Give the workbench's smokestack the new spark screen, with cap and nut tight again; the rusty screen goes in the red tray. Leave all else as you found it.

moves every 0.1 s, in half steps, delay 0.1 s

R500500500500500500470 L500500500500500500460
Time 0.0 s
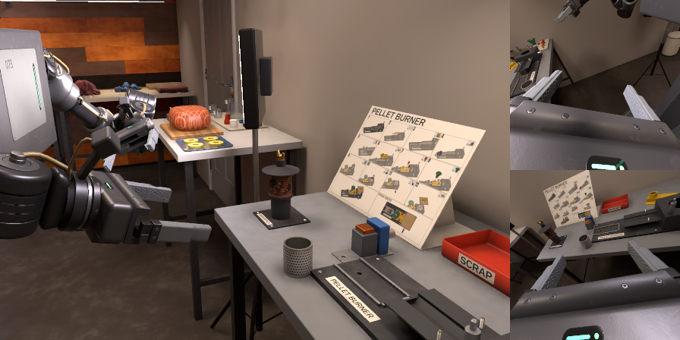C517 R478559387574535557557513419110e381571328 L425568495511528405409541502110e380576603

R508500512498500502500 L505498503504498501500
R519500533497502505500 L515496507512492503500
R529500546494502509500 L520494511516490504500
R529500544494502509500 L520494511516490504500e538462515
R524498538494502507500 L517494508514494503500e536450523
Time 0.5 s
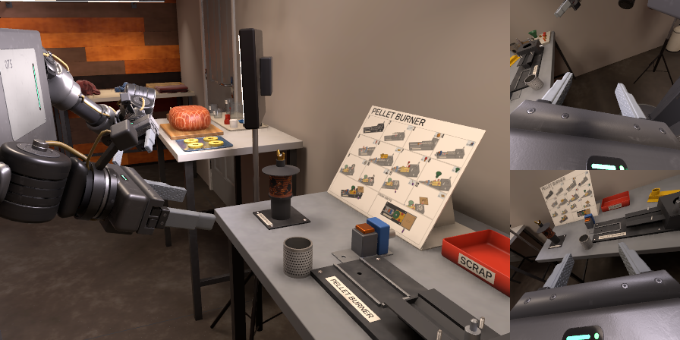C517 R482559393573539556556513418080e388567326 L427568496514535407408540501071e384573604

R519498535496502507500 L512490501514496501500e546408541
R519498535496502507500 L512492503514496501500e544364559
R521500534496502507500 L514494509514492503500e536338566
R520500531497502505500 L516496512510492502500e530340548
R516500528497502505500 L516496512510492502500e532342532
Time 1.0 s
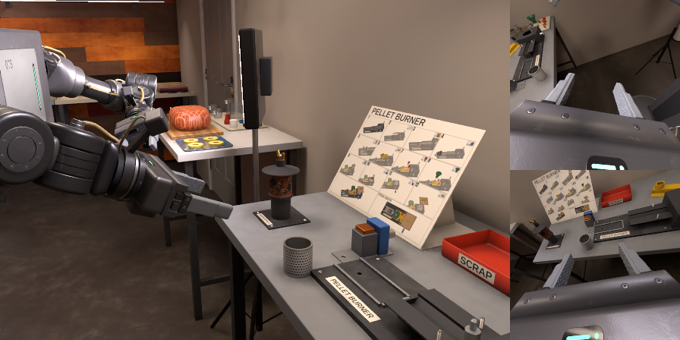C517 R487559401572545553553513416080e401558323 L431566497518546413407538501070e394550613

R515498526497502505500 L511494507508494502500e536346512
R515498524497502505500 L509496506508494502500e540346497
R517500524497500505500 L509498506509494504500e541348483
R517500526497500505500e548484513 L511498507509494504500e545348465
R517500526497500505500 L514498511512494503500e544344451
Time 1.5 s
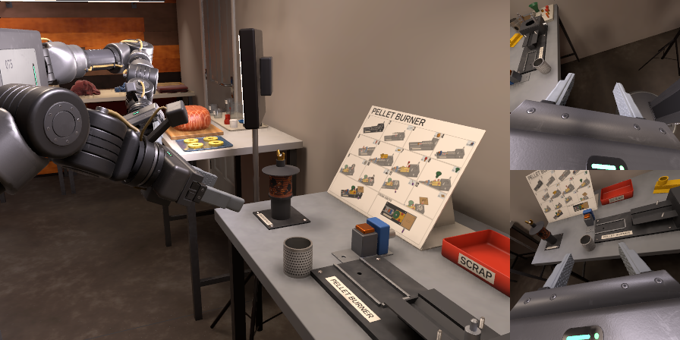C517 R491559407571549551551513415080e413552325 L433565499522552417407536498070e402514616

R522500538494502507500 L520496519516490502500e536350441
R533500555493504511500 L527494525522486503500e527364434
R543498573491504512500e631478581 L532490524527484506500e520376433
R552498586488504516500e639450591 L535488527531480507500e510396437
R552496594485506519500e634416594 L537484527533480508500e503412441
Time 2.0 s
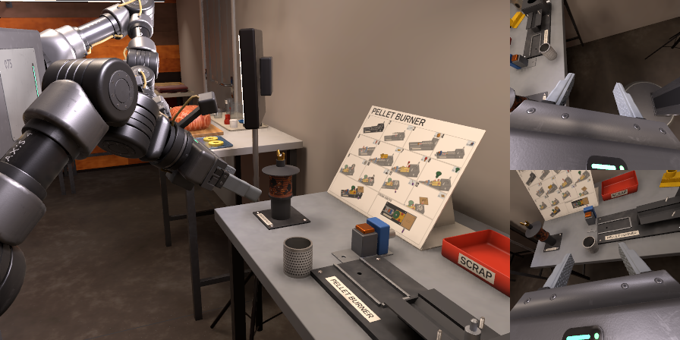C517 R498559419568557547548513414080e433550335 L439563503527564429406534495070e410481603

R540492593485506521500e621380589 L537484527534480506500e502428447
R525492586482508523500e599360586 L535484525532482505500e505440450
R504494571482508527500e578348581 L533484524532480505500e508448448
R482494551479508530500e556342579 L535482525534480506500e511450443
R459494527476510532500e534346567 L539482527537478509500e516456440
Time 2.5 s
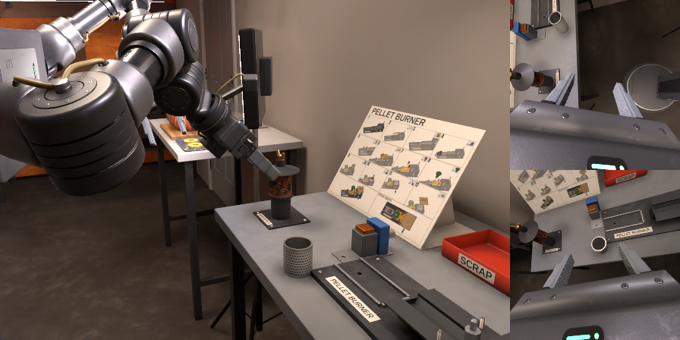C517 R505558439557574535541510409080e459524356 L448560509533582453406532488070e411464590

R441494507476510533500e515358559 L538480529537478509500e519462437
R426494491478510534500e501378548 L536478529537478507500e520470439
R416494481478510532500e491396537 L535480527536480506500e519470435
R415494476481510528500e485410527 L532482524532482505500
R423494476484506523500e483426519 L527484518525486506500
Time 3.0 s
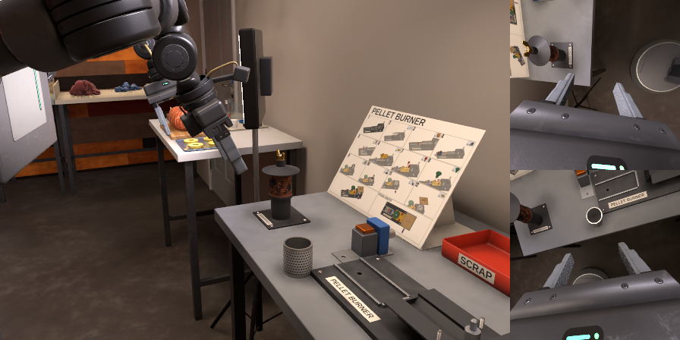C517 R490557439538591516532503405080e463493368 L457555516533593484407530481070e415456576

R445496481488504518500e487450511 L517490514518490504500
R469498491 L509494506
R490500498
hold
hold
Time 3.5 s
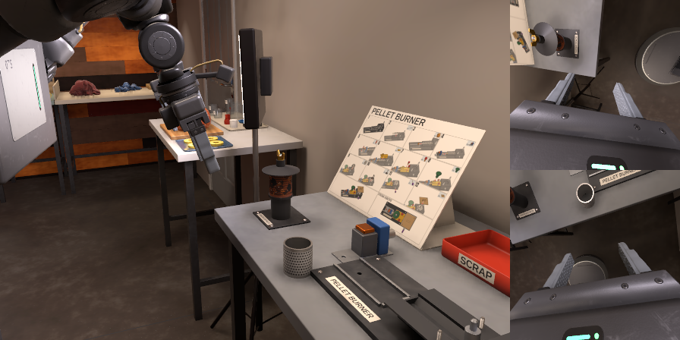C517 R481556436530595509529500404080e461482371 L460553518532595495407530479070e416452567

B500500499
B500500492
B500500479
R500500498 B500500463
L501500496 B500500449
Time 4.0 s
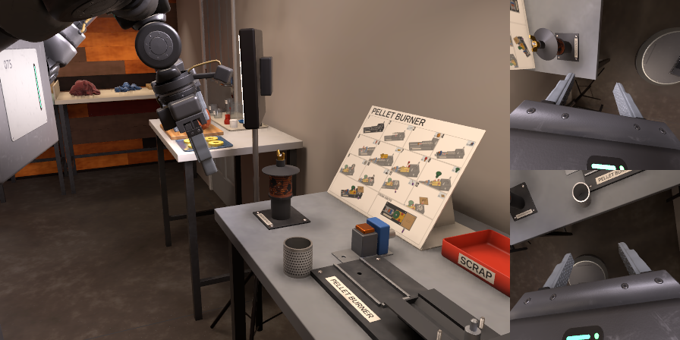C517 R480556432530595507526499403080e458482369 L461554514532595494406530482070e418452566

R499500494 B500500438
R497500493 L499500494 B500500430
B500500425
B500500423
L500498500 B500500425
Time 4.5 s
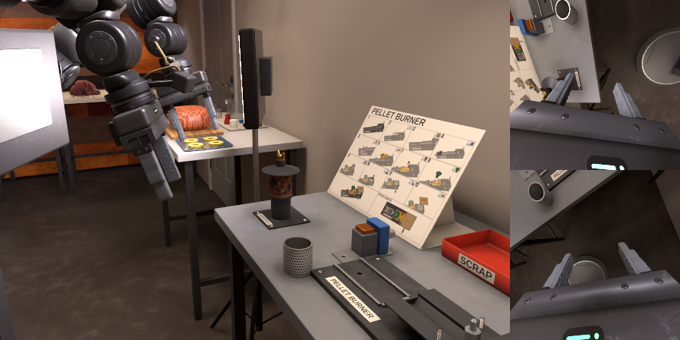C517 R468556401531595500502500400080e434482347 L470554486529595487405530505070e439452548

B500500430
B500500440
L500500502 B500500451
B500500464
R501500504 L501500506 B500500479
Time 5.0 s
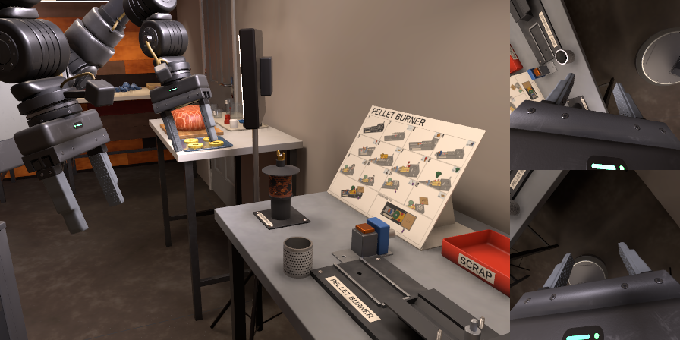C517 R450556377530595494480500402080e404482330 L471553459526595481408530526070e456452525

R503500505 B502500493
L501500506 B510500500
B523500502
R506502499 B536500501
B547500500
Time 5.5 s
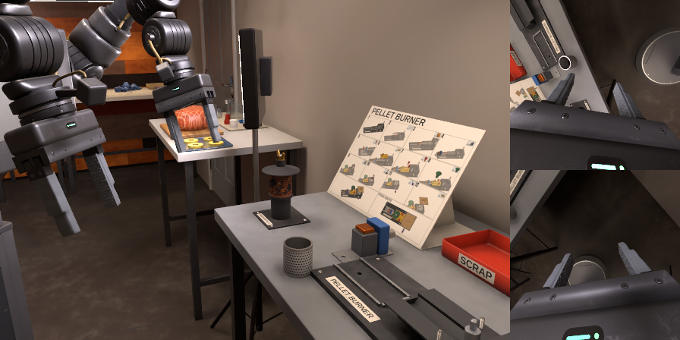C517 R453555374531595493478500402080e403482327 L475553456526594480409531528070e462452520

B556500500
L505502497 B563500500
B566500500
B568500499
B565500500
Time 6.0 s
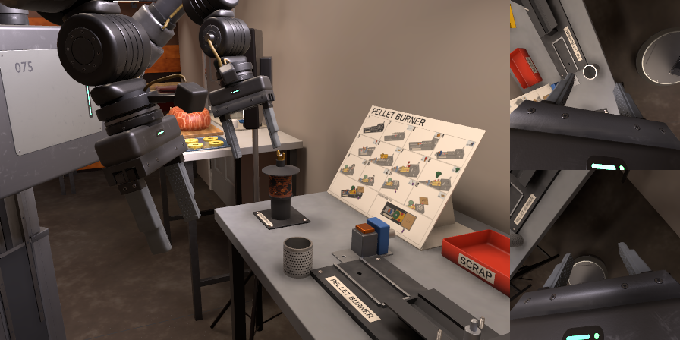C517 R483556363530595493478500402080e430482318 L505553445525595480409530528070e489452510

B561500500
B554500500
B545500499
B534500500
B521500500
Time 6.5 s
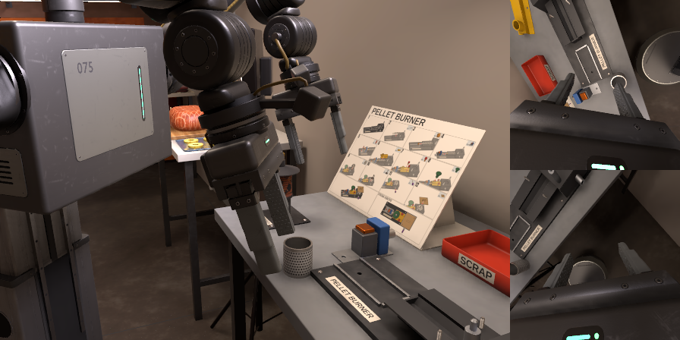C517 R510557353530595493478500403080e458482308 L533554435525595480409530528070e517452500

B508500501
B501500506
B499500517
B500500530
R505500503 L503502503 B500500543
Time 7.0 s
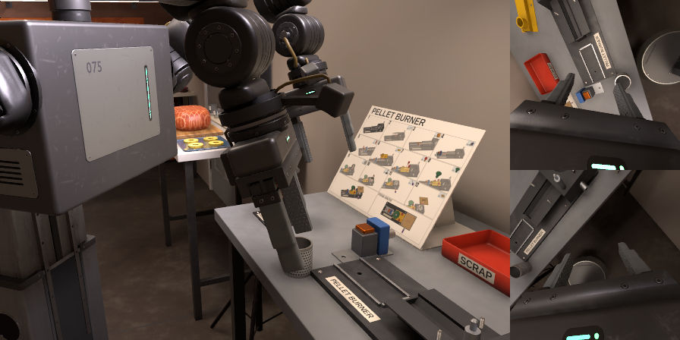C517 R515556355530595494481500402080e466482307 L535553437526595481408530525070e521452501

B500500553
R505500505 L503502505 B500500562
B500500568
B500500575
L498498502500498500500 B500500579
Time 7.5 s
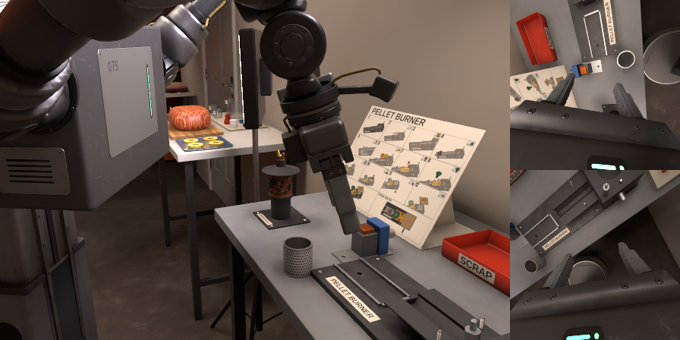C517 R532556379531595500502500400080e491482320 L534554463529595487405530505070e508452520

B500500582
B500500581
B500500582
B500500578
B500500573
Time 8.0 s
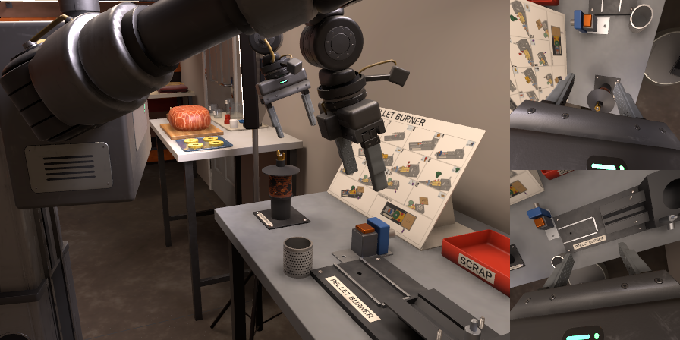C517 R546556416529595509530500405080e524482347 L523554497532595496407530477070e482452544

B500500567
B500500557
B500500548
B500500537
R499500496 L501500496 B500500526
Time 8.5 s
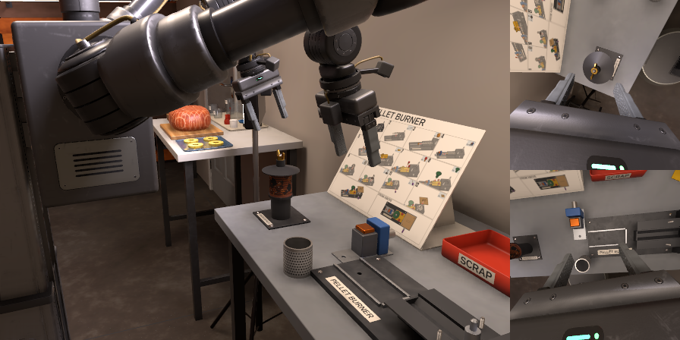C517 R549556444527595515550500413080e543482374 L509554519532595503414530458070e458452557

B500500513
R501500494 L503500497500502500500
hold
hold
hold
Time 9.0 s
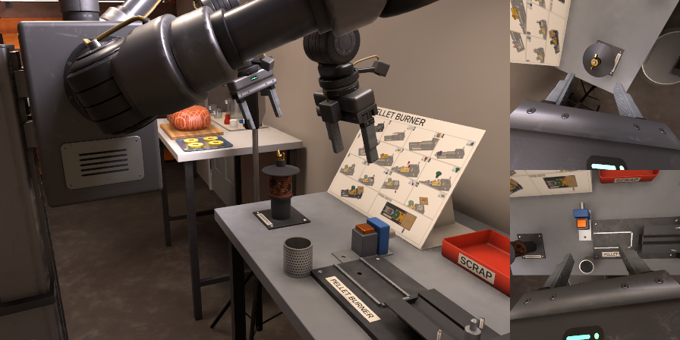C517 R549556448526595516553500415080e546482380 L507554522532595503416530456070e452452559

hold
L506510501499496506475
L513520499497490514500
L521532497495482521500
L527538498494478525500
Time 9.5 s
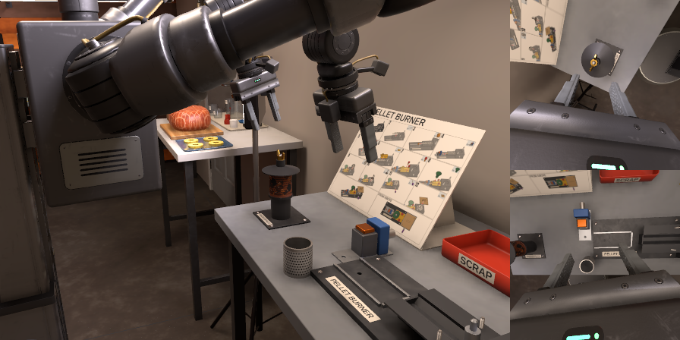C517 R548556448526595516553500415080e546482380 L508556522527596503416525452047e455453558

L529542498493476529500
L529544498493476529500
L525546500494478527500
L521548499495482521495
L513552499495490513500
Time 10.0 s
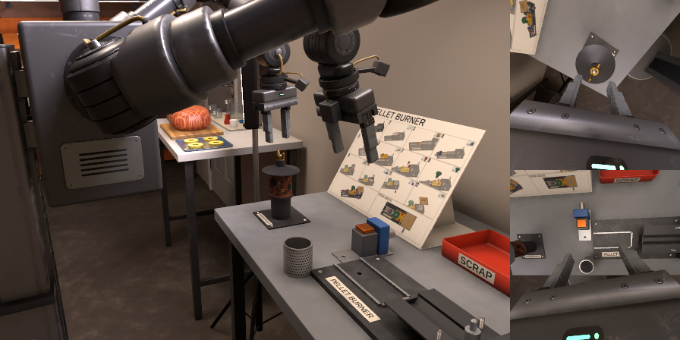C517 R549556448526595516553500415080e546482380 L515566521504600501423504436045e467462553

L506552499
L500548500500500500500
L500538500
L500522500
hold
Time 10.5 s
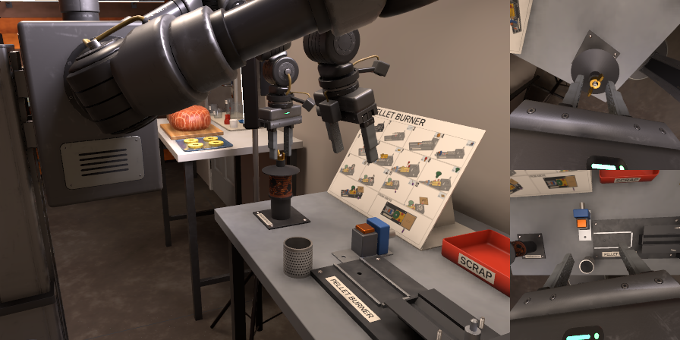C517 R549556448526595516553500415080e546482380 L516577521500600500425500434040e474471553

hold
L498500500500500500460
Le500508508
hold
hold
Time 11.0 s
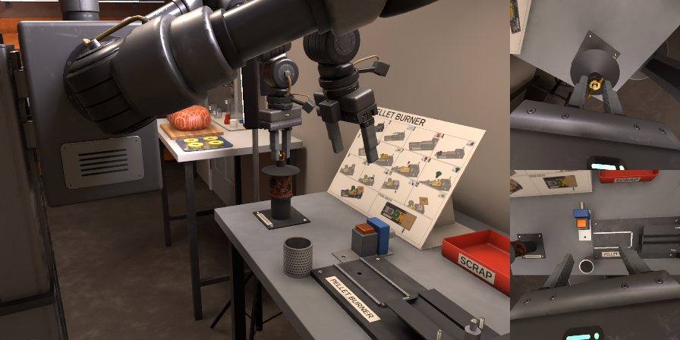C517 R549556448526595516553500415080e546482380 L516577521500600500425500434020e475472553

L500500500
hold
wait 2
L500500500500456500500
L500500500500410500500
L500500500500380500500
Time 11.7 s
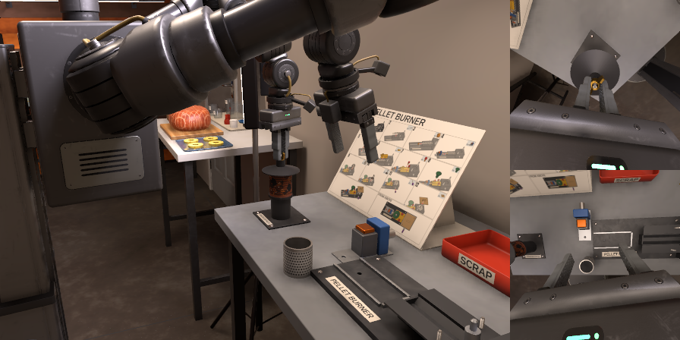C517 R549556448526595516553500415080e546482380 L516577521500600500436500423016e475473554

L500500500500376500500
L500500500500376500500
L500500500500376500500
L500500500500374500500e501520515
L500500500500382500534
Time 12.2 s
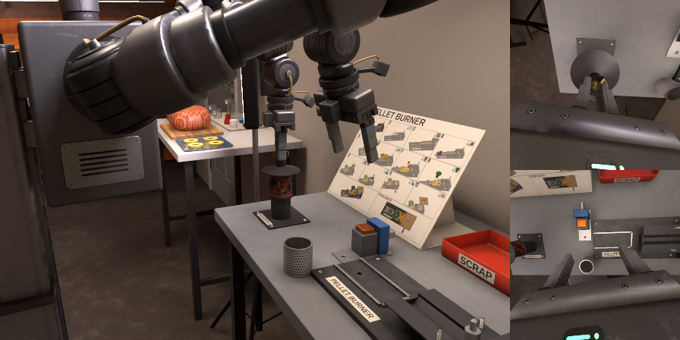C517 R549556448526595516553500415080e546482380 L516577521500600500530500405016e475479558

L500500500500420500500
hold
hold
hold
L500500500
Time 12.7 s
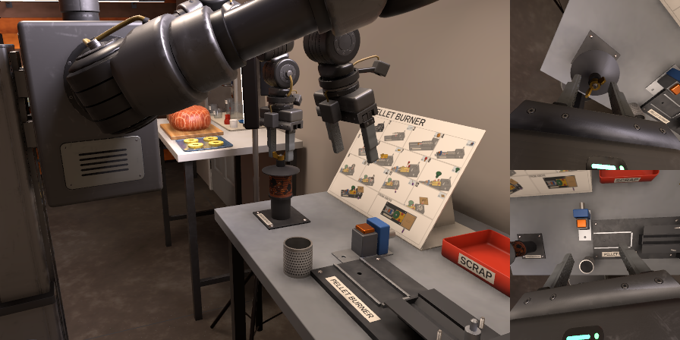C517 R549556448526595516553500415080e546482380 L516577521500600500569500427050e475482560

L500500498
L508496492
L513494480
L501492467
L488496456
L499498452
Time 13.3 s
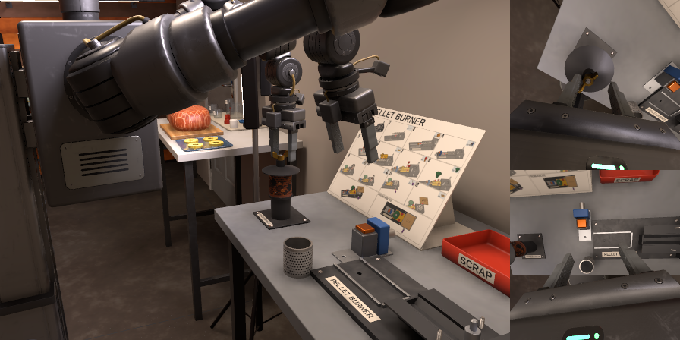C517 R549556448526595516553500415080e546482380 L517576517500600500569500427050e477482557

L522500456
L544498477e521500462
L553498502e514500475
L551498530e504500493
L536500547
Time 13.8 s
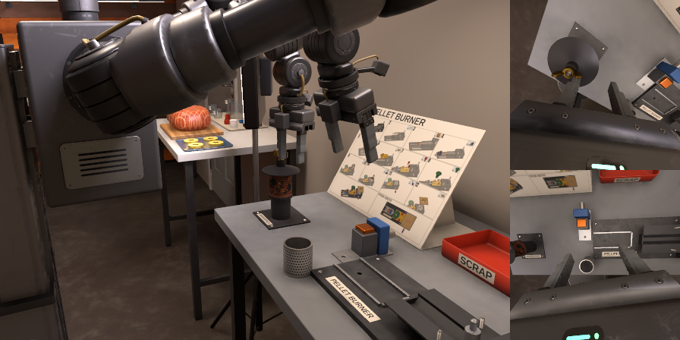C517 R549556448526595516553500415080e546482380 L523576512499600500569501427050e481482550

L506500555
L474500551
L453498526
L446498496
L452500468
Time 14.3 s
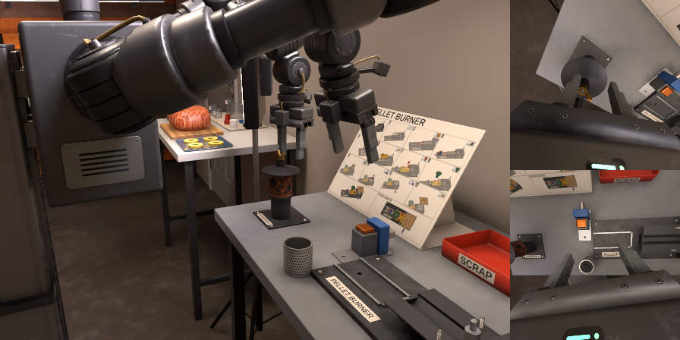C517 R549556448526595516553500415080e546482380 L522576521500600500569500427049e478482556

L464500453
L494500445500500500500
L524498450
L547498476
L555498502
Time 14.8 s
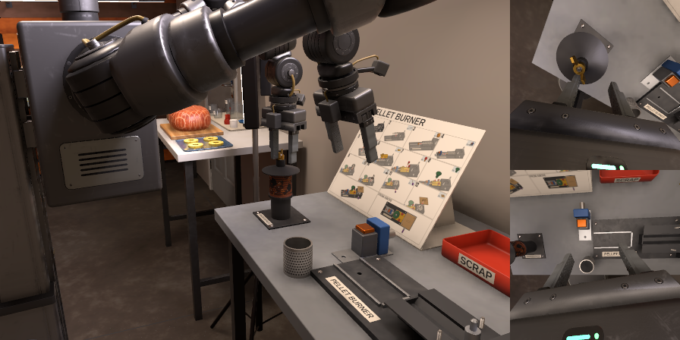C517 R548556448526595516553500415080e546482380 L519576511500600500569500427050e479481553

L548500532e504500493
L534500547
L506500555
L476500550
L453500524
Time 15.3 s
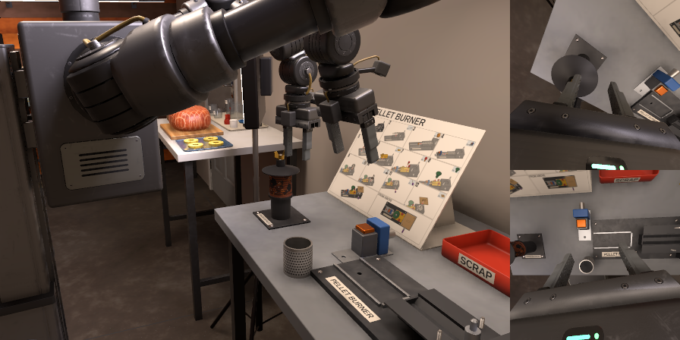C517 R549556448526595516553500415080e546482380 L526576518500600500569500427049e480482552

L445498498
L450498468
L463498455
L494500445
L524500450
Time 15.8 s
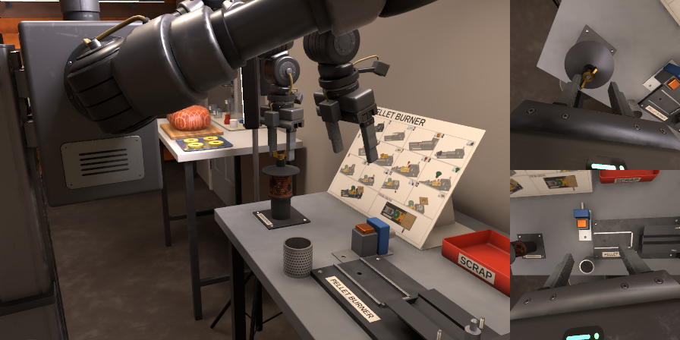C517 R549556448526595516553500415080e546482380 L516576515500600500569500427050e477481557

L545500475
L555498502
L550498532e504500493
L536500547
L506500555
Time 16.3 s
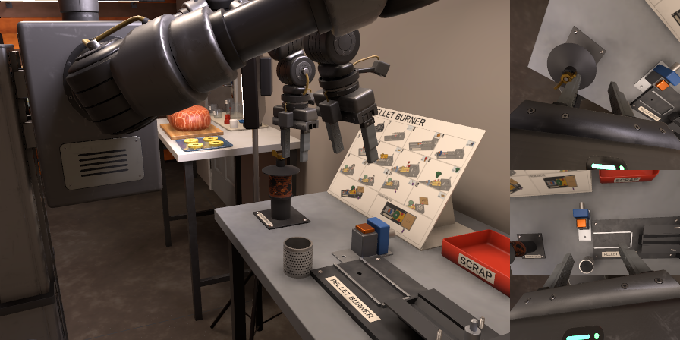C517 R549556448526595516553500415080e546482380 L526576514499600500569500428050e481482550

L475500548
L453498524
L449498499
L464500488
L482500490
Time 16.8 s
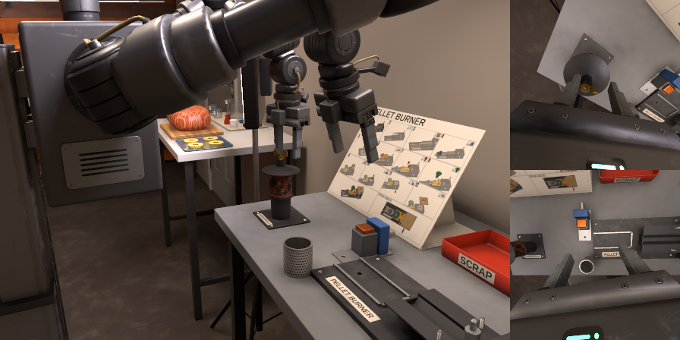C517 R549556448526595516553500415080e546482380 L520576520500600500569500427050e477481557

hold
hold
hold
hold
L486498480
L480498463
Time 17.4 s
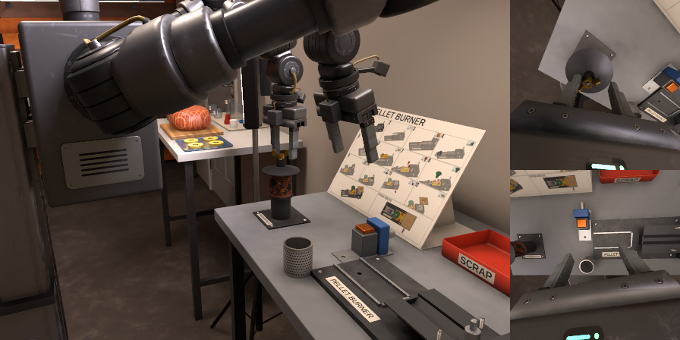C517 R549556448526595516553500415080e546482380 L519576519500600500569500427050e477481557

L494498447
L519498451
L541500473
L553500500
L551500526e507500489
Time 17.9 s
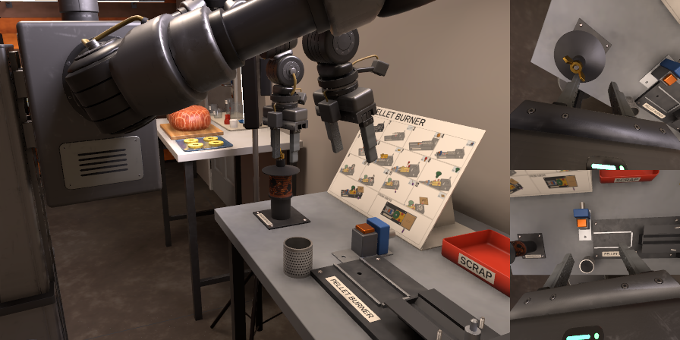C517 R548556448526595516553500415080e546482380 L519575510500600500569500427050e480481551

L539500544
L511500552
L482500551
L458498531
L449498509
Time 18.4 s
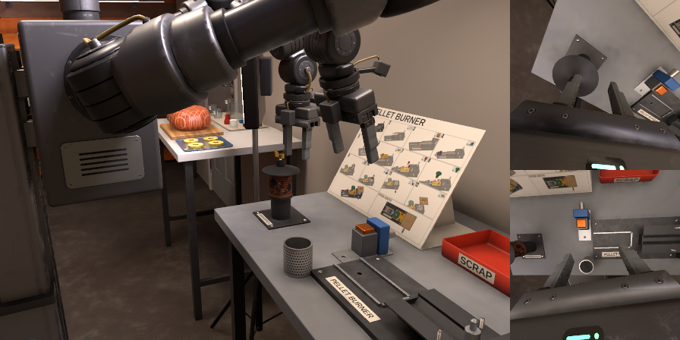C517 R549556448526595516553500415080e546482380 L526575518500600500569500427049e479481553

L449500482
L460500470500500500490
L478502491
L493504521
L501506531
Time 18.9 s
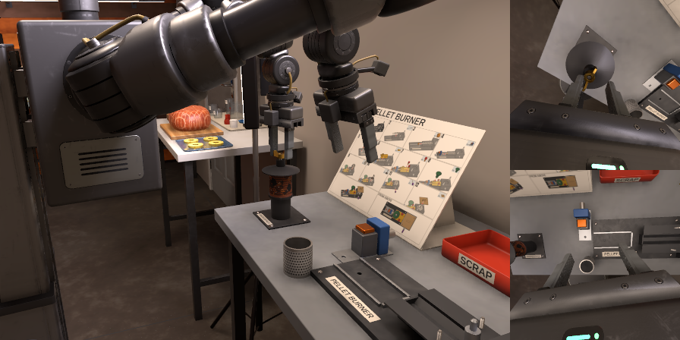C517 R548556448526595516553500415080e546482380 L516575517501600500569500427040e476480557

hold
hold
L498498498500500500460
hold
L500500500
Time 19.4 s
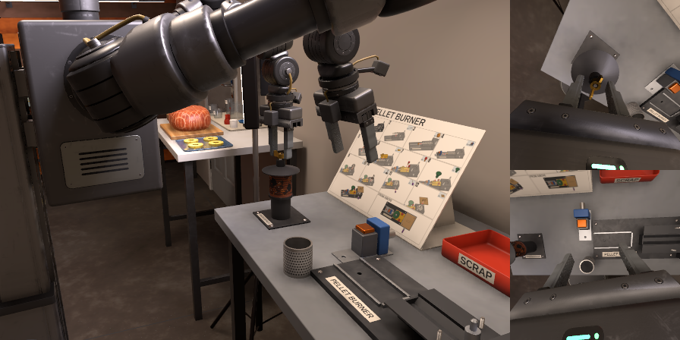C517 R549556448526595516553500415080e546482380 L516576521500600500569500427037e475481560

L500502502
hold
hold
hold
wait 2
L500502500500456500500e500502500
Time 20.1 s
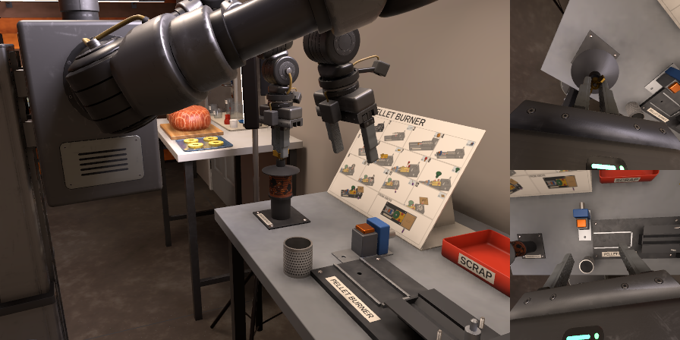C517 R549556448526595516553500415080e546482380 L516576521500600500569500427016e475481560

L500500500500418500500
L500492500500424500500
L500480500500462500500
L500464502
R497500503500500500475 L497452503
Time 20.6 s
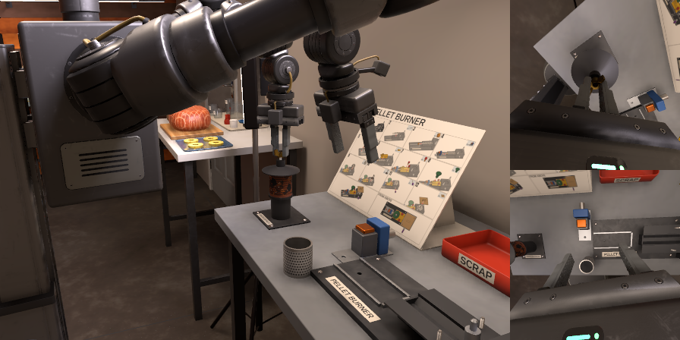C517 R549556448526595516553500415080e546482380 L516575521500600500592500460016e475481560

R486502524500494500500e497484522 L485442519503506497500
R476506550500486500500e490462545 L469438538506512493500
R463508580500478498500e481444574 L448446564510518490500
R452508602502474498500e478450594 L434460583513522487500
R445510613502472498500e485474603 L428470592513526487500
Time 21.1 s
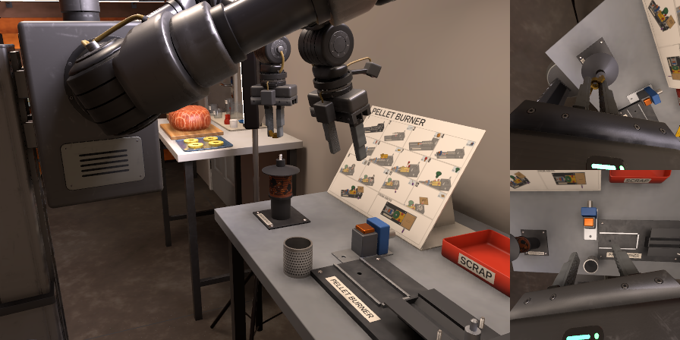C517 R545557456525595518559500419055e544477388 L512562527504600503589498454016e466472565

R444512617502470498500e488494606 L428472592514528485500
R444514617502468498500e488506606 L430472589513526487500
R445514615502468498500e484510605 L431472585515526487500
R444514617502470498500e478512604 L437474578513522487500
R444512617504470499500 L444478567511520488500
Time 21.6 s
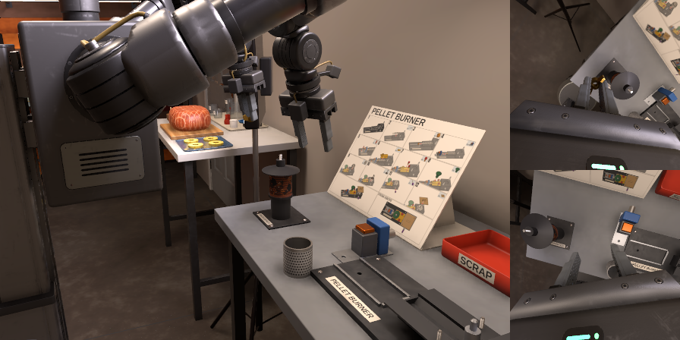C517 R533560483521595525577500436055e540474413 L495555548518598512577494436016e442467581

R444512617504470499500 L457482552508516492500
R445514613502470498500 L471486538508512494500
R452520600502476498500 L485492521
R460528583502484500500
R471528563502492500500
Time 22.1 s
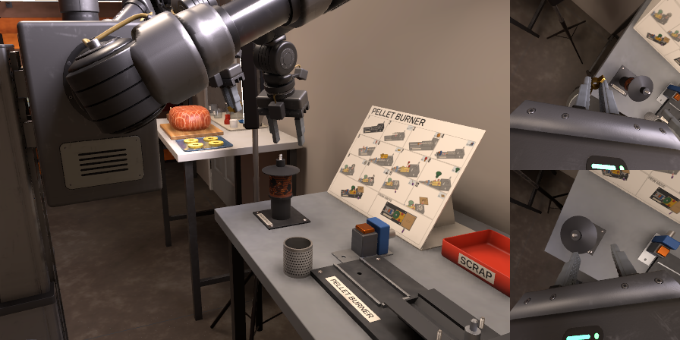C517 R520564509516594530589499455055e533479436 L486551560527595516568493427016e425469589

R480524545
R488514524
R496506509
hold
hold
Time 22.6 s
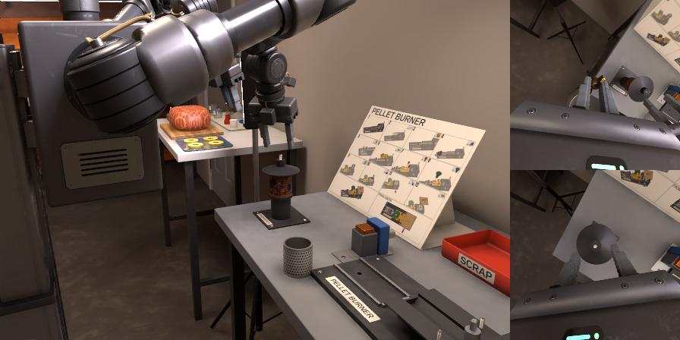C517 R515568519514594531591500459055e529483445 L486551560526595516568493427016e425469589

hold
hold
R501518504500500500493
R504536509
R506550512
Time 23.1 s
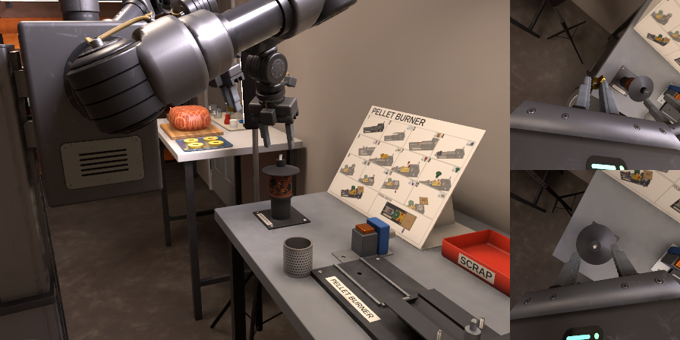C517 R516569519514594532591500459055e530484445 L486551560526595516568493427016e425469589

R508548512
R504542509e499524512
R503532507
R500520502
hold
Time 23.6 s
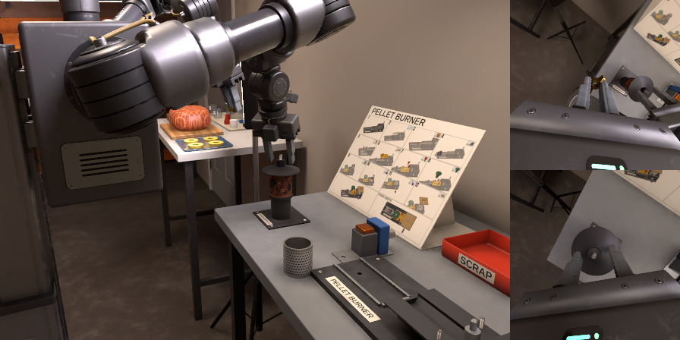C517 R517580522514594532591500459048e530491449 L486551560526595516568493427016e425469589

hold
R502500500500500500460
R502500500500500500460
R500500500500500500460
R500500500500500500460
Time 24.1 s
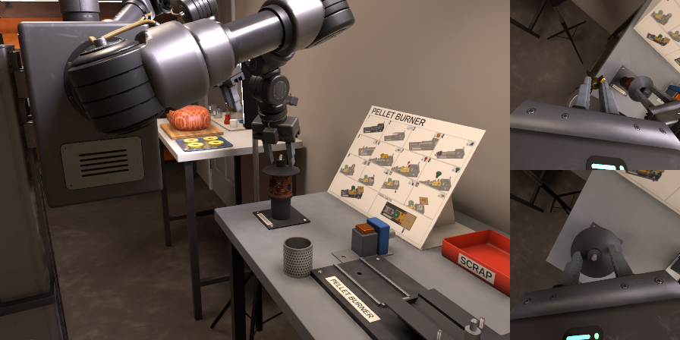C517 R517581522514594532591500459046e530491449 L486551560526595516568493427016e425469589

R500500500500500500469
hold
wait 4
R500474498
R500448498
R500420498
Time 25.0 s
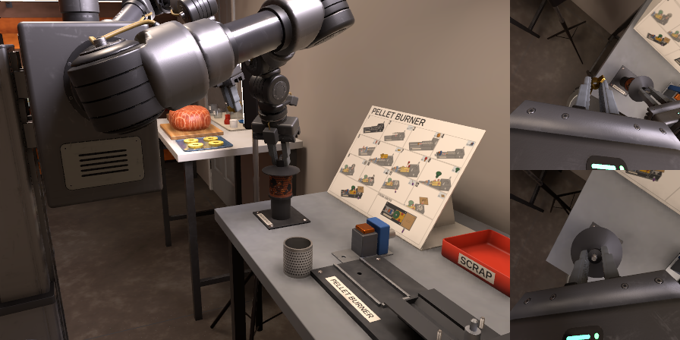C517 R517580522514594531591500459023e530491449 L486551560526595516568493427016e425469589

R502416492
R511428461500506500500
R525452426500512500500
R536490397500518500500
R540522388500522500500e547500422
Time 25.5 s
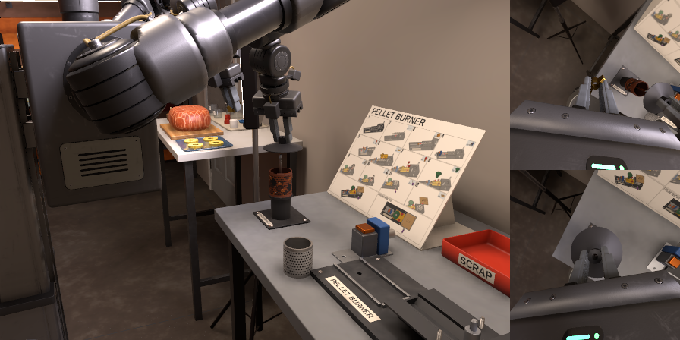C517 R519564516516594531590500456023e531480441 L485551560527595516568493427016e425469589

R537556394500522500500e546524435
R529578410500518500500e542542450
R519600435e537566472
R514614456e531580489
R507622477
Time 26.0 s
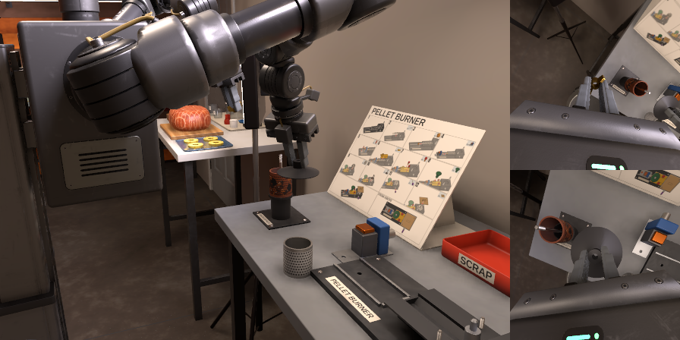C517 R527576494520594529582500443023e541486426 L486551560526595516568493427016e425469589

R502622490500502500500
R498612498
R498600500
R498578500
R498560500
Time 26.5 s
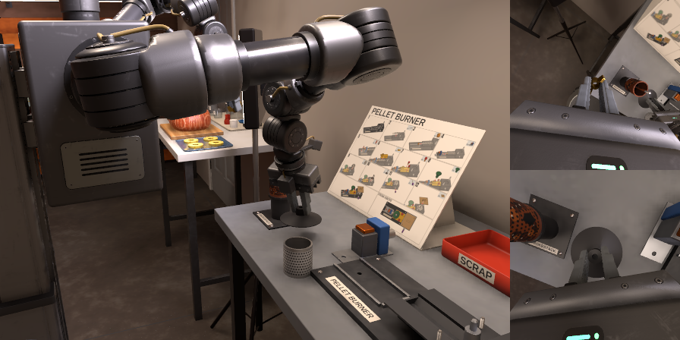C517 R528604491520594529582500442023e545508429 L486551560526595516568493427016e425469589

R500542500
R500530500500500500527
R500516500
hold
hold
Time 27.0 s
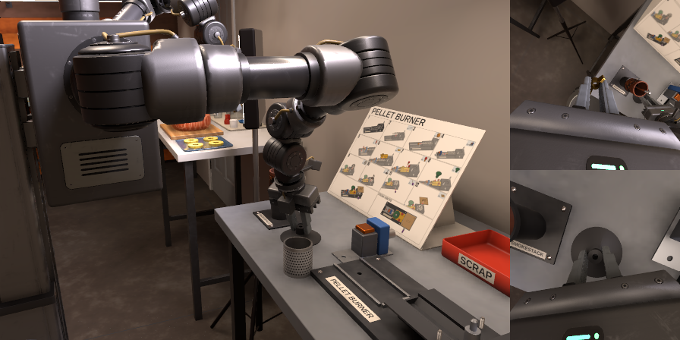C517 R528614491520594528582500442034e545517429 L486551560526595516568493427016e425469589

hold
hold
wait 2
R500476498e500476500
R500448500500500500540e500452498 Le498496498
R500416502e496424499
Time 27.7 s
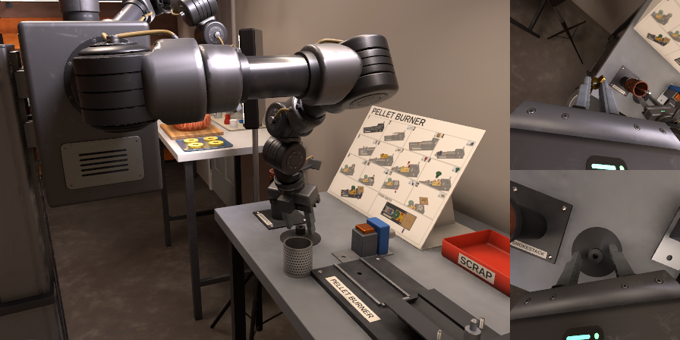C517 R528612491520594529582500442050e545516429 L486551560526595516568493427016e425469589

R497398505
R496386509
R493382515
R489386528
R480394545500498500500
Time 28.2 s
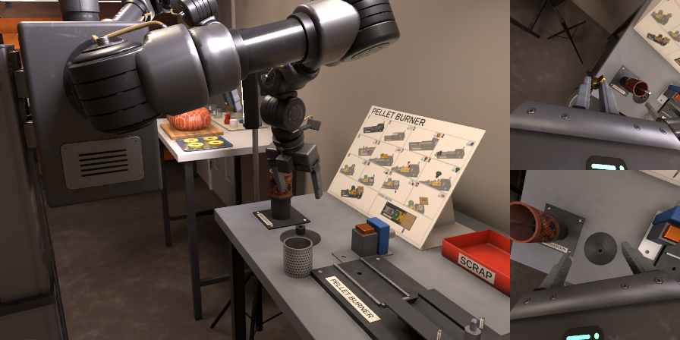C517 R527588493520594529582500442090e544497428 L486551560526595516568493427016e425469589

R470414569500488500500
R462436586500478500500
R461462591500476500500e460478559
R464484584502480500500e462492557
R470496567502484498500
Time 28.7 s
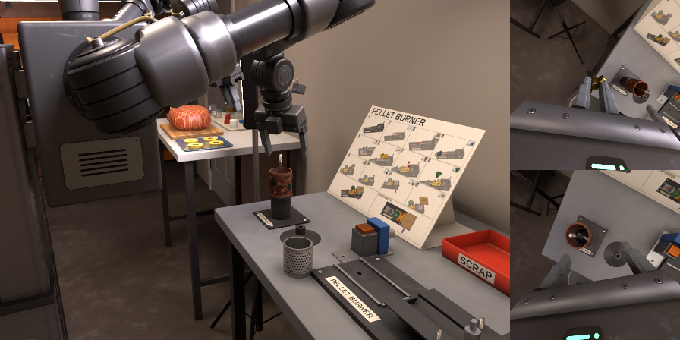C517 R519571510517594531588500453090e535485437 L486551560526595516568493427016e425469589

R479500548502488498500
R488500526
hold
R500500502
hold
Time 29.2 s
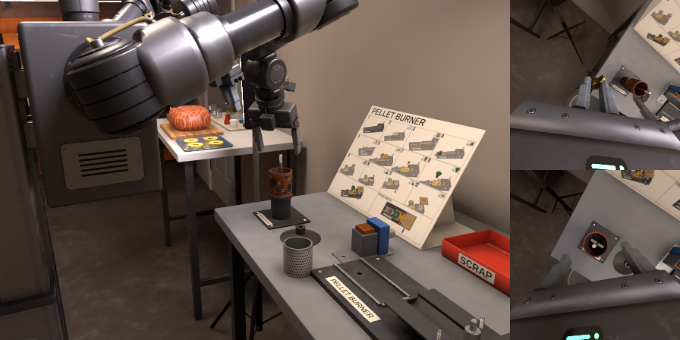C517 R515571519515593533591500459090e530485445 L486551560526595516568493427016e425469589

hold
R501520504500500500495
R503544507
R506566512
R507572514
R507568514
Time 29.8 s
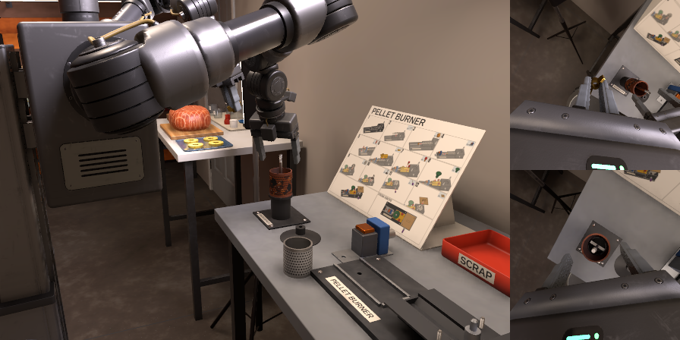C517 R516580520515593533591500459085e531490447 L486551560527595516568493427016e425469589

R504558511
R504546509
R503536507
R502522502
hold
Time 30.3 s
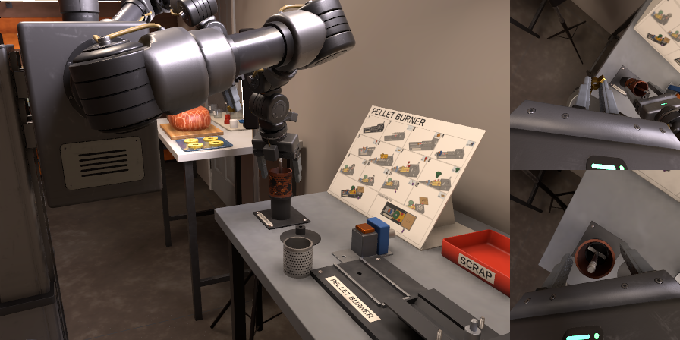C517 R517592523515593533591500459085e531500450 L486551560527595516568493427016e425469589

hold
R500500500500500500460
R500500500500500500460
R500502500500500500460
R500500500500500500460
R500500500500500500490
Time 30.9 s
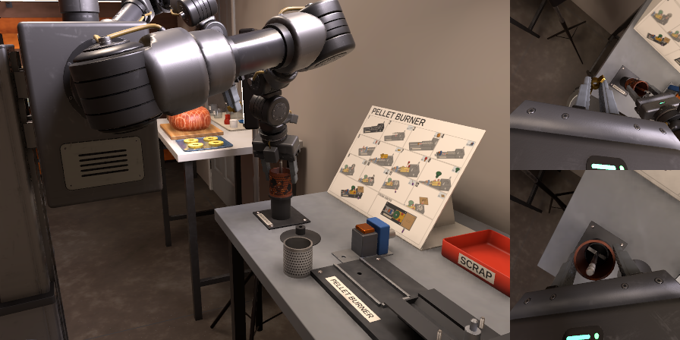C517 R517592523515593533591500459060e531501451 L486551560526595516568493427016e425469589

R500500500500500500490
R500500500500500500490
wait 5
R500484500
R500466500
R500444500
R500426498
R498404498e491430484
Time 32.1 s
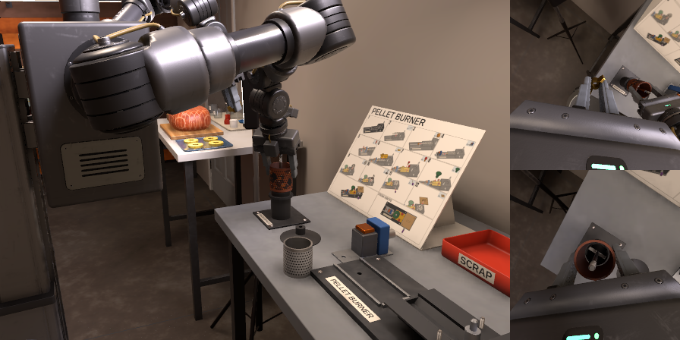C517 R518587523515593533591500459060e531497450 L486551560526595516568493427016e425469589

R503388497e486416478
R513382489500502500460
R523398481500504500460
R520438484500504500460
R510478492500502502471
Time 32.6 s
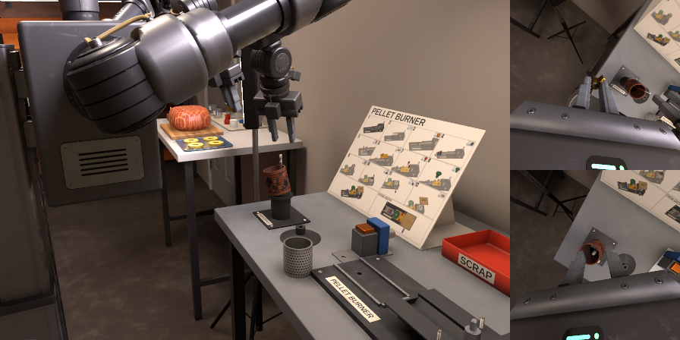C517 R519563521516593533591500458029e529480444 L485551560527595516568493427016e425469589

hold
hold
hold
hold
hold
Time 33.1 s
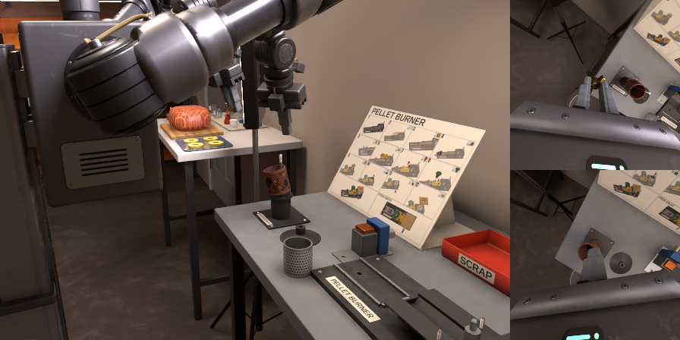C517 R521560520515593533590501457000e529479442 L486551560526595516568493427016e425469589

R488508497499500494540
R476518499498498489540
R466526498497498485540
R464526498497498485540
R464526496498498483540
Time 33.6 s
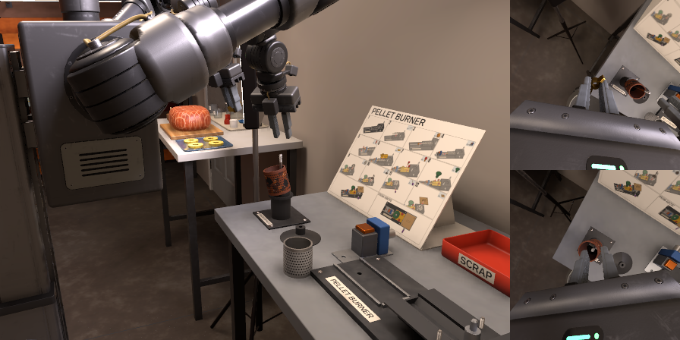C517 R517563520520593532590495458029e527479445 L486551560526595516568493427016e425469589

R464526496499498485540
R468524497499498485532
R472522498499498487500
R482514500
R492506500499500496500
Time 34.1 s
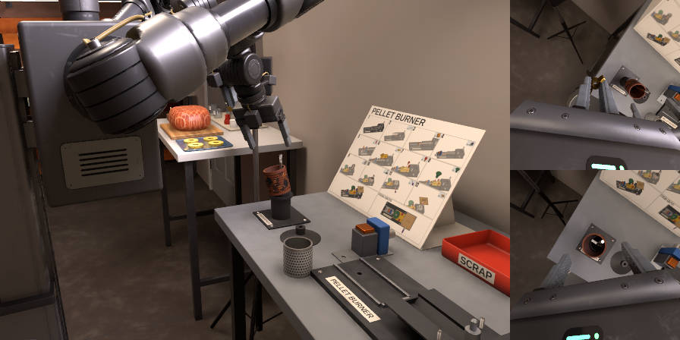C517 R509569520530590531590484459090e520480454 L486551560526595516568493427016e425469589

hold
hold
hold
hold
R505520503500500500495
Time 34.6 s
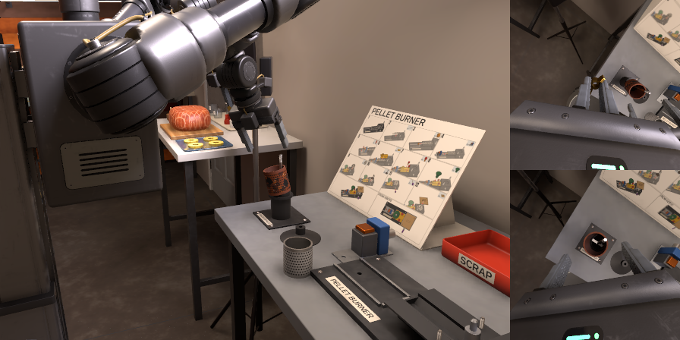C517 R508569520532589531589482459090e519480455 L486551560526595516568493427016e425469589

R511544507
R518568510
R522576513
R522572513
R516560510
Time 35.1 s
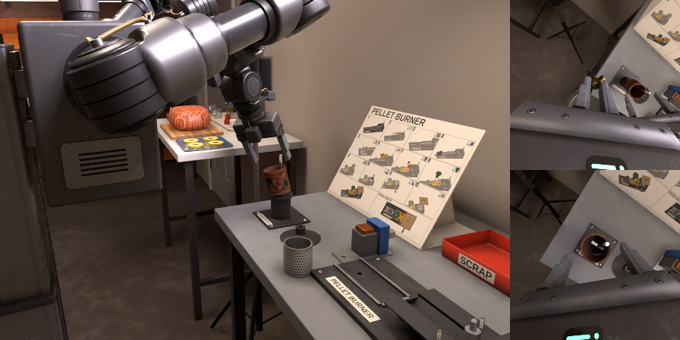C517 R511580521532590531589482459085e520488458 L486551560527595516568493427016e425469589

R513546507500500500500
R509536506
R507522504
hold
hold
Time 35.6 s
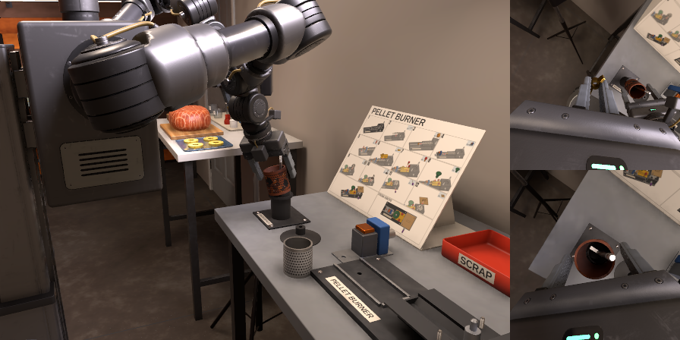C517 R514591523532590530589482459085e522497460 L486551560526595516568493427016e425469589

R500500498500500500460
R498500498500500500460
R500500500500500500460
R500500500500500500460
R500500500500500500460
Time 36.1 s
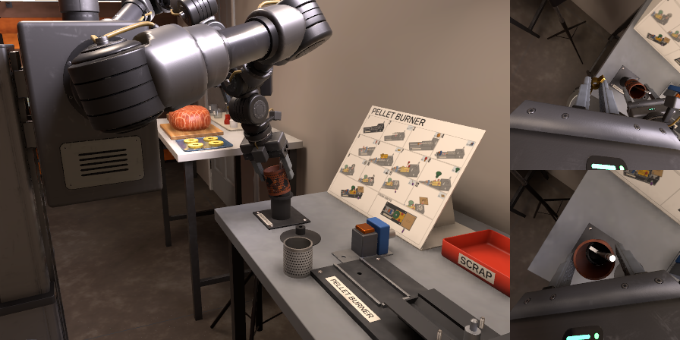C517 R514591523532590531589482459062e522497460 L486551560526595516568493427016e425469589

R496502499500500502490
R498502500500500502490
R498502500500500502490
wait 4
R498486500
R500468500501500504500
R504444499501500513500e517462471
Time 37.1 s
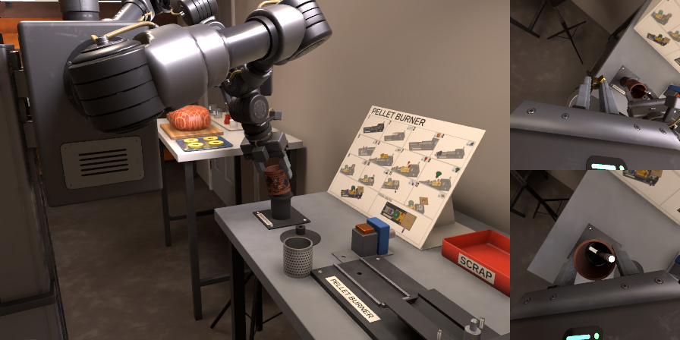C517 R515591523532590530589482459059e522497460 L486551560526595516568493427016e425469589

R511430498504500519500e530452451
R515408495504500526500
R518392494504500526500
R526384485502504519500
R537396472500508508500
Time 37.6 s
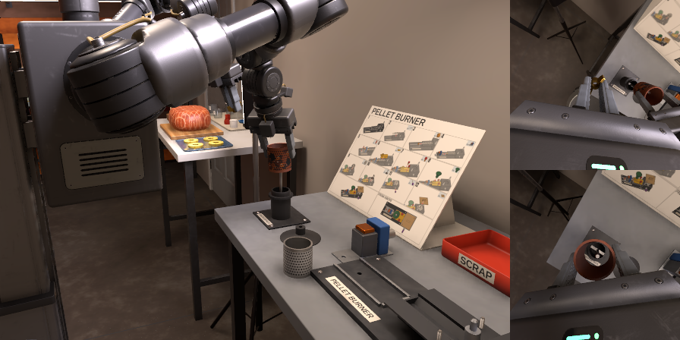C517 R517573523518593533591497459059e528486449 L486551560526595516568493427016e425469589

R561430450500516502500
R583468433500524500500
R600498420500528500500
R605508417500528500500
R606510416500528500500e538504425
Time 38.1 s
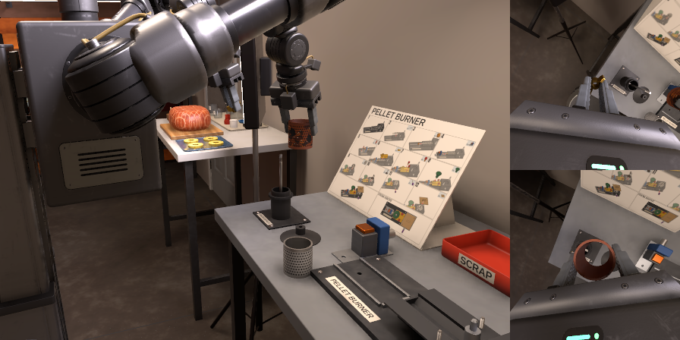C517 R532558511519593531585500447059e534478433 L485551560527595516568493427016e425469589

R601508419498528500500e531504427
R599508418498528500500e529506429
R599508418498528500500e526512430
R601508419500528500500e524512432
R603510417500528500500e519512435
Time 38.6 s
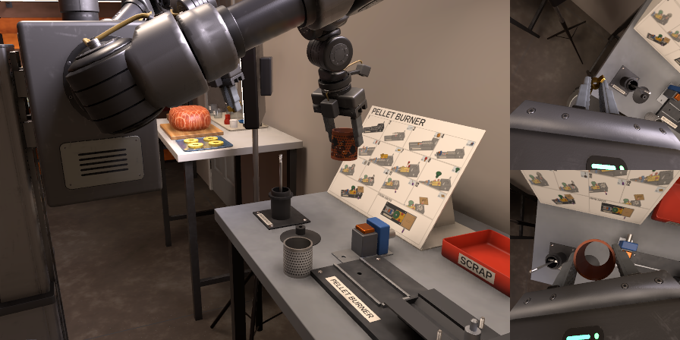C517 R556561492525593525570500429059e542480416 L485551560527595516568493427016e425469589

R601508417500528498500
R601508417500528498500
R599508418500528498500
R601510419500528500500
R599516418500528500500
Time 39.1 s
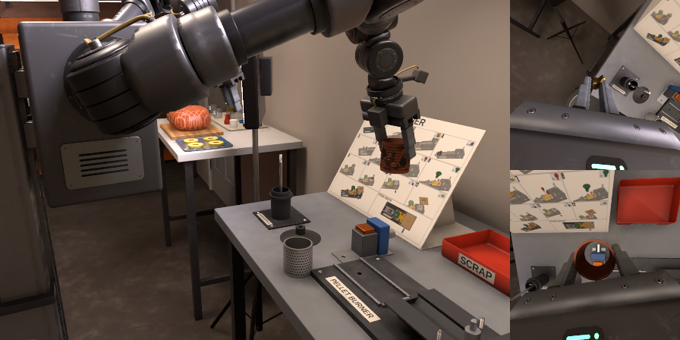C517 R580563472530593519552500415059e546483401 L486551560527595516568493427016e425469589

R596526420500528500500
R594540423498524500500
R588552428498520500500e511536486
R578564438
R565570447
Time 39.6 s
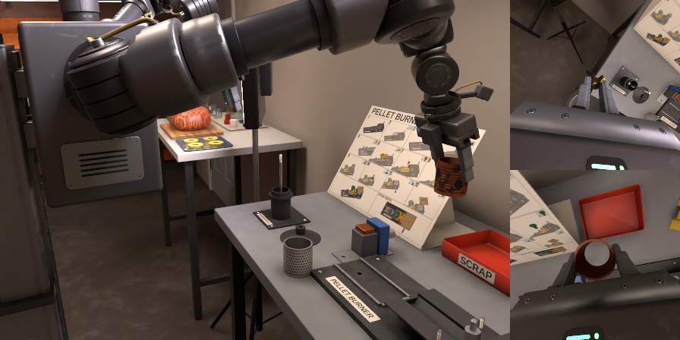C517 R602570453533594512534500406059e549490394 L486551560527595516568493427016e425469589

R548566460
R535552471
R518530486
R505512495
R500500502500500498500
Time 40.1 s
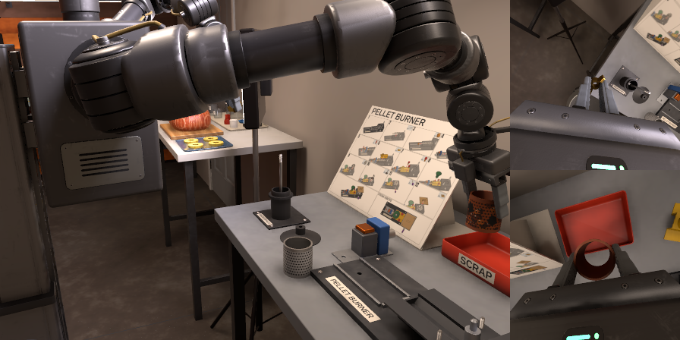C517 R613584444533594511532500405059e551500393 L486551560526595516568493427016e425469589

hold
hold
R514516503
R529536509
R540560515
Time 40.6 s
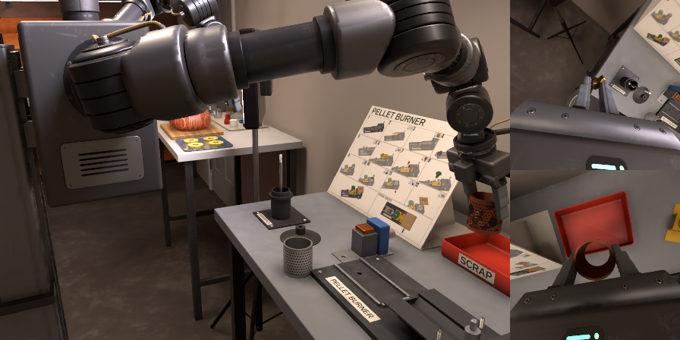C517 R614584444534593511532500405059e552500393 L486551560526595516568493427016e425469589

R543574518
R534580514
R519576506
R508562502
R500546498
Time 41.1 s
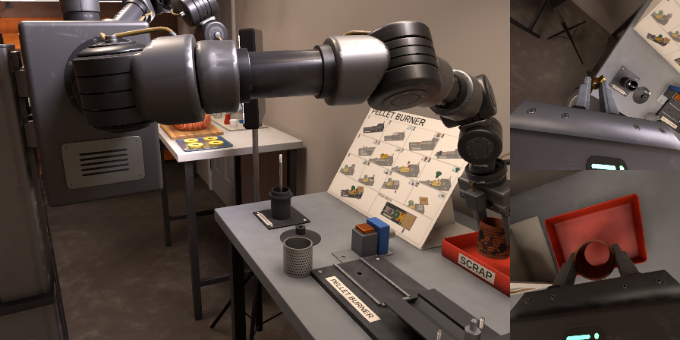C517 R622601448534593511532500405059e552514404 L486551560526595516568493427016e425469589

R500534500
R498526500500500500519
R500516500
hold
hold
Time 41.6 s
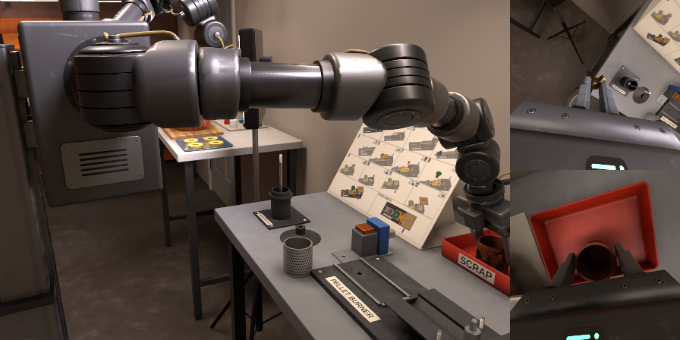C517 R622609447534593511532500405075e552520406 L486551560526595516568493427016e425469589

R500500500
hold
hold
hold
R494474499
R489446495500500500512
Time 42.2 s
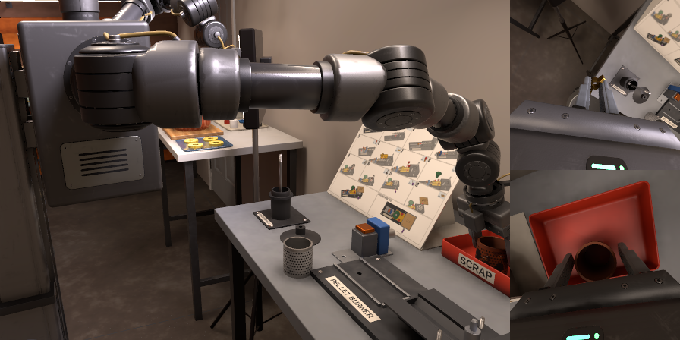C517 R622609447534593511532500405078e552521407 L486551560526595516568493427016e425469589

R477414495
R464398494
R452388493e496408446
R444390493
R431398495
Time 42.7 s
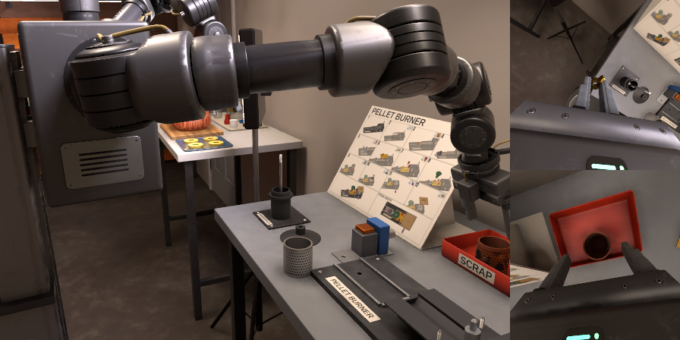C517 R616591447534593512532500405090e552506397 L486551560526595516568493427016e425469589

R418406498
R402424498500494502500
R389444499499486504500
R380468503497480505500e485460460
R376484504497478505500
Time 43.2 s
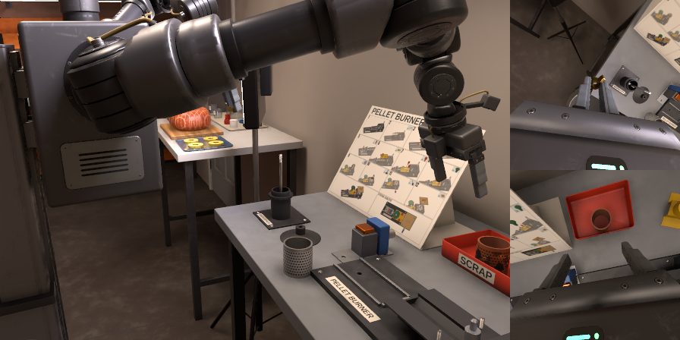C517 R597571446534593513536500407090e549490384 L486551560526595516568493427016e425469589

R371500507497480505500
R371506507497480505500
R369510507497480505500
R371510507499480506500e496486507
R371510507499480506500e496482518
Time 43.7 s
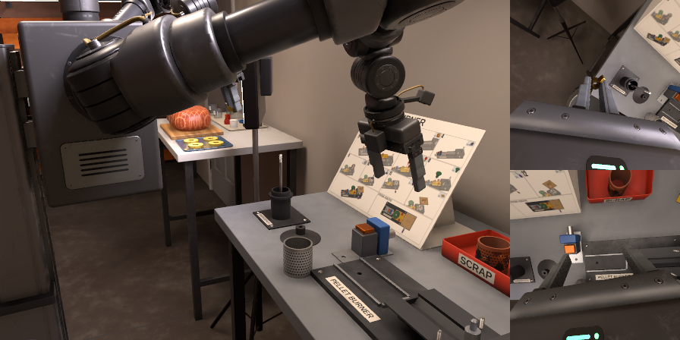C517 R567570447529595516550499414090e547485379 L486551560526595516568493427016e425469589

R371512507497480505500e499484531
R371522507497478505500e500490545
R377534509497478505500
R390558505499484506500
R405576505499490506500
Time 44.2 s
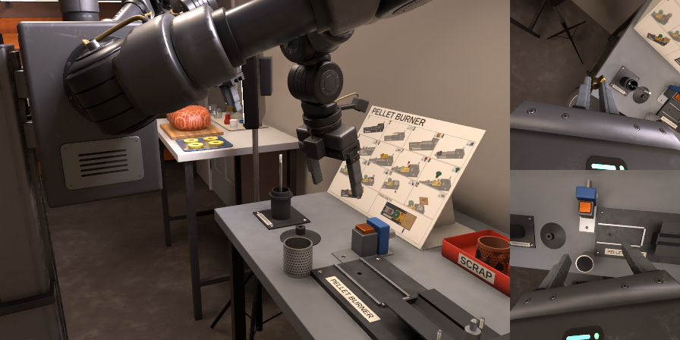C517 R538573449523596518564499423090e546482387 L486551560526595516568493427016e425469589

R430588502
R452584501
R469570499
R480552499
R490530500
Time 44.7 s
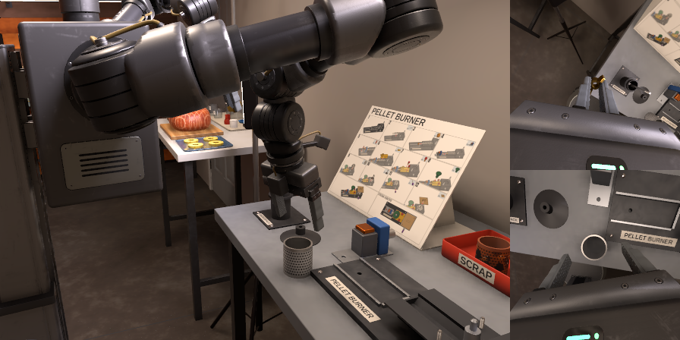C517 R522592450520596519567500426090e550496404 L486551560526595516568493427016e425469589

hold
hold
hold
R503520503500500500495e501516506
R507542506e505538505
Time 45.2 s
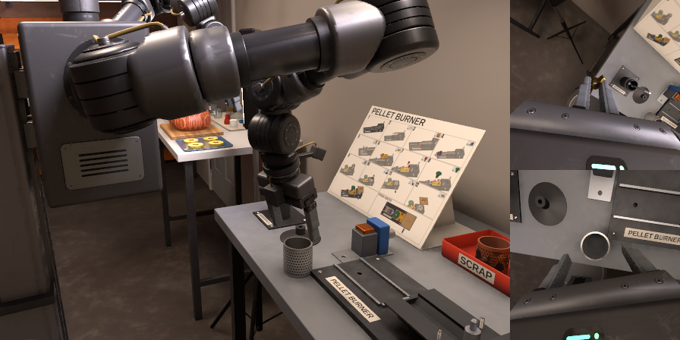C517 R521596450520596519567500426090e550500406 L486551560526595516568493427016e425469589

R509558506
R509556506
R507548506
R505538505
R502522502
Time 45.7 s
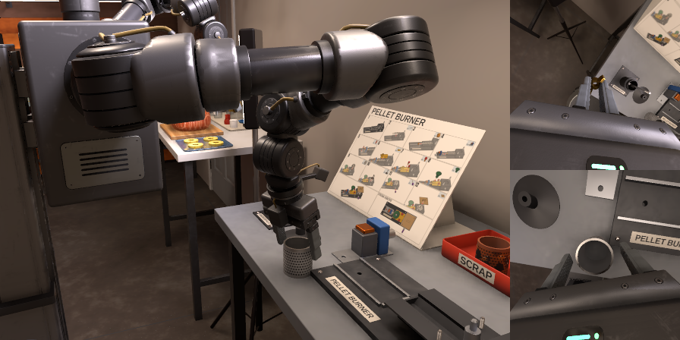C517 R523608452520596519567500426085e552511406 L486551560526595516568493427016e425469589

R500510500
R500502500
R500500500500500500460
R500500500500500500460
R500500500500500500460
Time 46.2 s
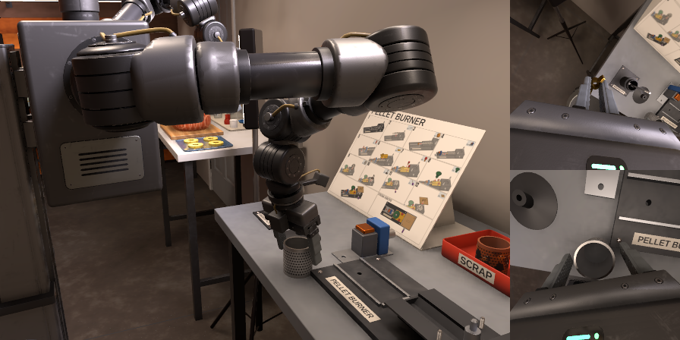C517 R523610452520596519567500426077e552514406 L486551560526595516568493427016e425469589

R500500500500500500460
R500500500500500500460
R500500500500500500490
R500500500500500500490
R500500500500500500490
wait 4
R500476500
R500450500
R500416500
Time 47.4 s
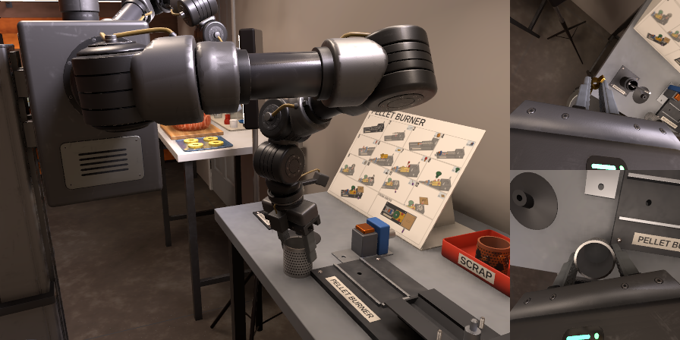C517 R523609452520596518567500426059e552513406 L486551560526595516568493427016e425469589

R498398498e488394491
R500382500e479378485
R500380500e473378475
R500378500
R500380502
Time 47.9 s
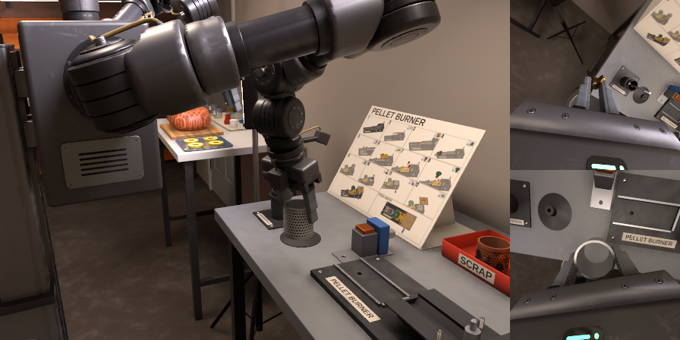C517 R523586452520596519567500426059e548489404 L486551560526595516568493427016e425469589

R498384518500498500500
R497396538500496500500
R494424572500488500500e465444529
R491458601500482500500e475472564
R489484621500478500500e481494590
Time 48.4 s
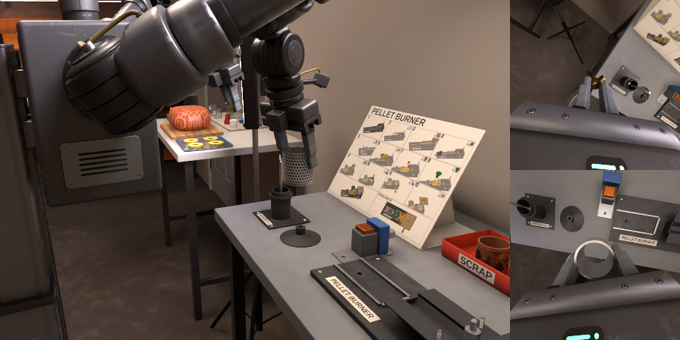C517 R523560458520596519570500428059e540469399 L486551560526595516568493427016e425469589

R490496625500480500500
R490500623500480500500
R489500621502480498500
R489500621502480498500
R488500622502480498500
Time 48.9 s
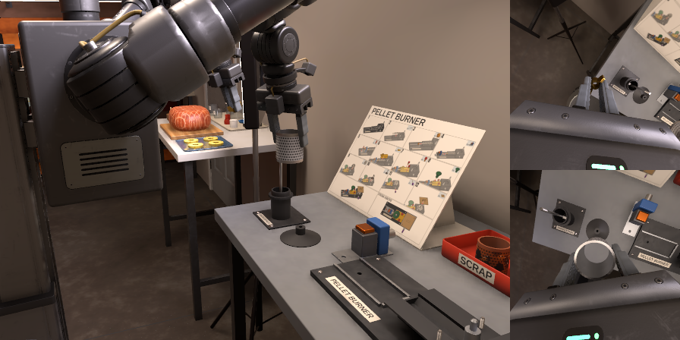C517 R520558486516596521581500441059e535469421 L486551560526595516568493427016e425469589

R490500623502480500500e461514588
R490504623502480500500
R491524611502482500500
R491550592502484498500
R497582559500490498500
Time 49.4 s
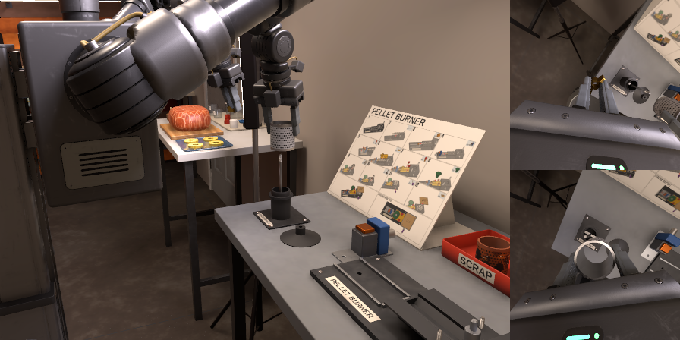C517 R518559515512596524589501455059e527474442 L486551560526595516568493427016e425469589

R500602527
R503608505
R503596497502500500500
R500574498
R498552498
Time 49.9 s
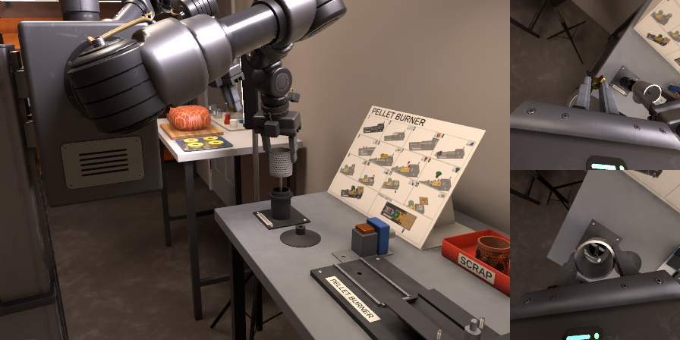C517 R517580523511596525591500459059e527489452 L486551560526595516568493427016e425469589

R498530500
hold
hold
hold
hold
hold
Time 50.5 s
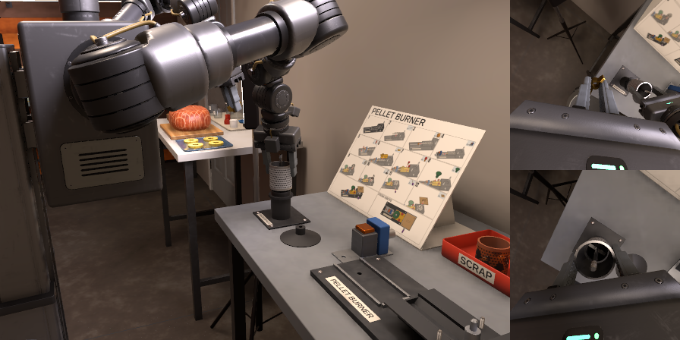C517 R517588523511596525591500459059e528495453 L486551560526595516568493427016e425469589

hold
R498500500
R498504498
R498508498
R500512498
R500512500
R500512500
R500512500
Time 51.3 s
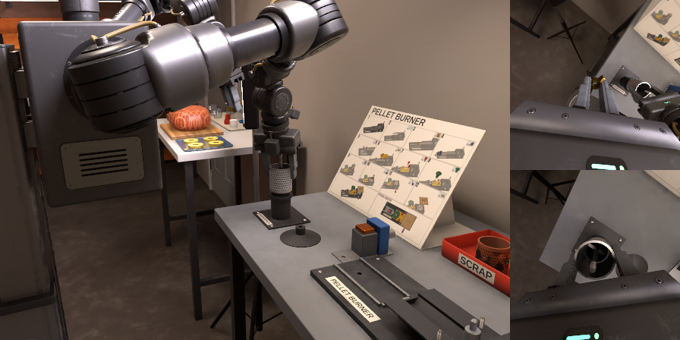C517 R517589522511596525591500459059e528496453 L486551560526595516568493427016e425469589

R500514500
R500514500
R500512500e497504505
R500508500e497500503
hold
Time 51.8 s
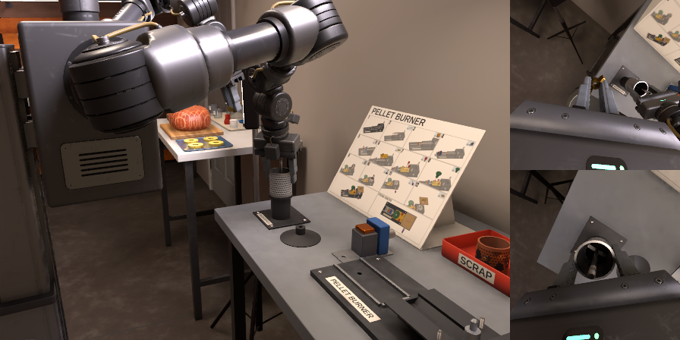C517 R517592523511596525591500459059e528498454 L486551560526595516568493427016e425469589

hold
R502500500
hold
hold
hold
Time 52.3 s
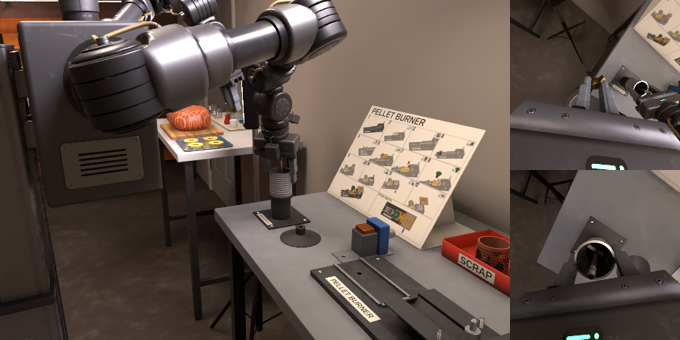C517 R517592523511596525591500459059e528497454 L486551560526595516568493427016e425469589

hold
R500500500500500500519
hold
hold
hold
hold
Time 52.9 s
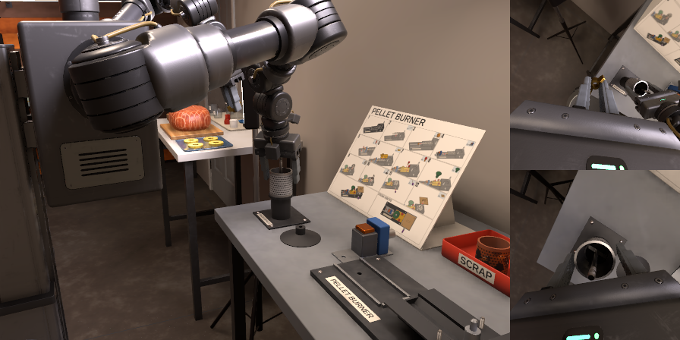C517 R517592523511596525591500459078e528497454 L486551560526595516568493427016e425469589

hold
R498488498
R498468498
R498440498
R499414496
R505408479500502500500
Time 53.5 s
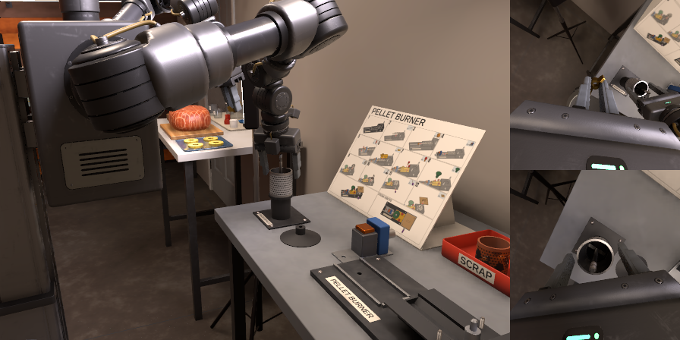C517 R517587523511596525591500459078e527494453 L486551560526595516568493427016e425469589

R514424446500508498500
R524456413502514498500
R529490394502518498500e548476415
R532520386502520498482e549496419
R531542392502522498500e545514430
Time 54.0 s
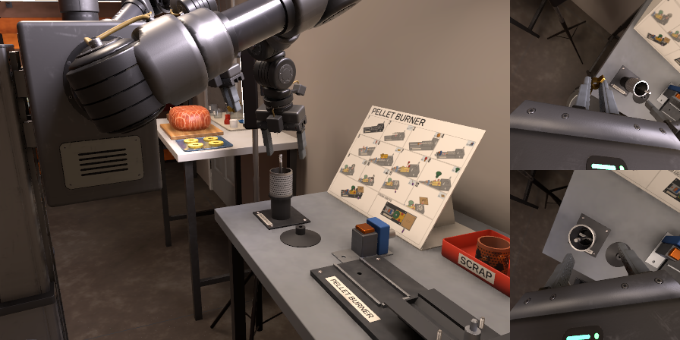C517 R520573509514596526588500452078e533482439 L485551560527595516568493427016e425469589

R525564409502518498500
R518588432500510500500
R512598458
R505596479
R502582492
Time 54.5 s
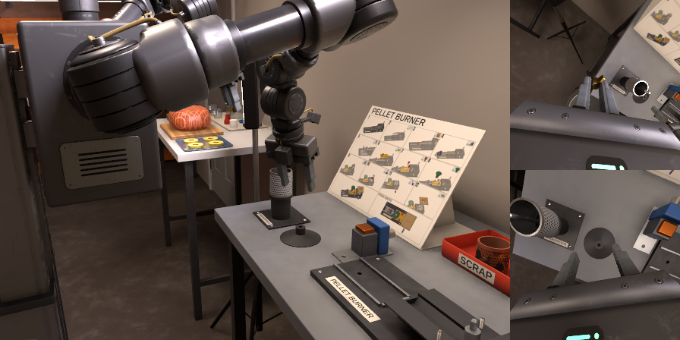C517 R526588490518595525582500443060e542492428 L486551560527595516568493427016e425469589

R498564500
R500540500
hold
R500504500
hold
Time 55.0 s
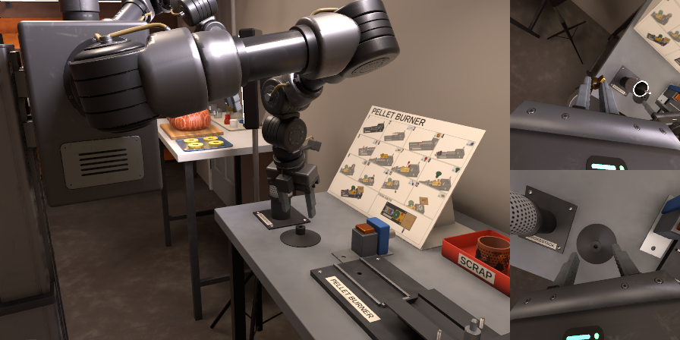C517 R526602489518595525582500443060e544503429 L486551560526595516568493427016e425469589

hold
R502518502500500500488e499510506
R505538505e501526506
R505550505e499538512
R505548507
R505542505
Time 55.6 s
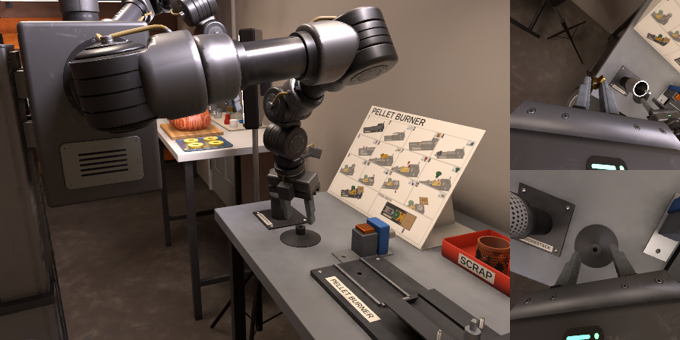C517 R527608489518595525582500443048e544507431 L486551560527595516568493427016e425469589

R503534505
R502518502
hold
hold
R500500500500500500460
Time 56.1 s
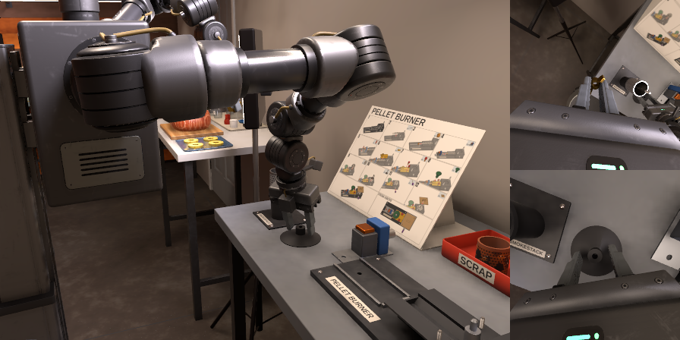C517 R528614491518595525582500443048e544513432 L486551560526595516568493427016e425469589

R500502500500500500460
R500502500500500500460
R500502500500500500465
hold
hold
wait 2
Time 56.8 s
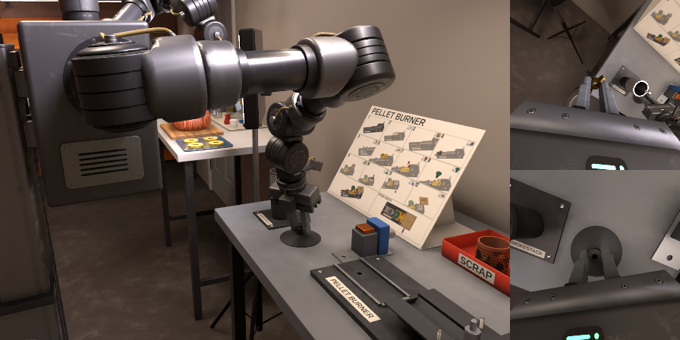C517 R528615491518595525582500443023e544513432 L486551560526595516568493427016e425469589

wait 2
R500476498
R500450498
R500418500
R498400500
R498386500e491408484
R500382500e486402482
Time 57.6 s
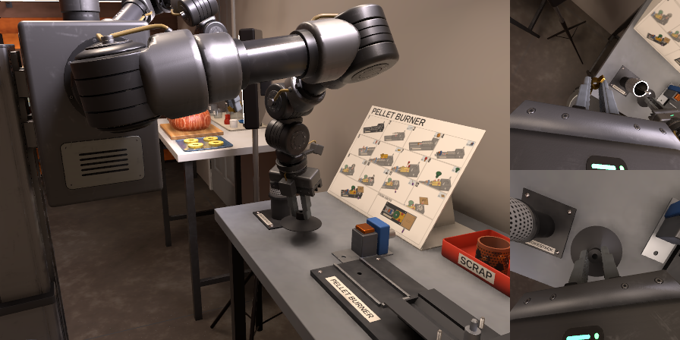C517 R528602490518595525582500443023e544503430 L486551560526595516568493427016e425469589

R500382502e482404479
R499382506e478410481
R494386519e471418491
R488394536500498500500e465428508
R477416564500490500500e459448534
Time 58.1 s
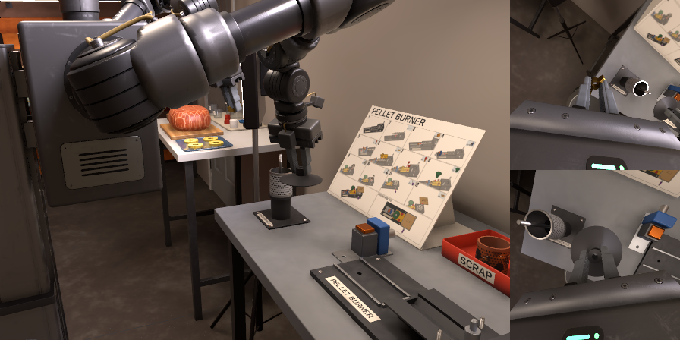C517 R527574492518595525582500443023e540482426 L486551560526595516568493427016e425469589

R470440587500482500500e456466556
R464468605500478500500
R463488608500480500500
R468506595502484498500
R474520576502486498500
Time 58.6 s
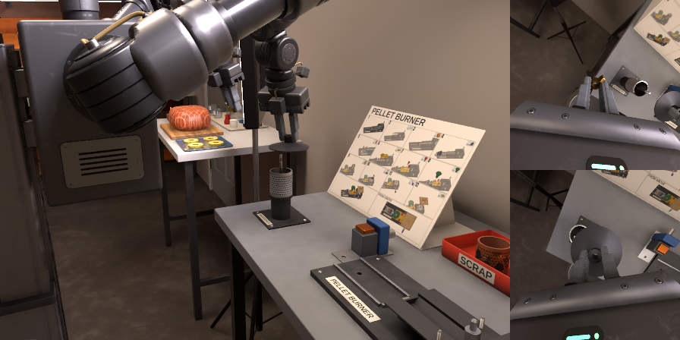C517 R521562511514595526588500453023e530475439 L486551560526595516568493427016e425469589

R484530543
R494534519
R499524504
hold
hold
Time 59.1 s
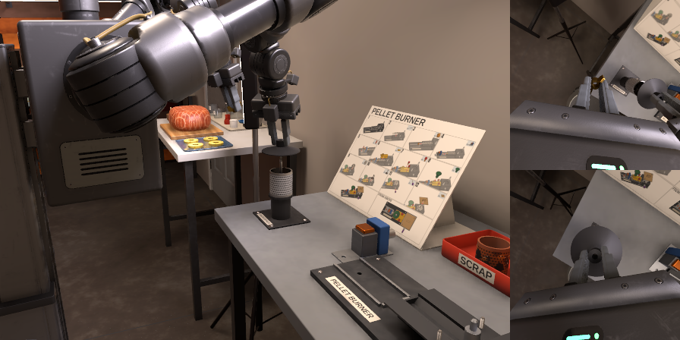C517 R517568522513595528591500459023e526480448 L486551560526595516568493427016e425469589

R498500498
hold
hold
R500500500
R498502500
R498506500
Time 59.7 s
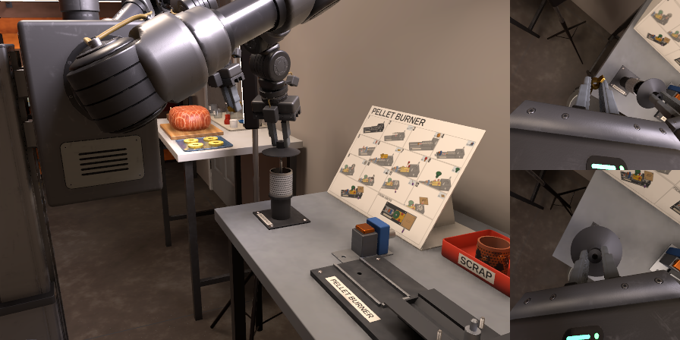C517 R517568522513595528591500459023e526481448 L486551560526595516568493427016e425469589

R498510500
R498512500
R500514500
R500512500
R500512498
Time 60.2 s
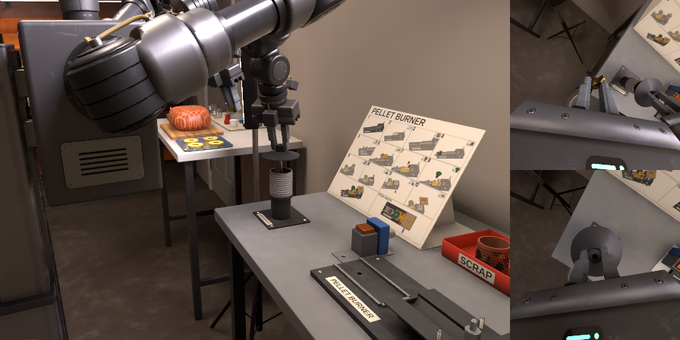C517 R517571522513595528591500459023e526482449 L486551560526595516568493427016e425469589

R500512498
R500512498
R500512500
R498512500
R498512500
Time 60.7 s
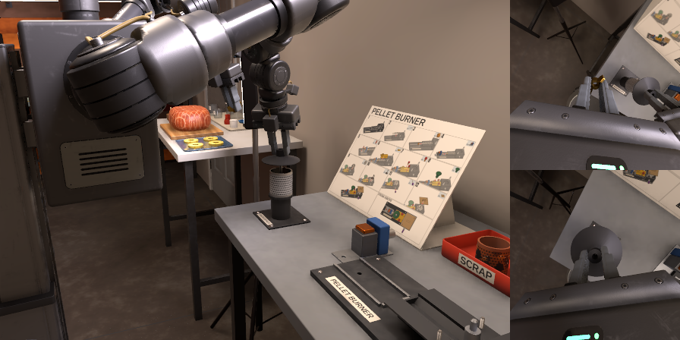C517 R517574522513595528591500459023e527484449 L486551560526595516568493427016e425469589

R498512500
R500512500
R500512498
R500512498
R500512498
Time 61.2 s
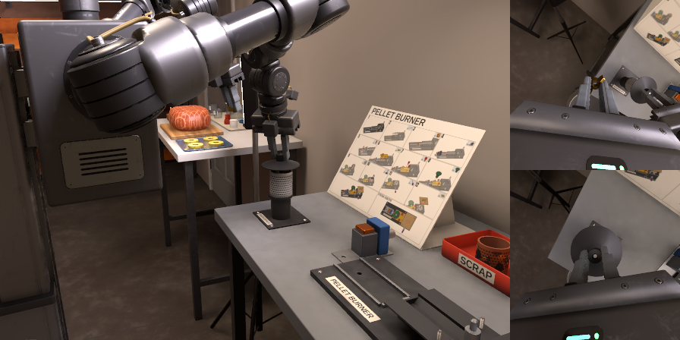C517 R517577522513595528591500459023e527487450 L486551560526595516568493427016e425469589

R500512500
R500510500
R498510500
R500512500
R500512500
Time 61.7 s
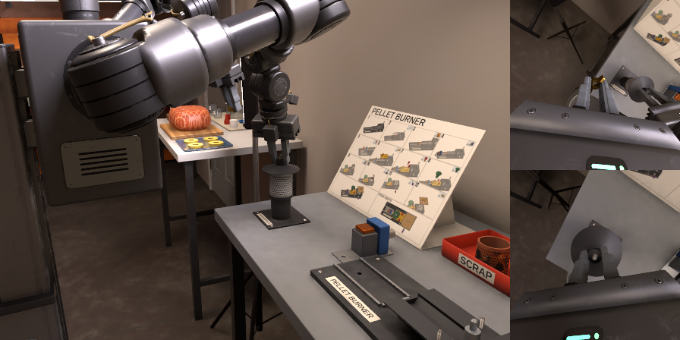C517 R517580522513595528591500459023e528489450 L486551560526595516568493427016e425469589

R500508500
hold
hold
R500500500
hold
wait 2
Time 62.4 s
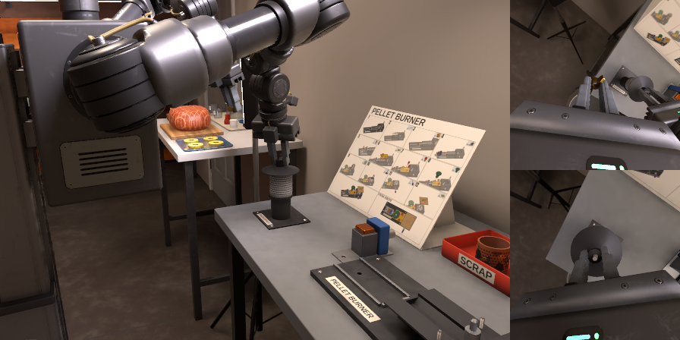C517 R517581522513595528591500459023e528489451 L486551560526595516568493427016e425469589

R500500498
hold
R500500498500500500525
hold
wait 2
R500498500500500500513
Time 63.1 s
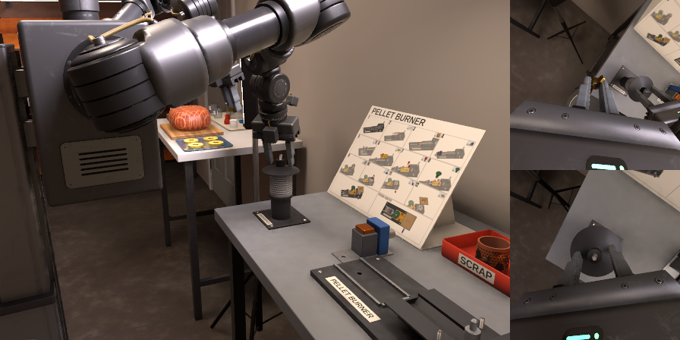C517 R517581522513595528591500459048e528489450 L486551560526595516568493427016e425469589

R500478500
R500452498
R505424487500502500500
R511412470500506500500
R526428440500514502500
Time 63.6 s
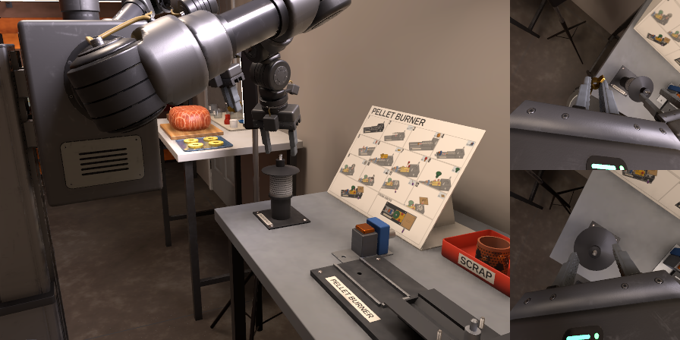C517 R517571521513595528591500458061e528484448 L486551560526595516568493427016e425469589

R543456411498520502500
R552482391498526502500
R555492385498526502500e541482409 L503500497
R553494385500528502500e536482406 L512504482499500504500
R553492387498528502500 L527508465496500507500
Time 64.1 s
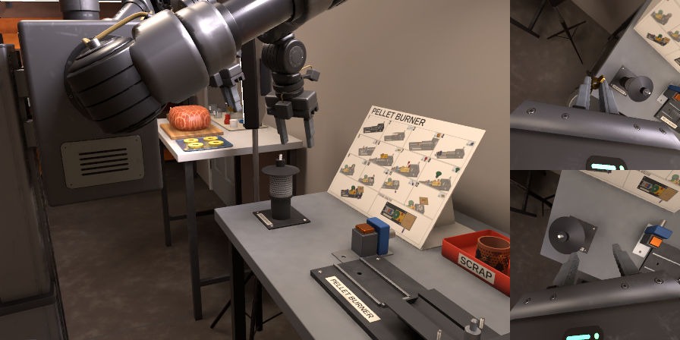C517 R527563499517595525582500443061e535476431 L486551560526595516568493427016e425469589

R551492386498526502500 L544514444493500511500
R553492385498526502500 L557520429491500512500
R555494385500526502500 L566524417490500516500
R555492387498528502500 L569524413490500516500e607500436
R553492387498526502500 L570524411490500516500e604504432
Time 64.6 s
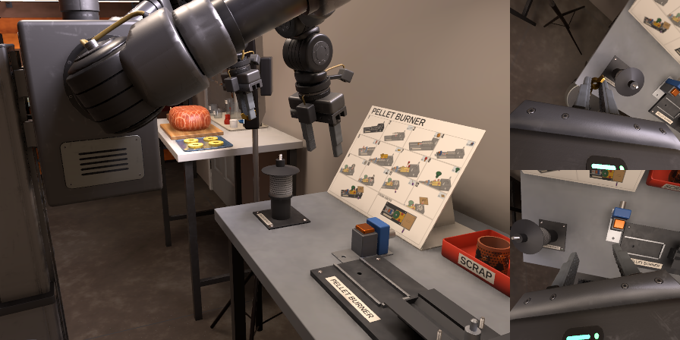C517 R540561473521596520567501426061e542474407 L497556545516598510569496428016e443468581

R548492390498526500500 L568522411488500516500e596512432
R544492399498524500500 L567524413488500516500e592522431
R539492412498522500500 L564528418488500516500e586528431
R533494430498516502500 L552540436491500512500e570534444
R524496448500512502500 L534554459494500507500
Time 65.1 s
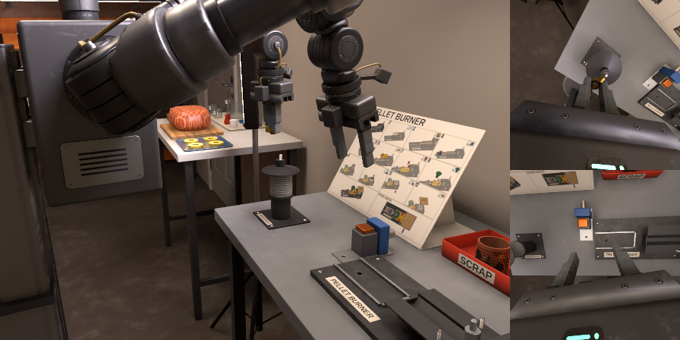C517 R550559449524596515552500414061e543474383 L513562525502600502569499428016e466471564

R513498472 L515556481
R504498491 L503548495
L498528502500500500500
hold
hold
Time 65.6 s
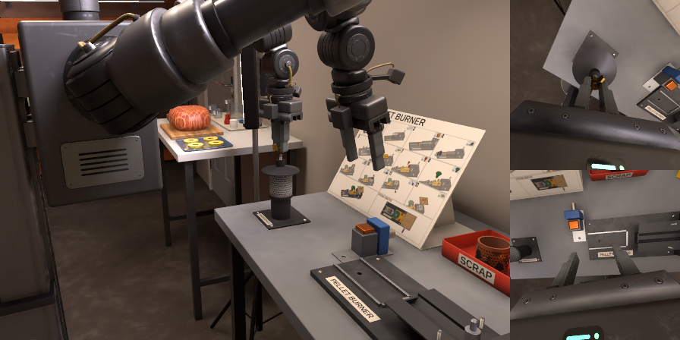C517 R553559444524596514548501412061e542475376 L516572521500600500569500428016e474479560

hold
hold
hold
L500500502
L500504500
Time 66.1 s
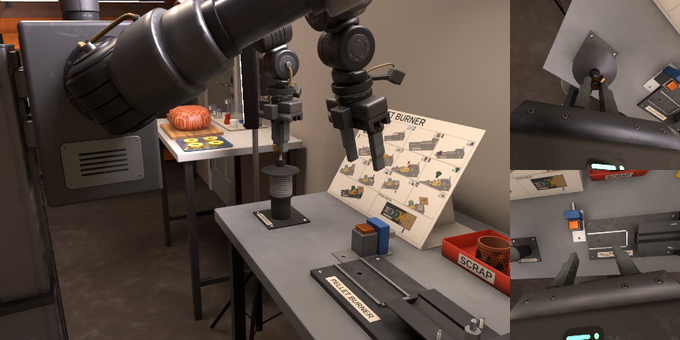C517 R553559443524596514548501412061e542475376 L516572521500600500569500428016e474479560

L500508500
L500510498
L500510500
L500510500
L500512502
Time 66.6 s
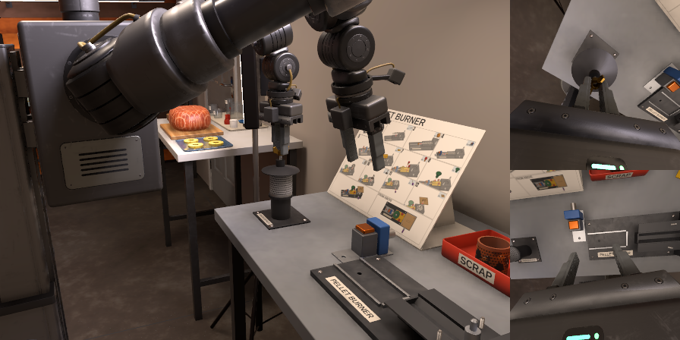C517 R553559443524596514548501412061e542475376 L516574521500600500569500428016e475480560

L500512500
L500512500
L500510500
hold
hold
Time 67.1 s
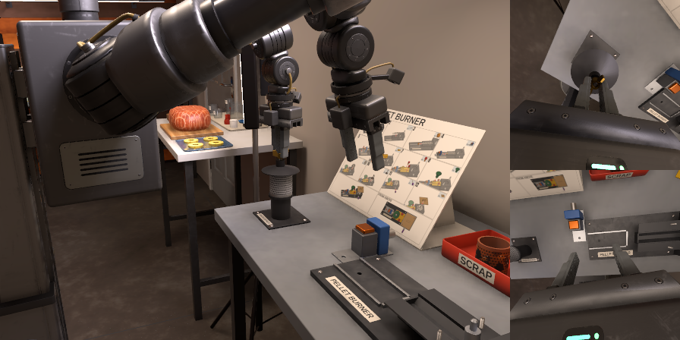C517 R552559443524596514548501412061e542475376 L516576521500600500569500428016e475482560

hold
L502500500
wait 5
L500500500500500500534
hold
hold
hold
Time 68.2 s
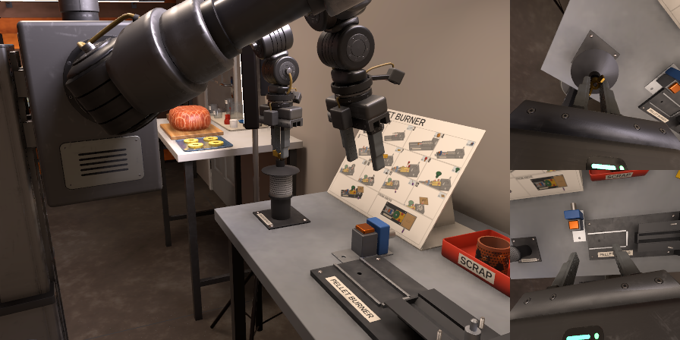C517 R553559444524596514548501412061e542475376 L516576521500600500569500428026e475482560

L500500500
hold
L505498495
L513496487
L527496492
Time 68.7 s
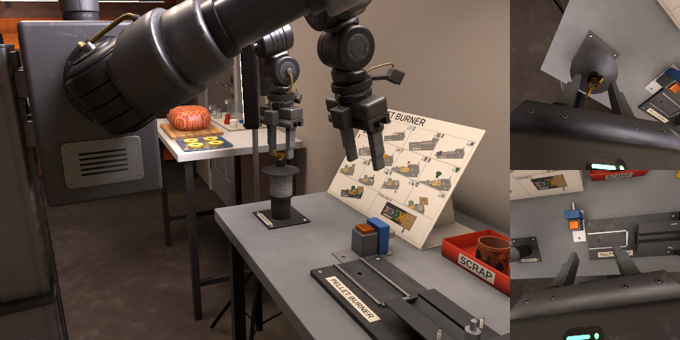C517 R553559444524596514548501412061e542475376 L517576520500600500569500428050e475482560

L539498507
L545500508
L548500488
L531500462
L506498448
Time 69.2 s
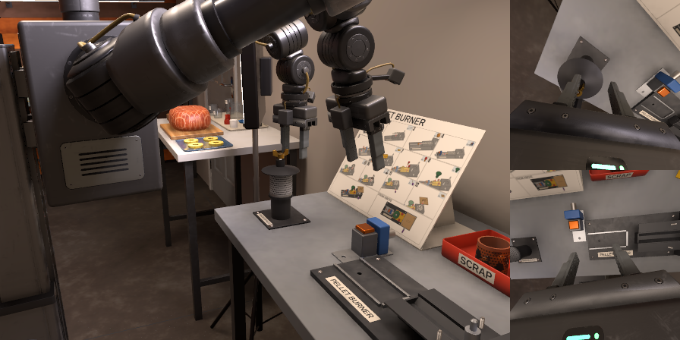C517 R553559444524596514548501412061e542475376 L526576519499600500569500428050e479483555

L478498446
L459500456
L449500480
L447500515
L464500541
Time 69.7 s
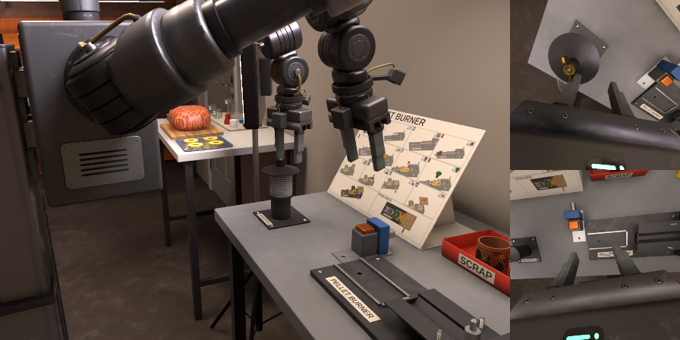C517 R553559443524596514548501412061e542475376 L520576510500600500569500428050e481483551

L490500553e475494535
L519500552e488496516
L543500545
L553500520
L554502488
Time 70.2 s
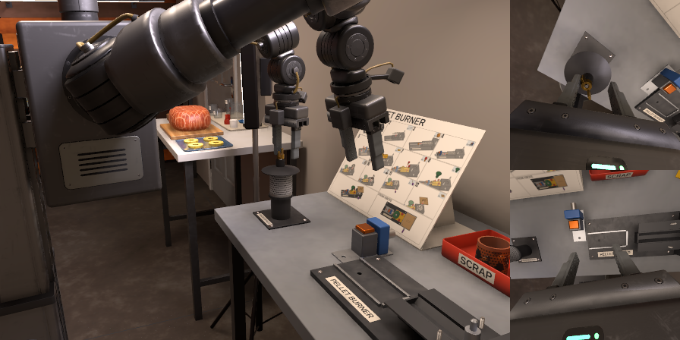C517 R552559444524596514548501412061e542475376 L521575521500600500569500428050e477482558

L536500461
L508500446
L477500448
L456500457
L447500482
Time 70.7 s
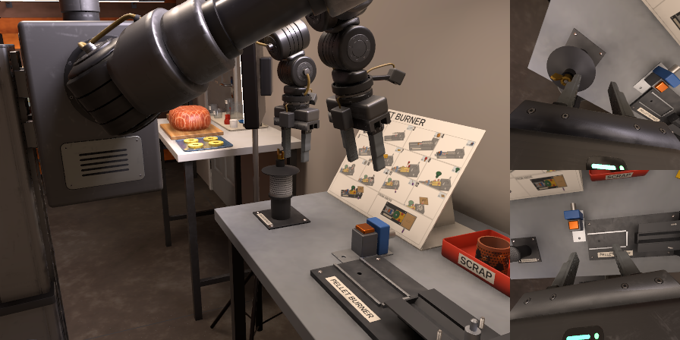C517 R553559443524596514548501413061e542475376 L524576512500600500569500428050e482483551

L448500513
L464500539
L492500552
L519500552e488498518
L545500547e500498500
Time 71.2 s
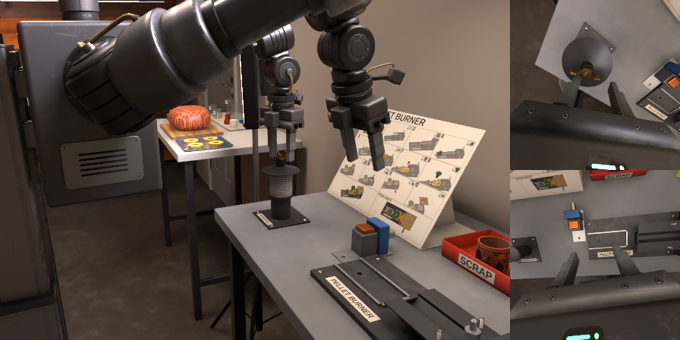C517 R552559443524596514548501412061e542475376 L517576516500600500569500428050e478483557

L554502523
L554502488
L536502461
L506498446
L479498448
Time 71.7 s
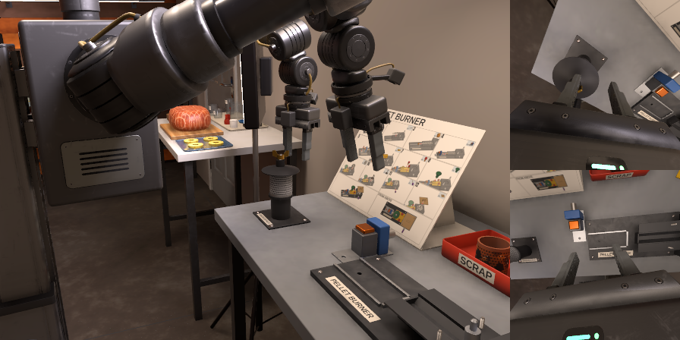C517 R553559444524596514548501413061e542475376 L527576517499600500569500428050e481484553

L456500457
L447500480
L446500512
L464500539
L494500552
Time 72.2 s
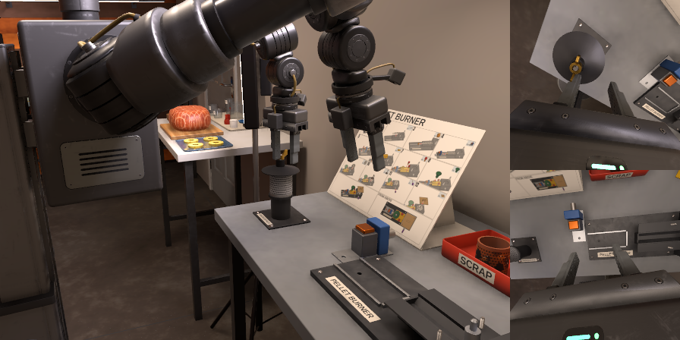C517 R553559443524596514548501412061e542475376 L518576512500600500569500428049e480483554

L512500546
L517500533
hold
hold
hold
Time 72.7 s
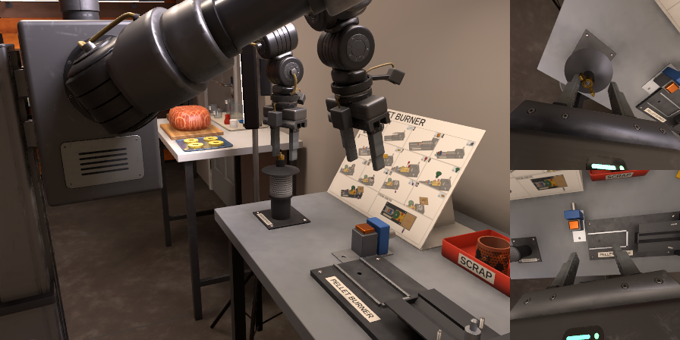C517 R553559444524596514548501412061e542475376 L519576519500600500569500428050e477484559

hold
L516500510e501496496
L533500518e504498491
L546500506e514500476
L545500482
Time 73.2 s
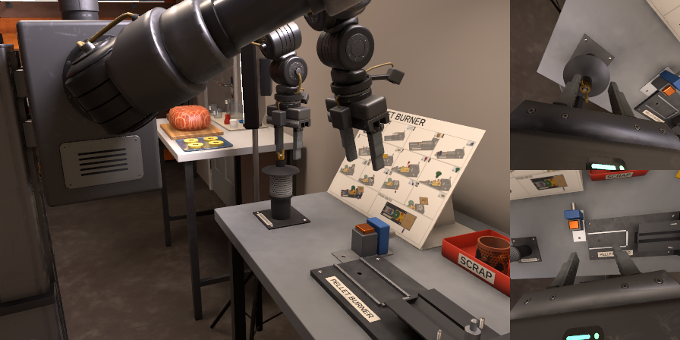C517 R552559444524596514548501412061e542475376 L522576521500600500569500428050e478483558

L528500459
L506500448
L483500449
L466500459
L454500479
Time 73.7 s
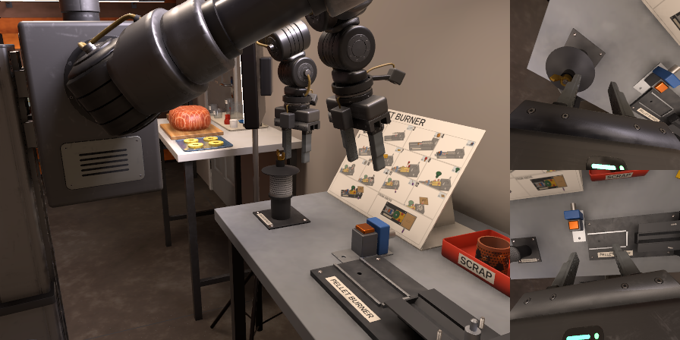C517 R553559443524596514548501412061e542475376 L525576512500600500569500428050e482484550

L448500502
L458500529
L473500545
L499502549
L518502545500500500486
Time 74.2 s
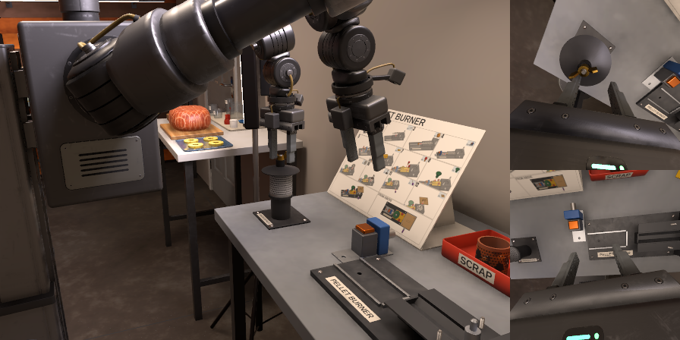C517 R553559443524596514548501412061e542476376 L517576515500600500569500428049e478484557

L511504533
L493506521
L486506509
hold
hold
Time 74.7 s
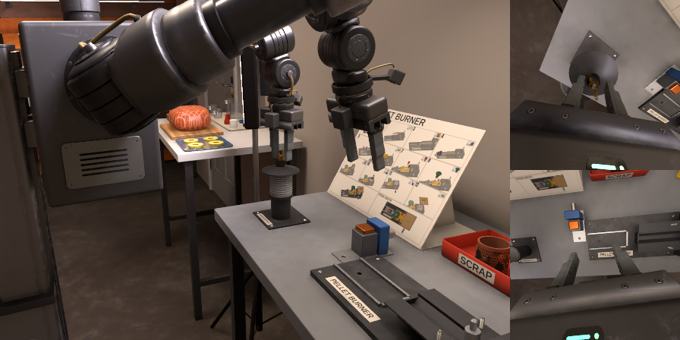C517 R553559444524596514548501413061e542476376 L517578521500600500569500427036e476484561

hold
L502500502500500500465
hold
hold
L498500500
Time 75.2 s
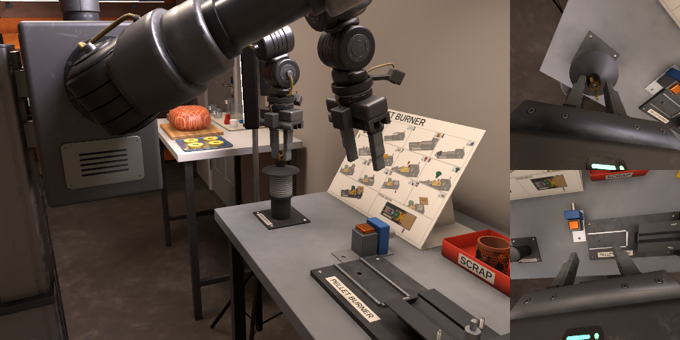C517 R553559444524596514548501412061e542475376 L517577521500600500569500427026e476485561

hold
hold
L498500498500512500500e501492494
L498500498500536500500
L498500498500556500500
L498500498500566500500
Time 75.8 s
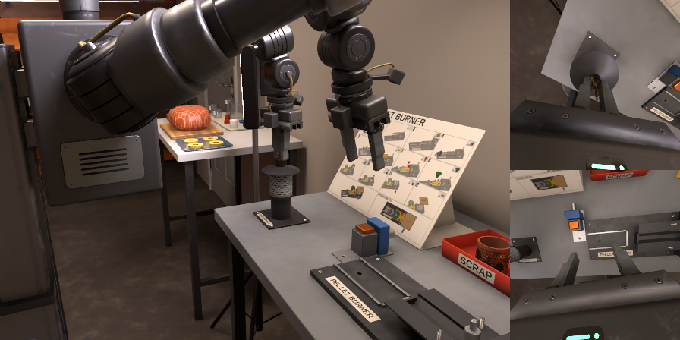C517 R553559444524596514548501412061e542475376 L517577521500600500562500422016e476483561

L498500498500568500500
L498500498500568500500
L498500498500568500500
L498500498500568500500e501484488
L498500500500568500500
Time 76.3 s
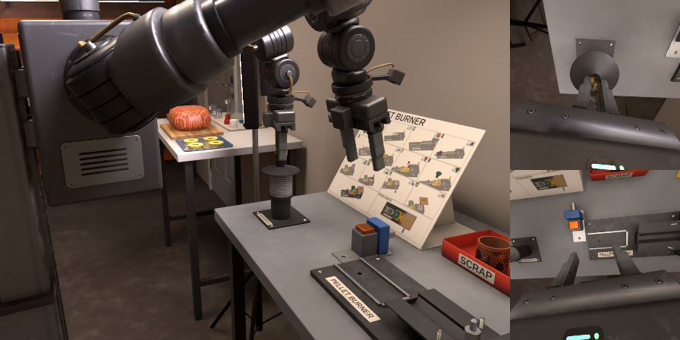C517 R553559444524596514548501412061e542475376 L517578521500600500514499401016e475481560

L498500500500566500500
L498500500500568500500
L498500500500570500500
L500500500500570500500
L500500500500570500500
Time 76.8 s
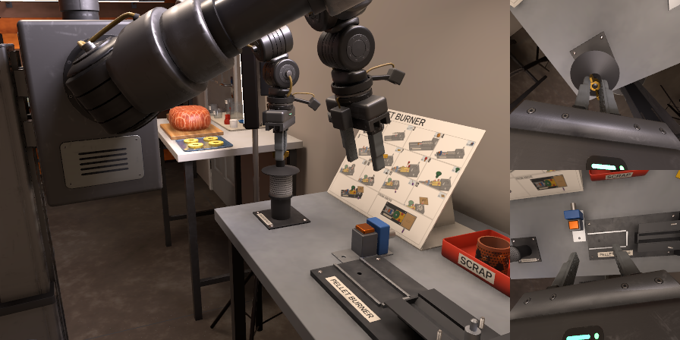C517 R553559444524596514548501412061e542475376 L516578521500600499462499408017e475479558

L500500500500562500500
L500500500500548500500
L500500500500536500500
L500500500500530500500
L500500500500530500500e498486489
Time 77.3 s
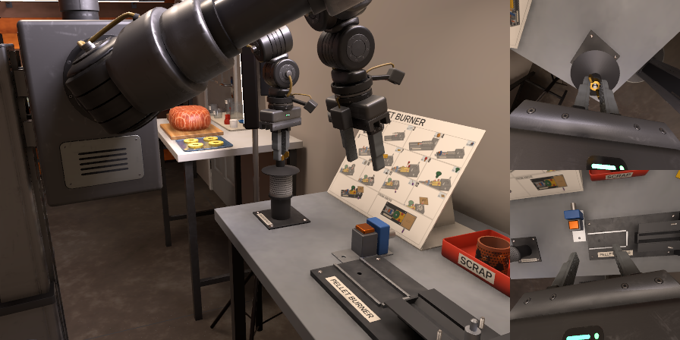C517 R553559444524596514548501413061e542475376 L516578521500600499429499430017e475477557

L500500500500530500500
L500500500500494500500e502504502
hold
hold
hold
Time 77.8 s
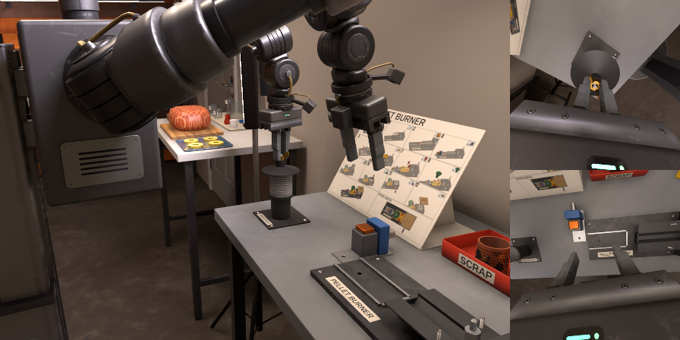C517 R553559444524596514548501412061e542475376 L516578521500600500426499433016e475477557

hold
L500500500500500500540
L500500500500500500540
L500500500500500500540
L500500500500500500538
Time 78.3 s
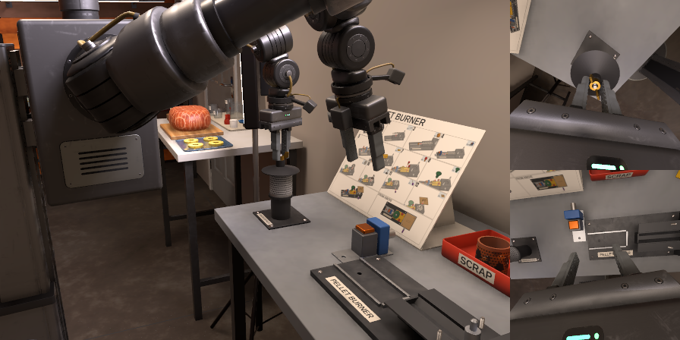C517 R553559444524596514548501412061e542475376 L516578521500600499426499433029e475477557

hold
hold
hold
hold
L500490500500500500510
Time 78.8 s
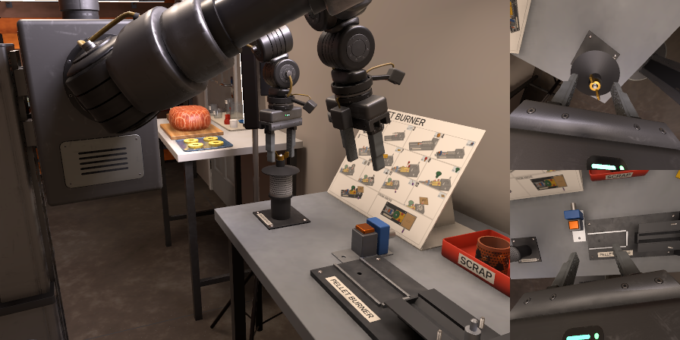C517 R553559444524596514548501412061e542475376 L516578521500600499426499433060e475477557

L500466500
L494440499500500498500
L480420497500500492500
L460414497502500482500
L437420496502500472500
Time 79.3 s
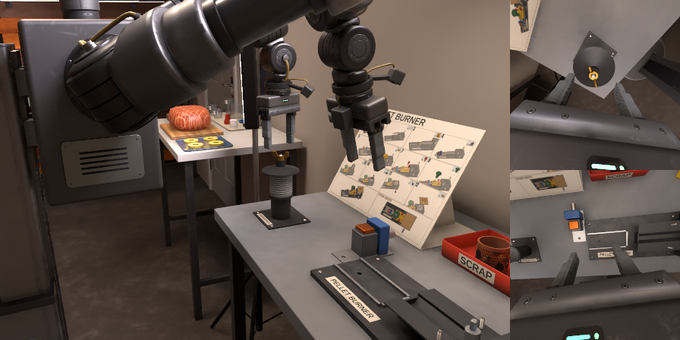C517 R553559443524596514548501412061e542475376 L515566521503600500426502433070e471471557

L426432493503500468500
L426442493503500468500e422446527
L440454494504500472500e435452514
L454464494503500480500e449462507
L470476495501500488500
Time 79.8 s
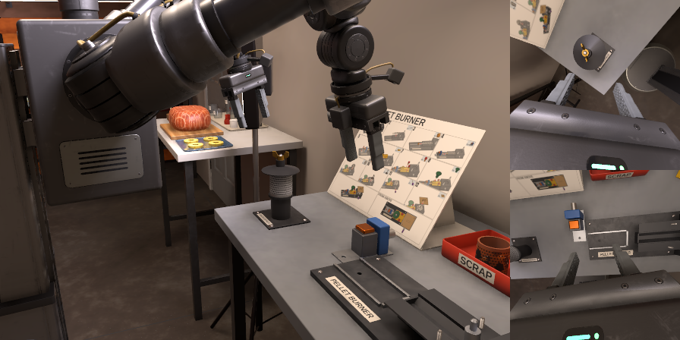C517 R552559444524596514548501413061e542475376 L499552520527596503429522433070e454457565

hold
L496498501500500498500
hold
hold
hold
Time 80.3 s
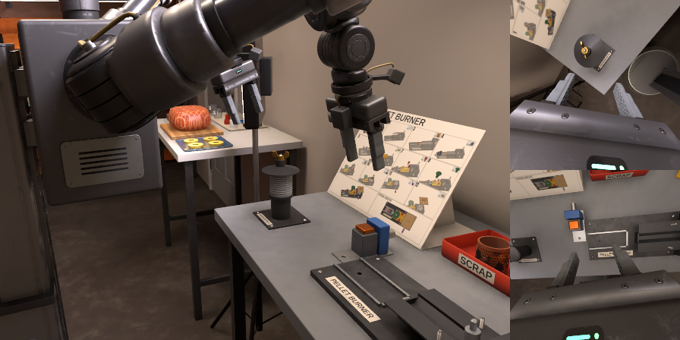C517 R553559444524596514548501412061e542475376 L496550519531595503430525433070e449454565

hold
hold
hold
hold
hold
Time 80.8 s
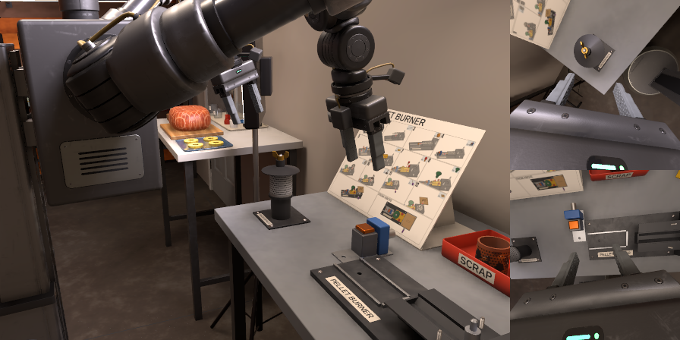C517 R553559444524596514548501412061e542475376 L496550519531595503430525433070e449454565

hold
hold
hold
hold
hold
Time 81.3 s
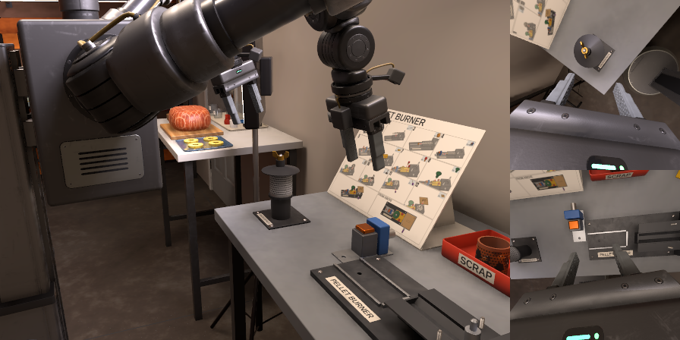C517 R553559444524596514548501412061e542475376 L496550519531595503430525433070e449454565

done
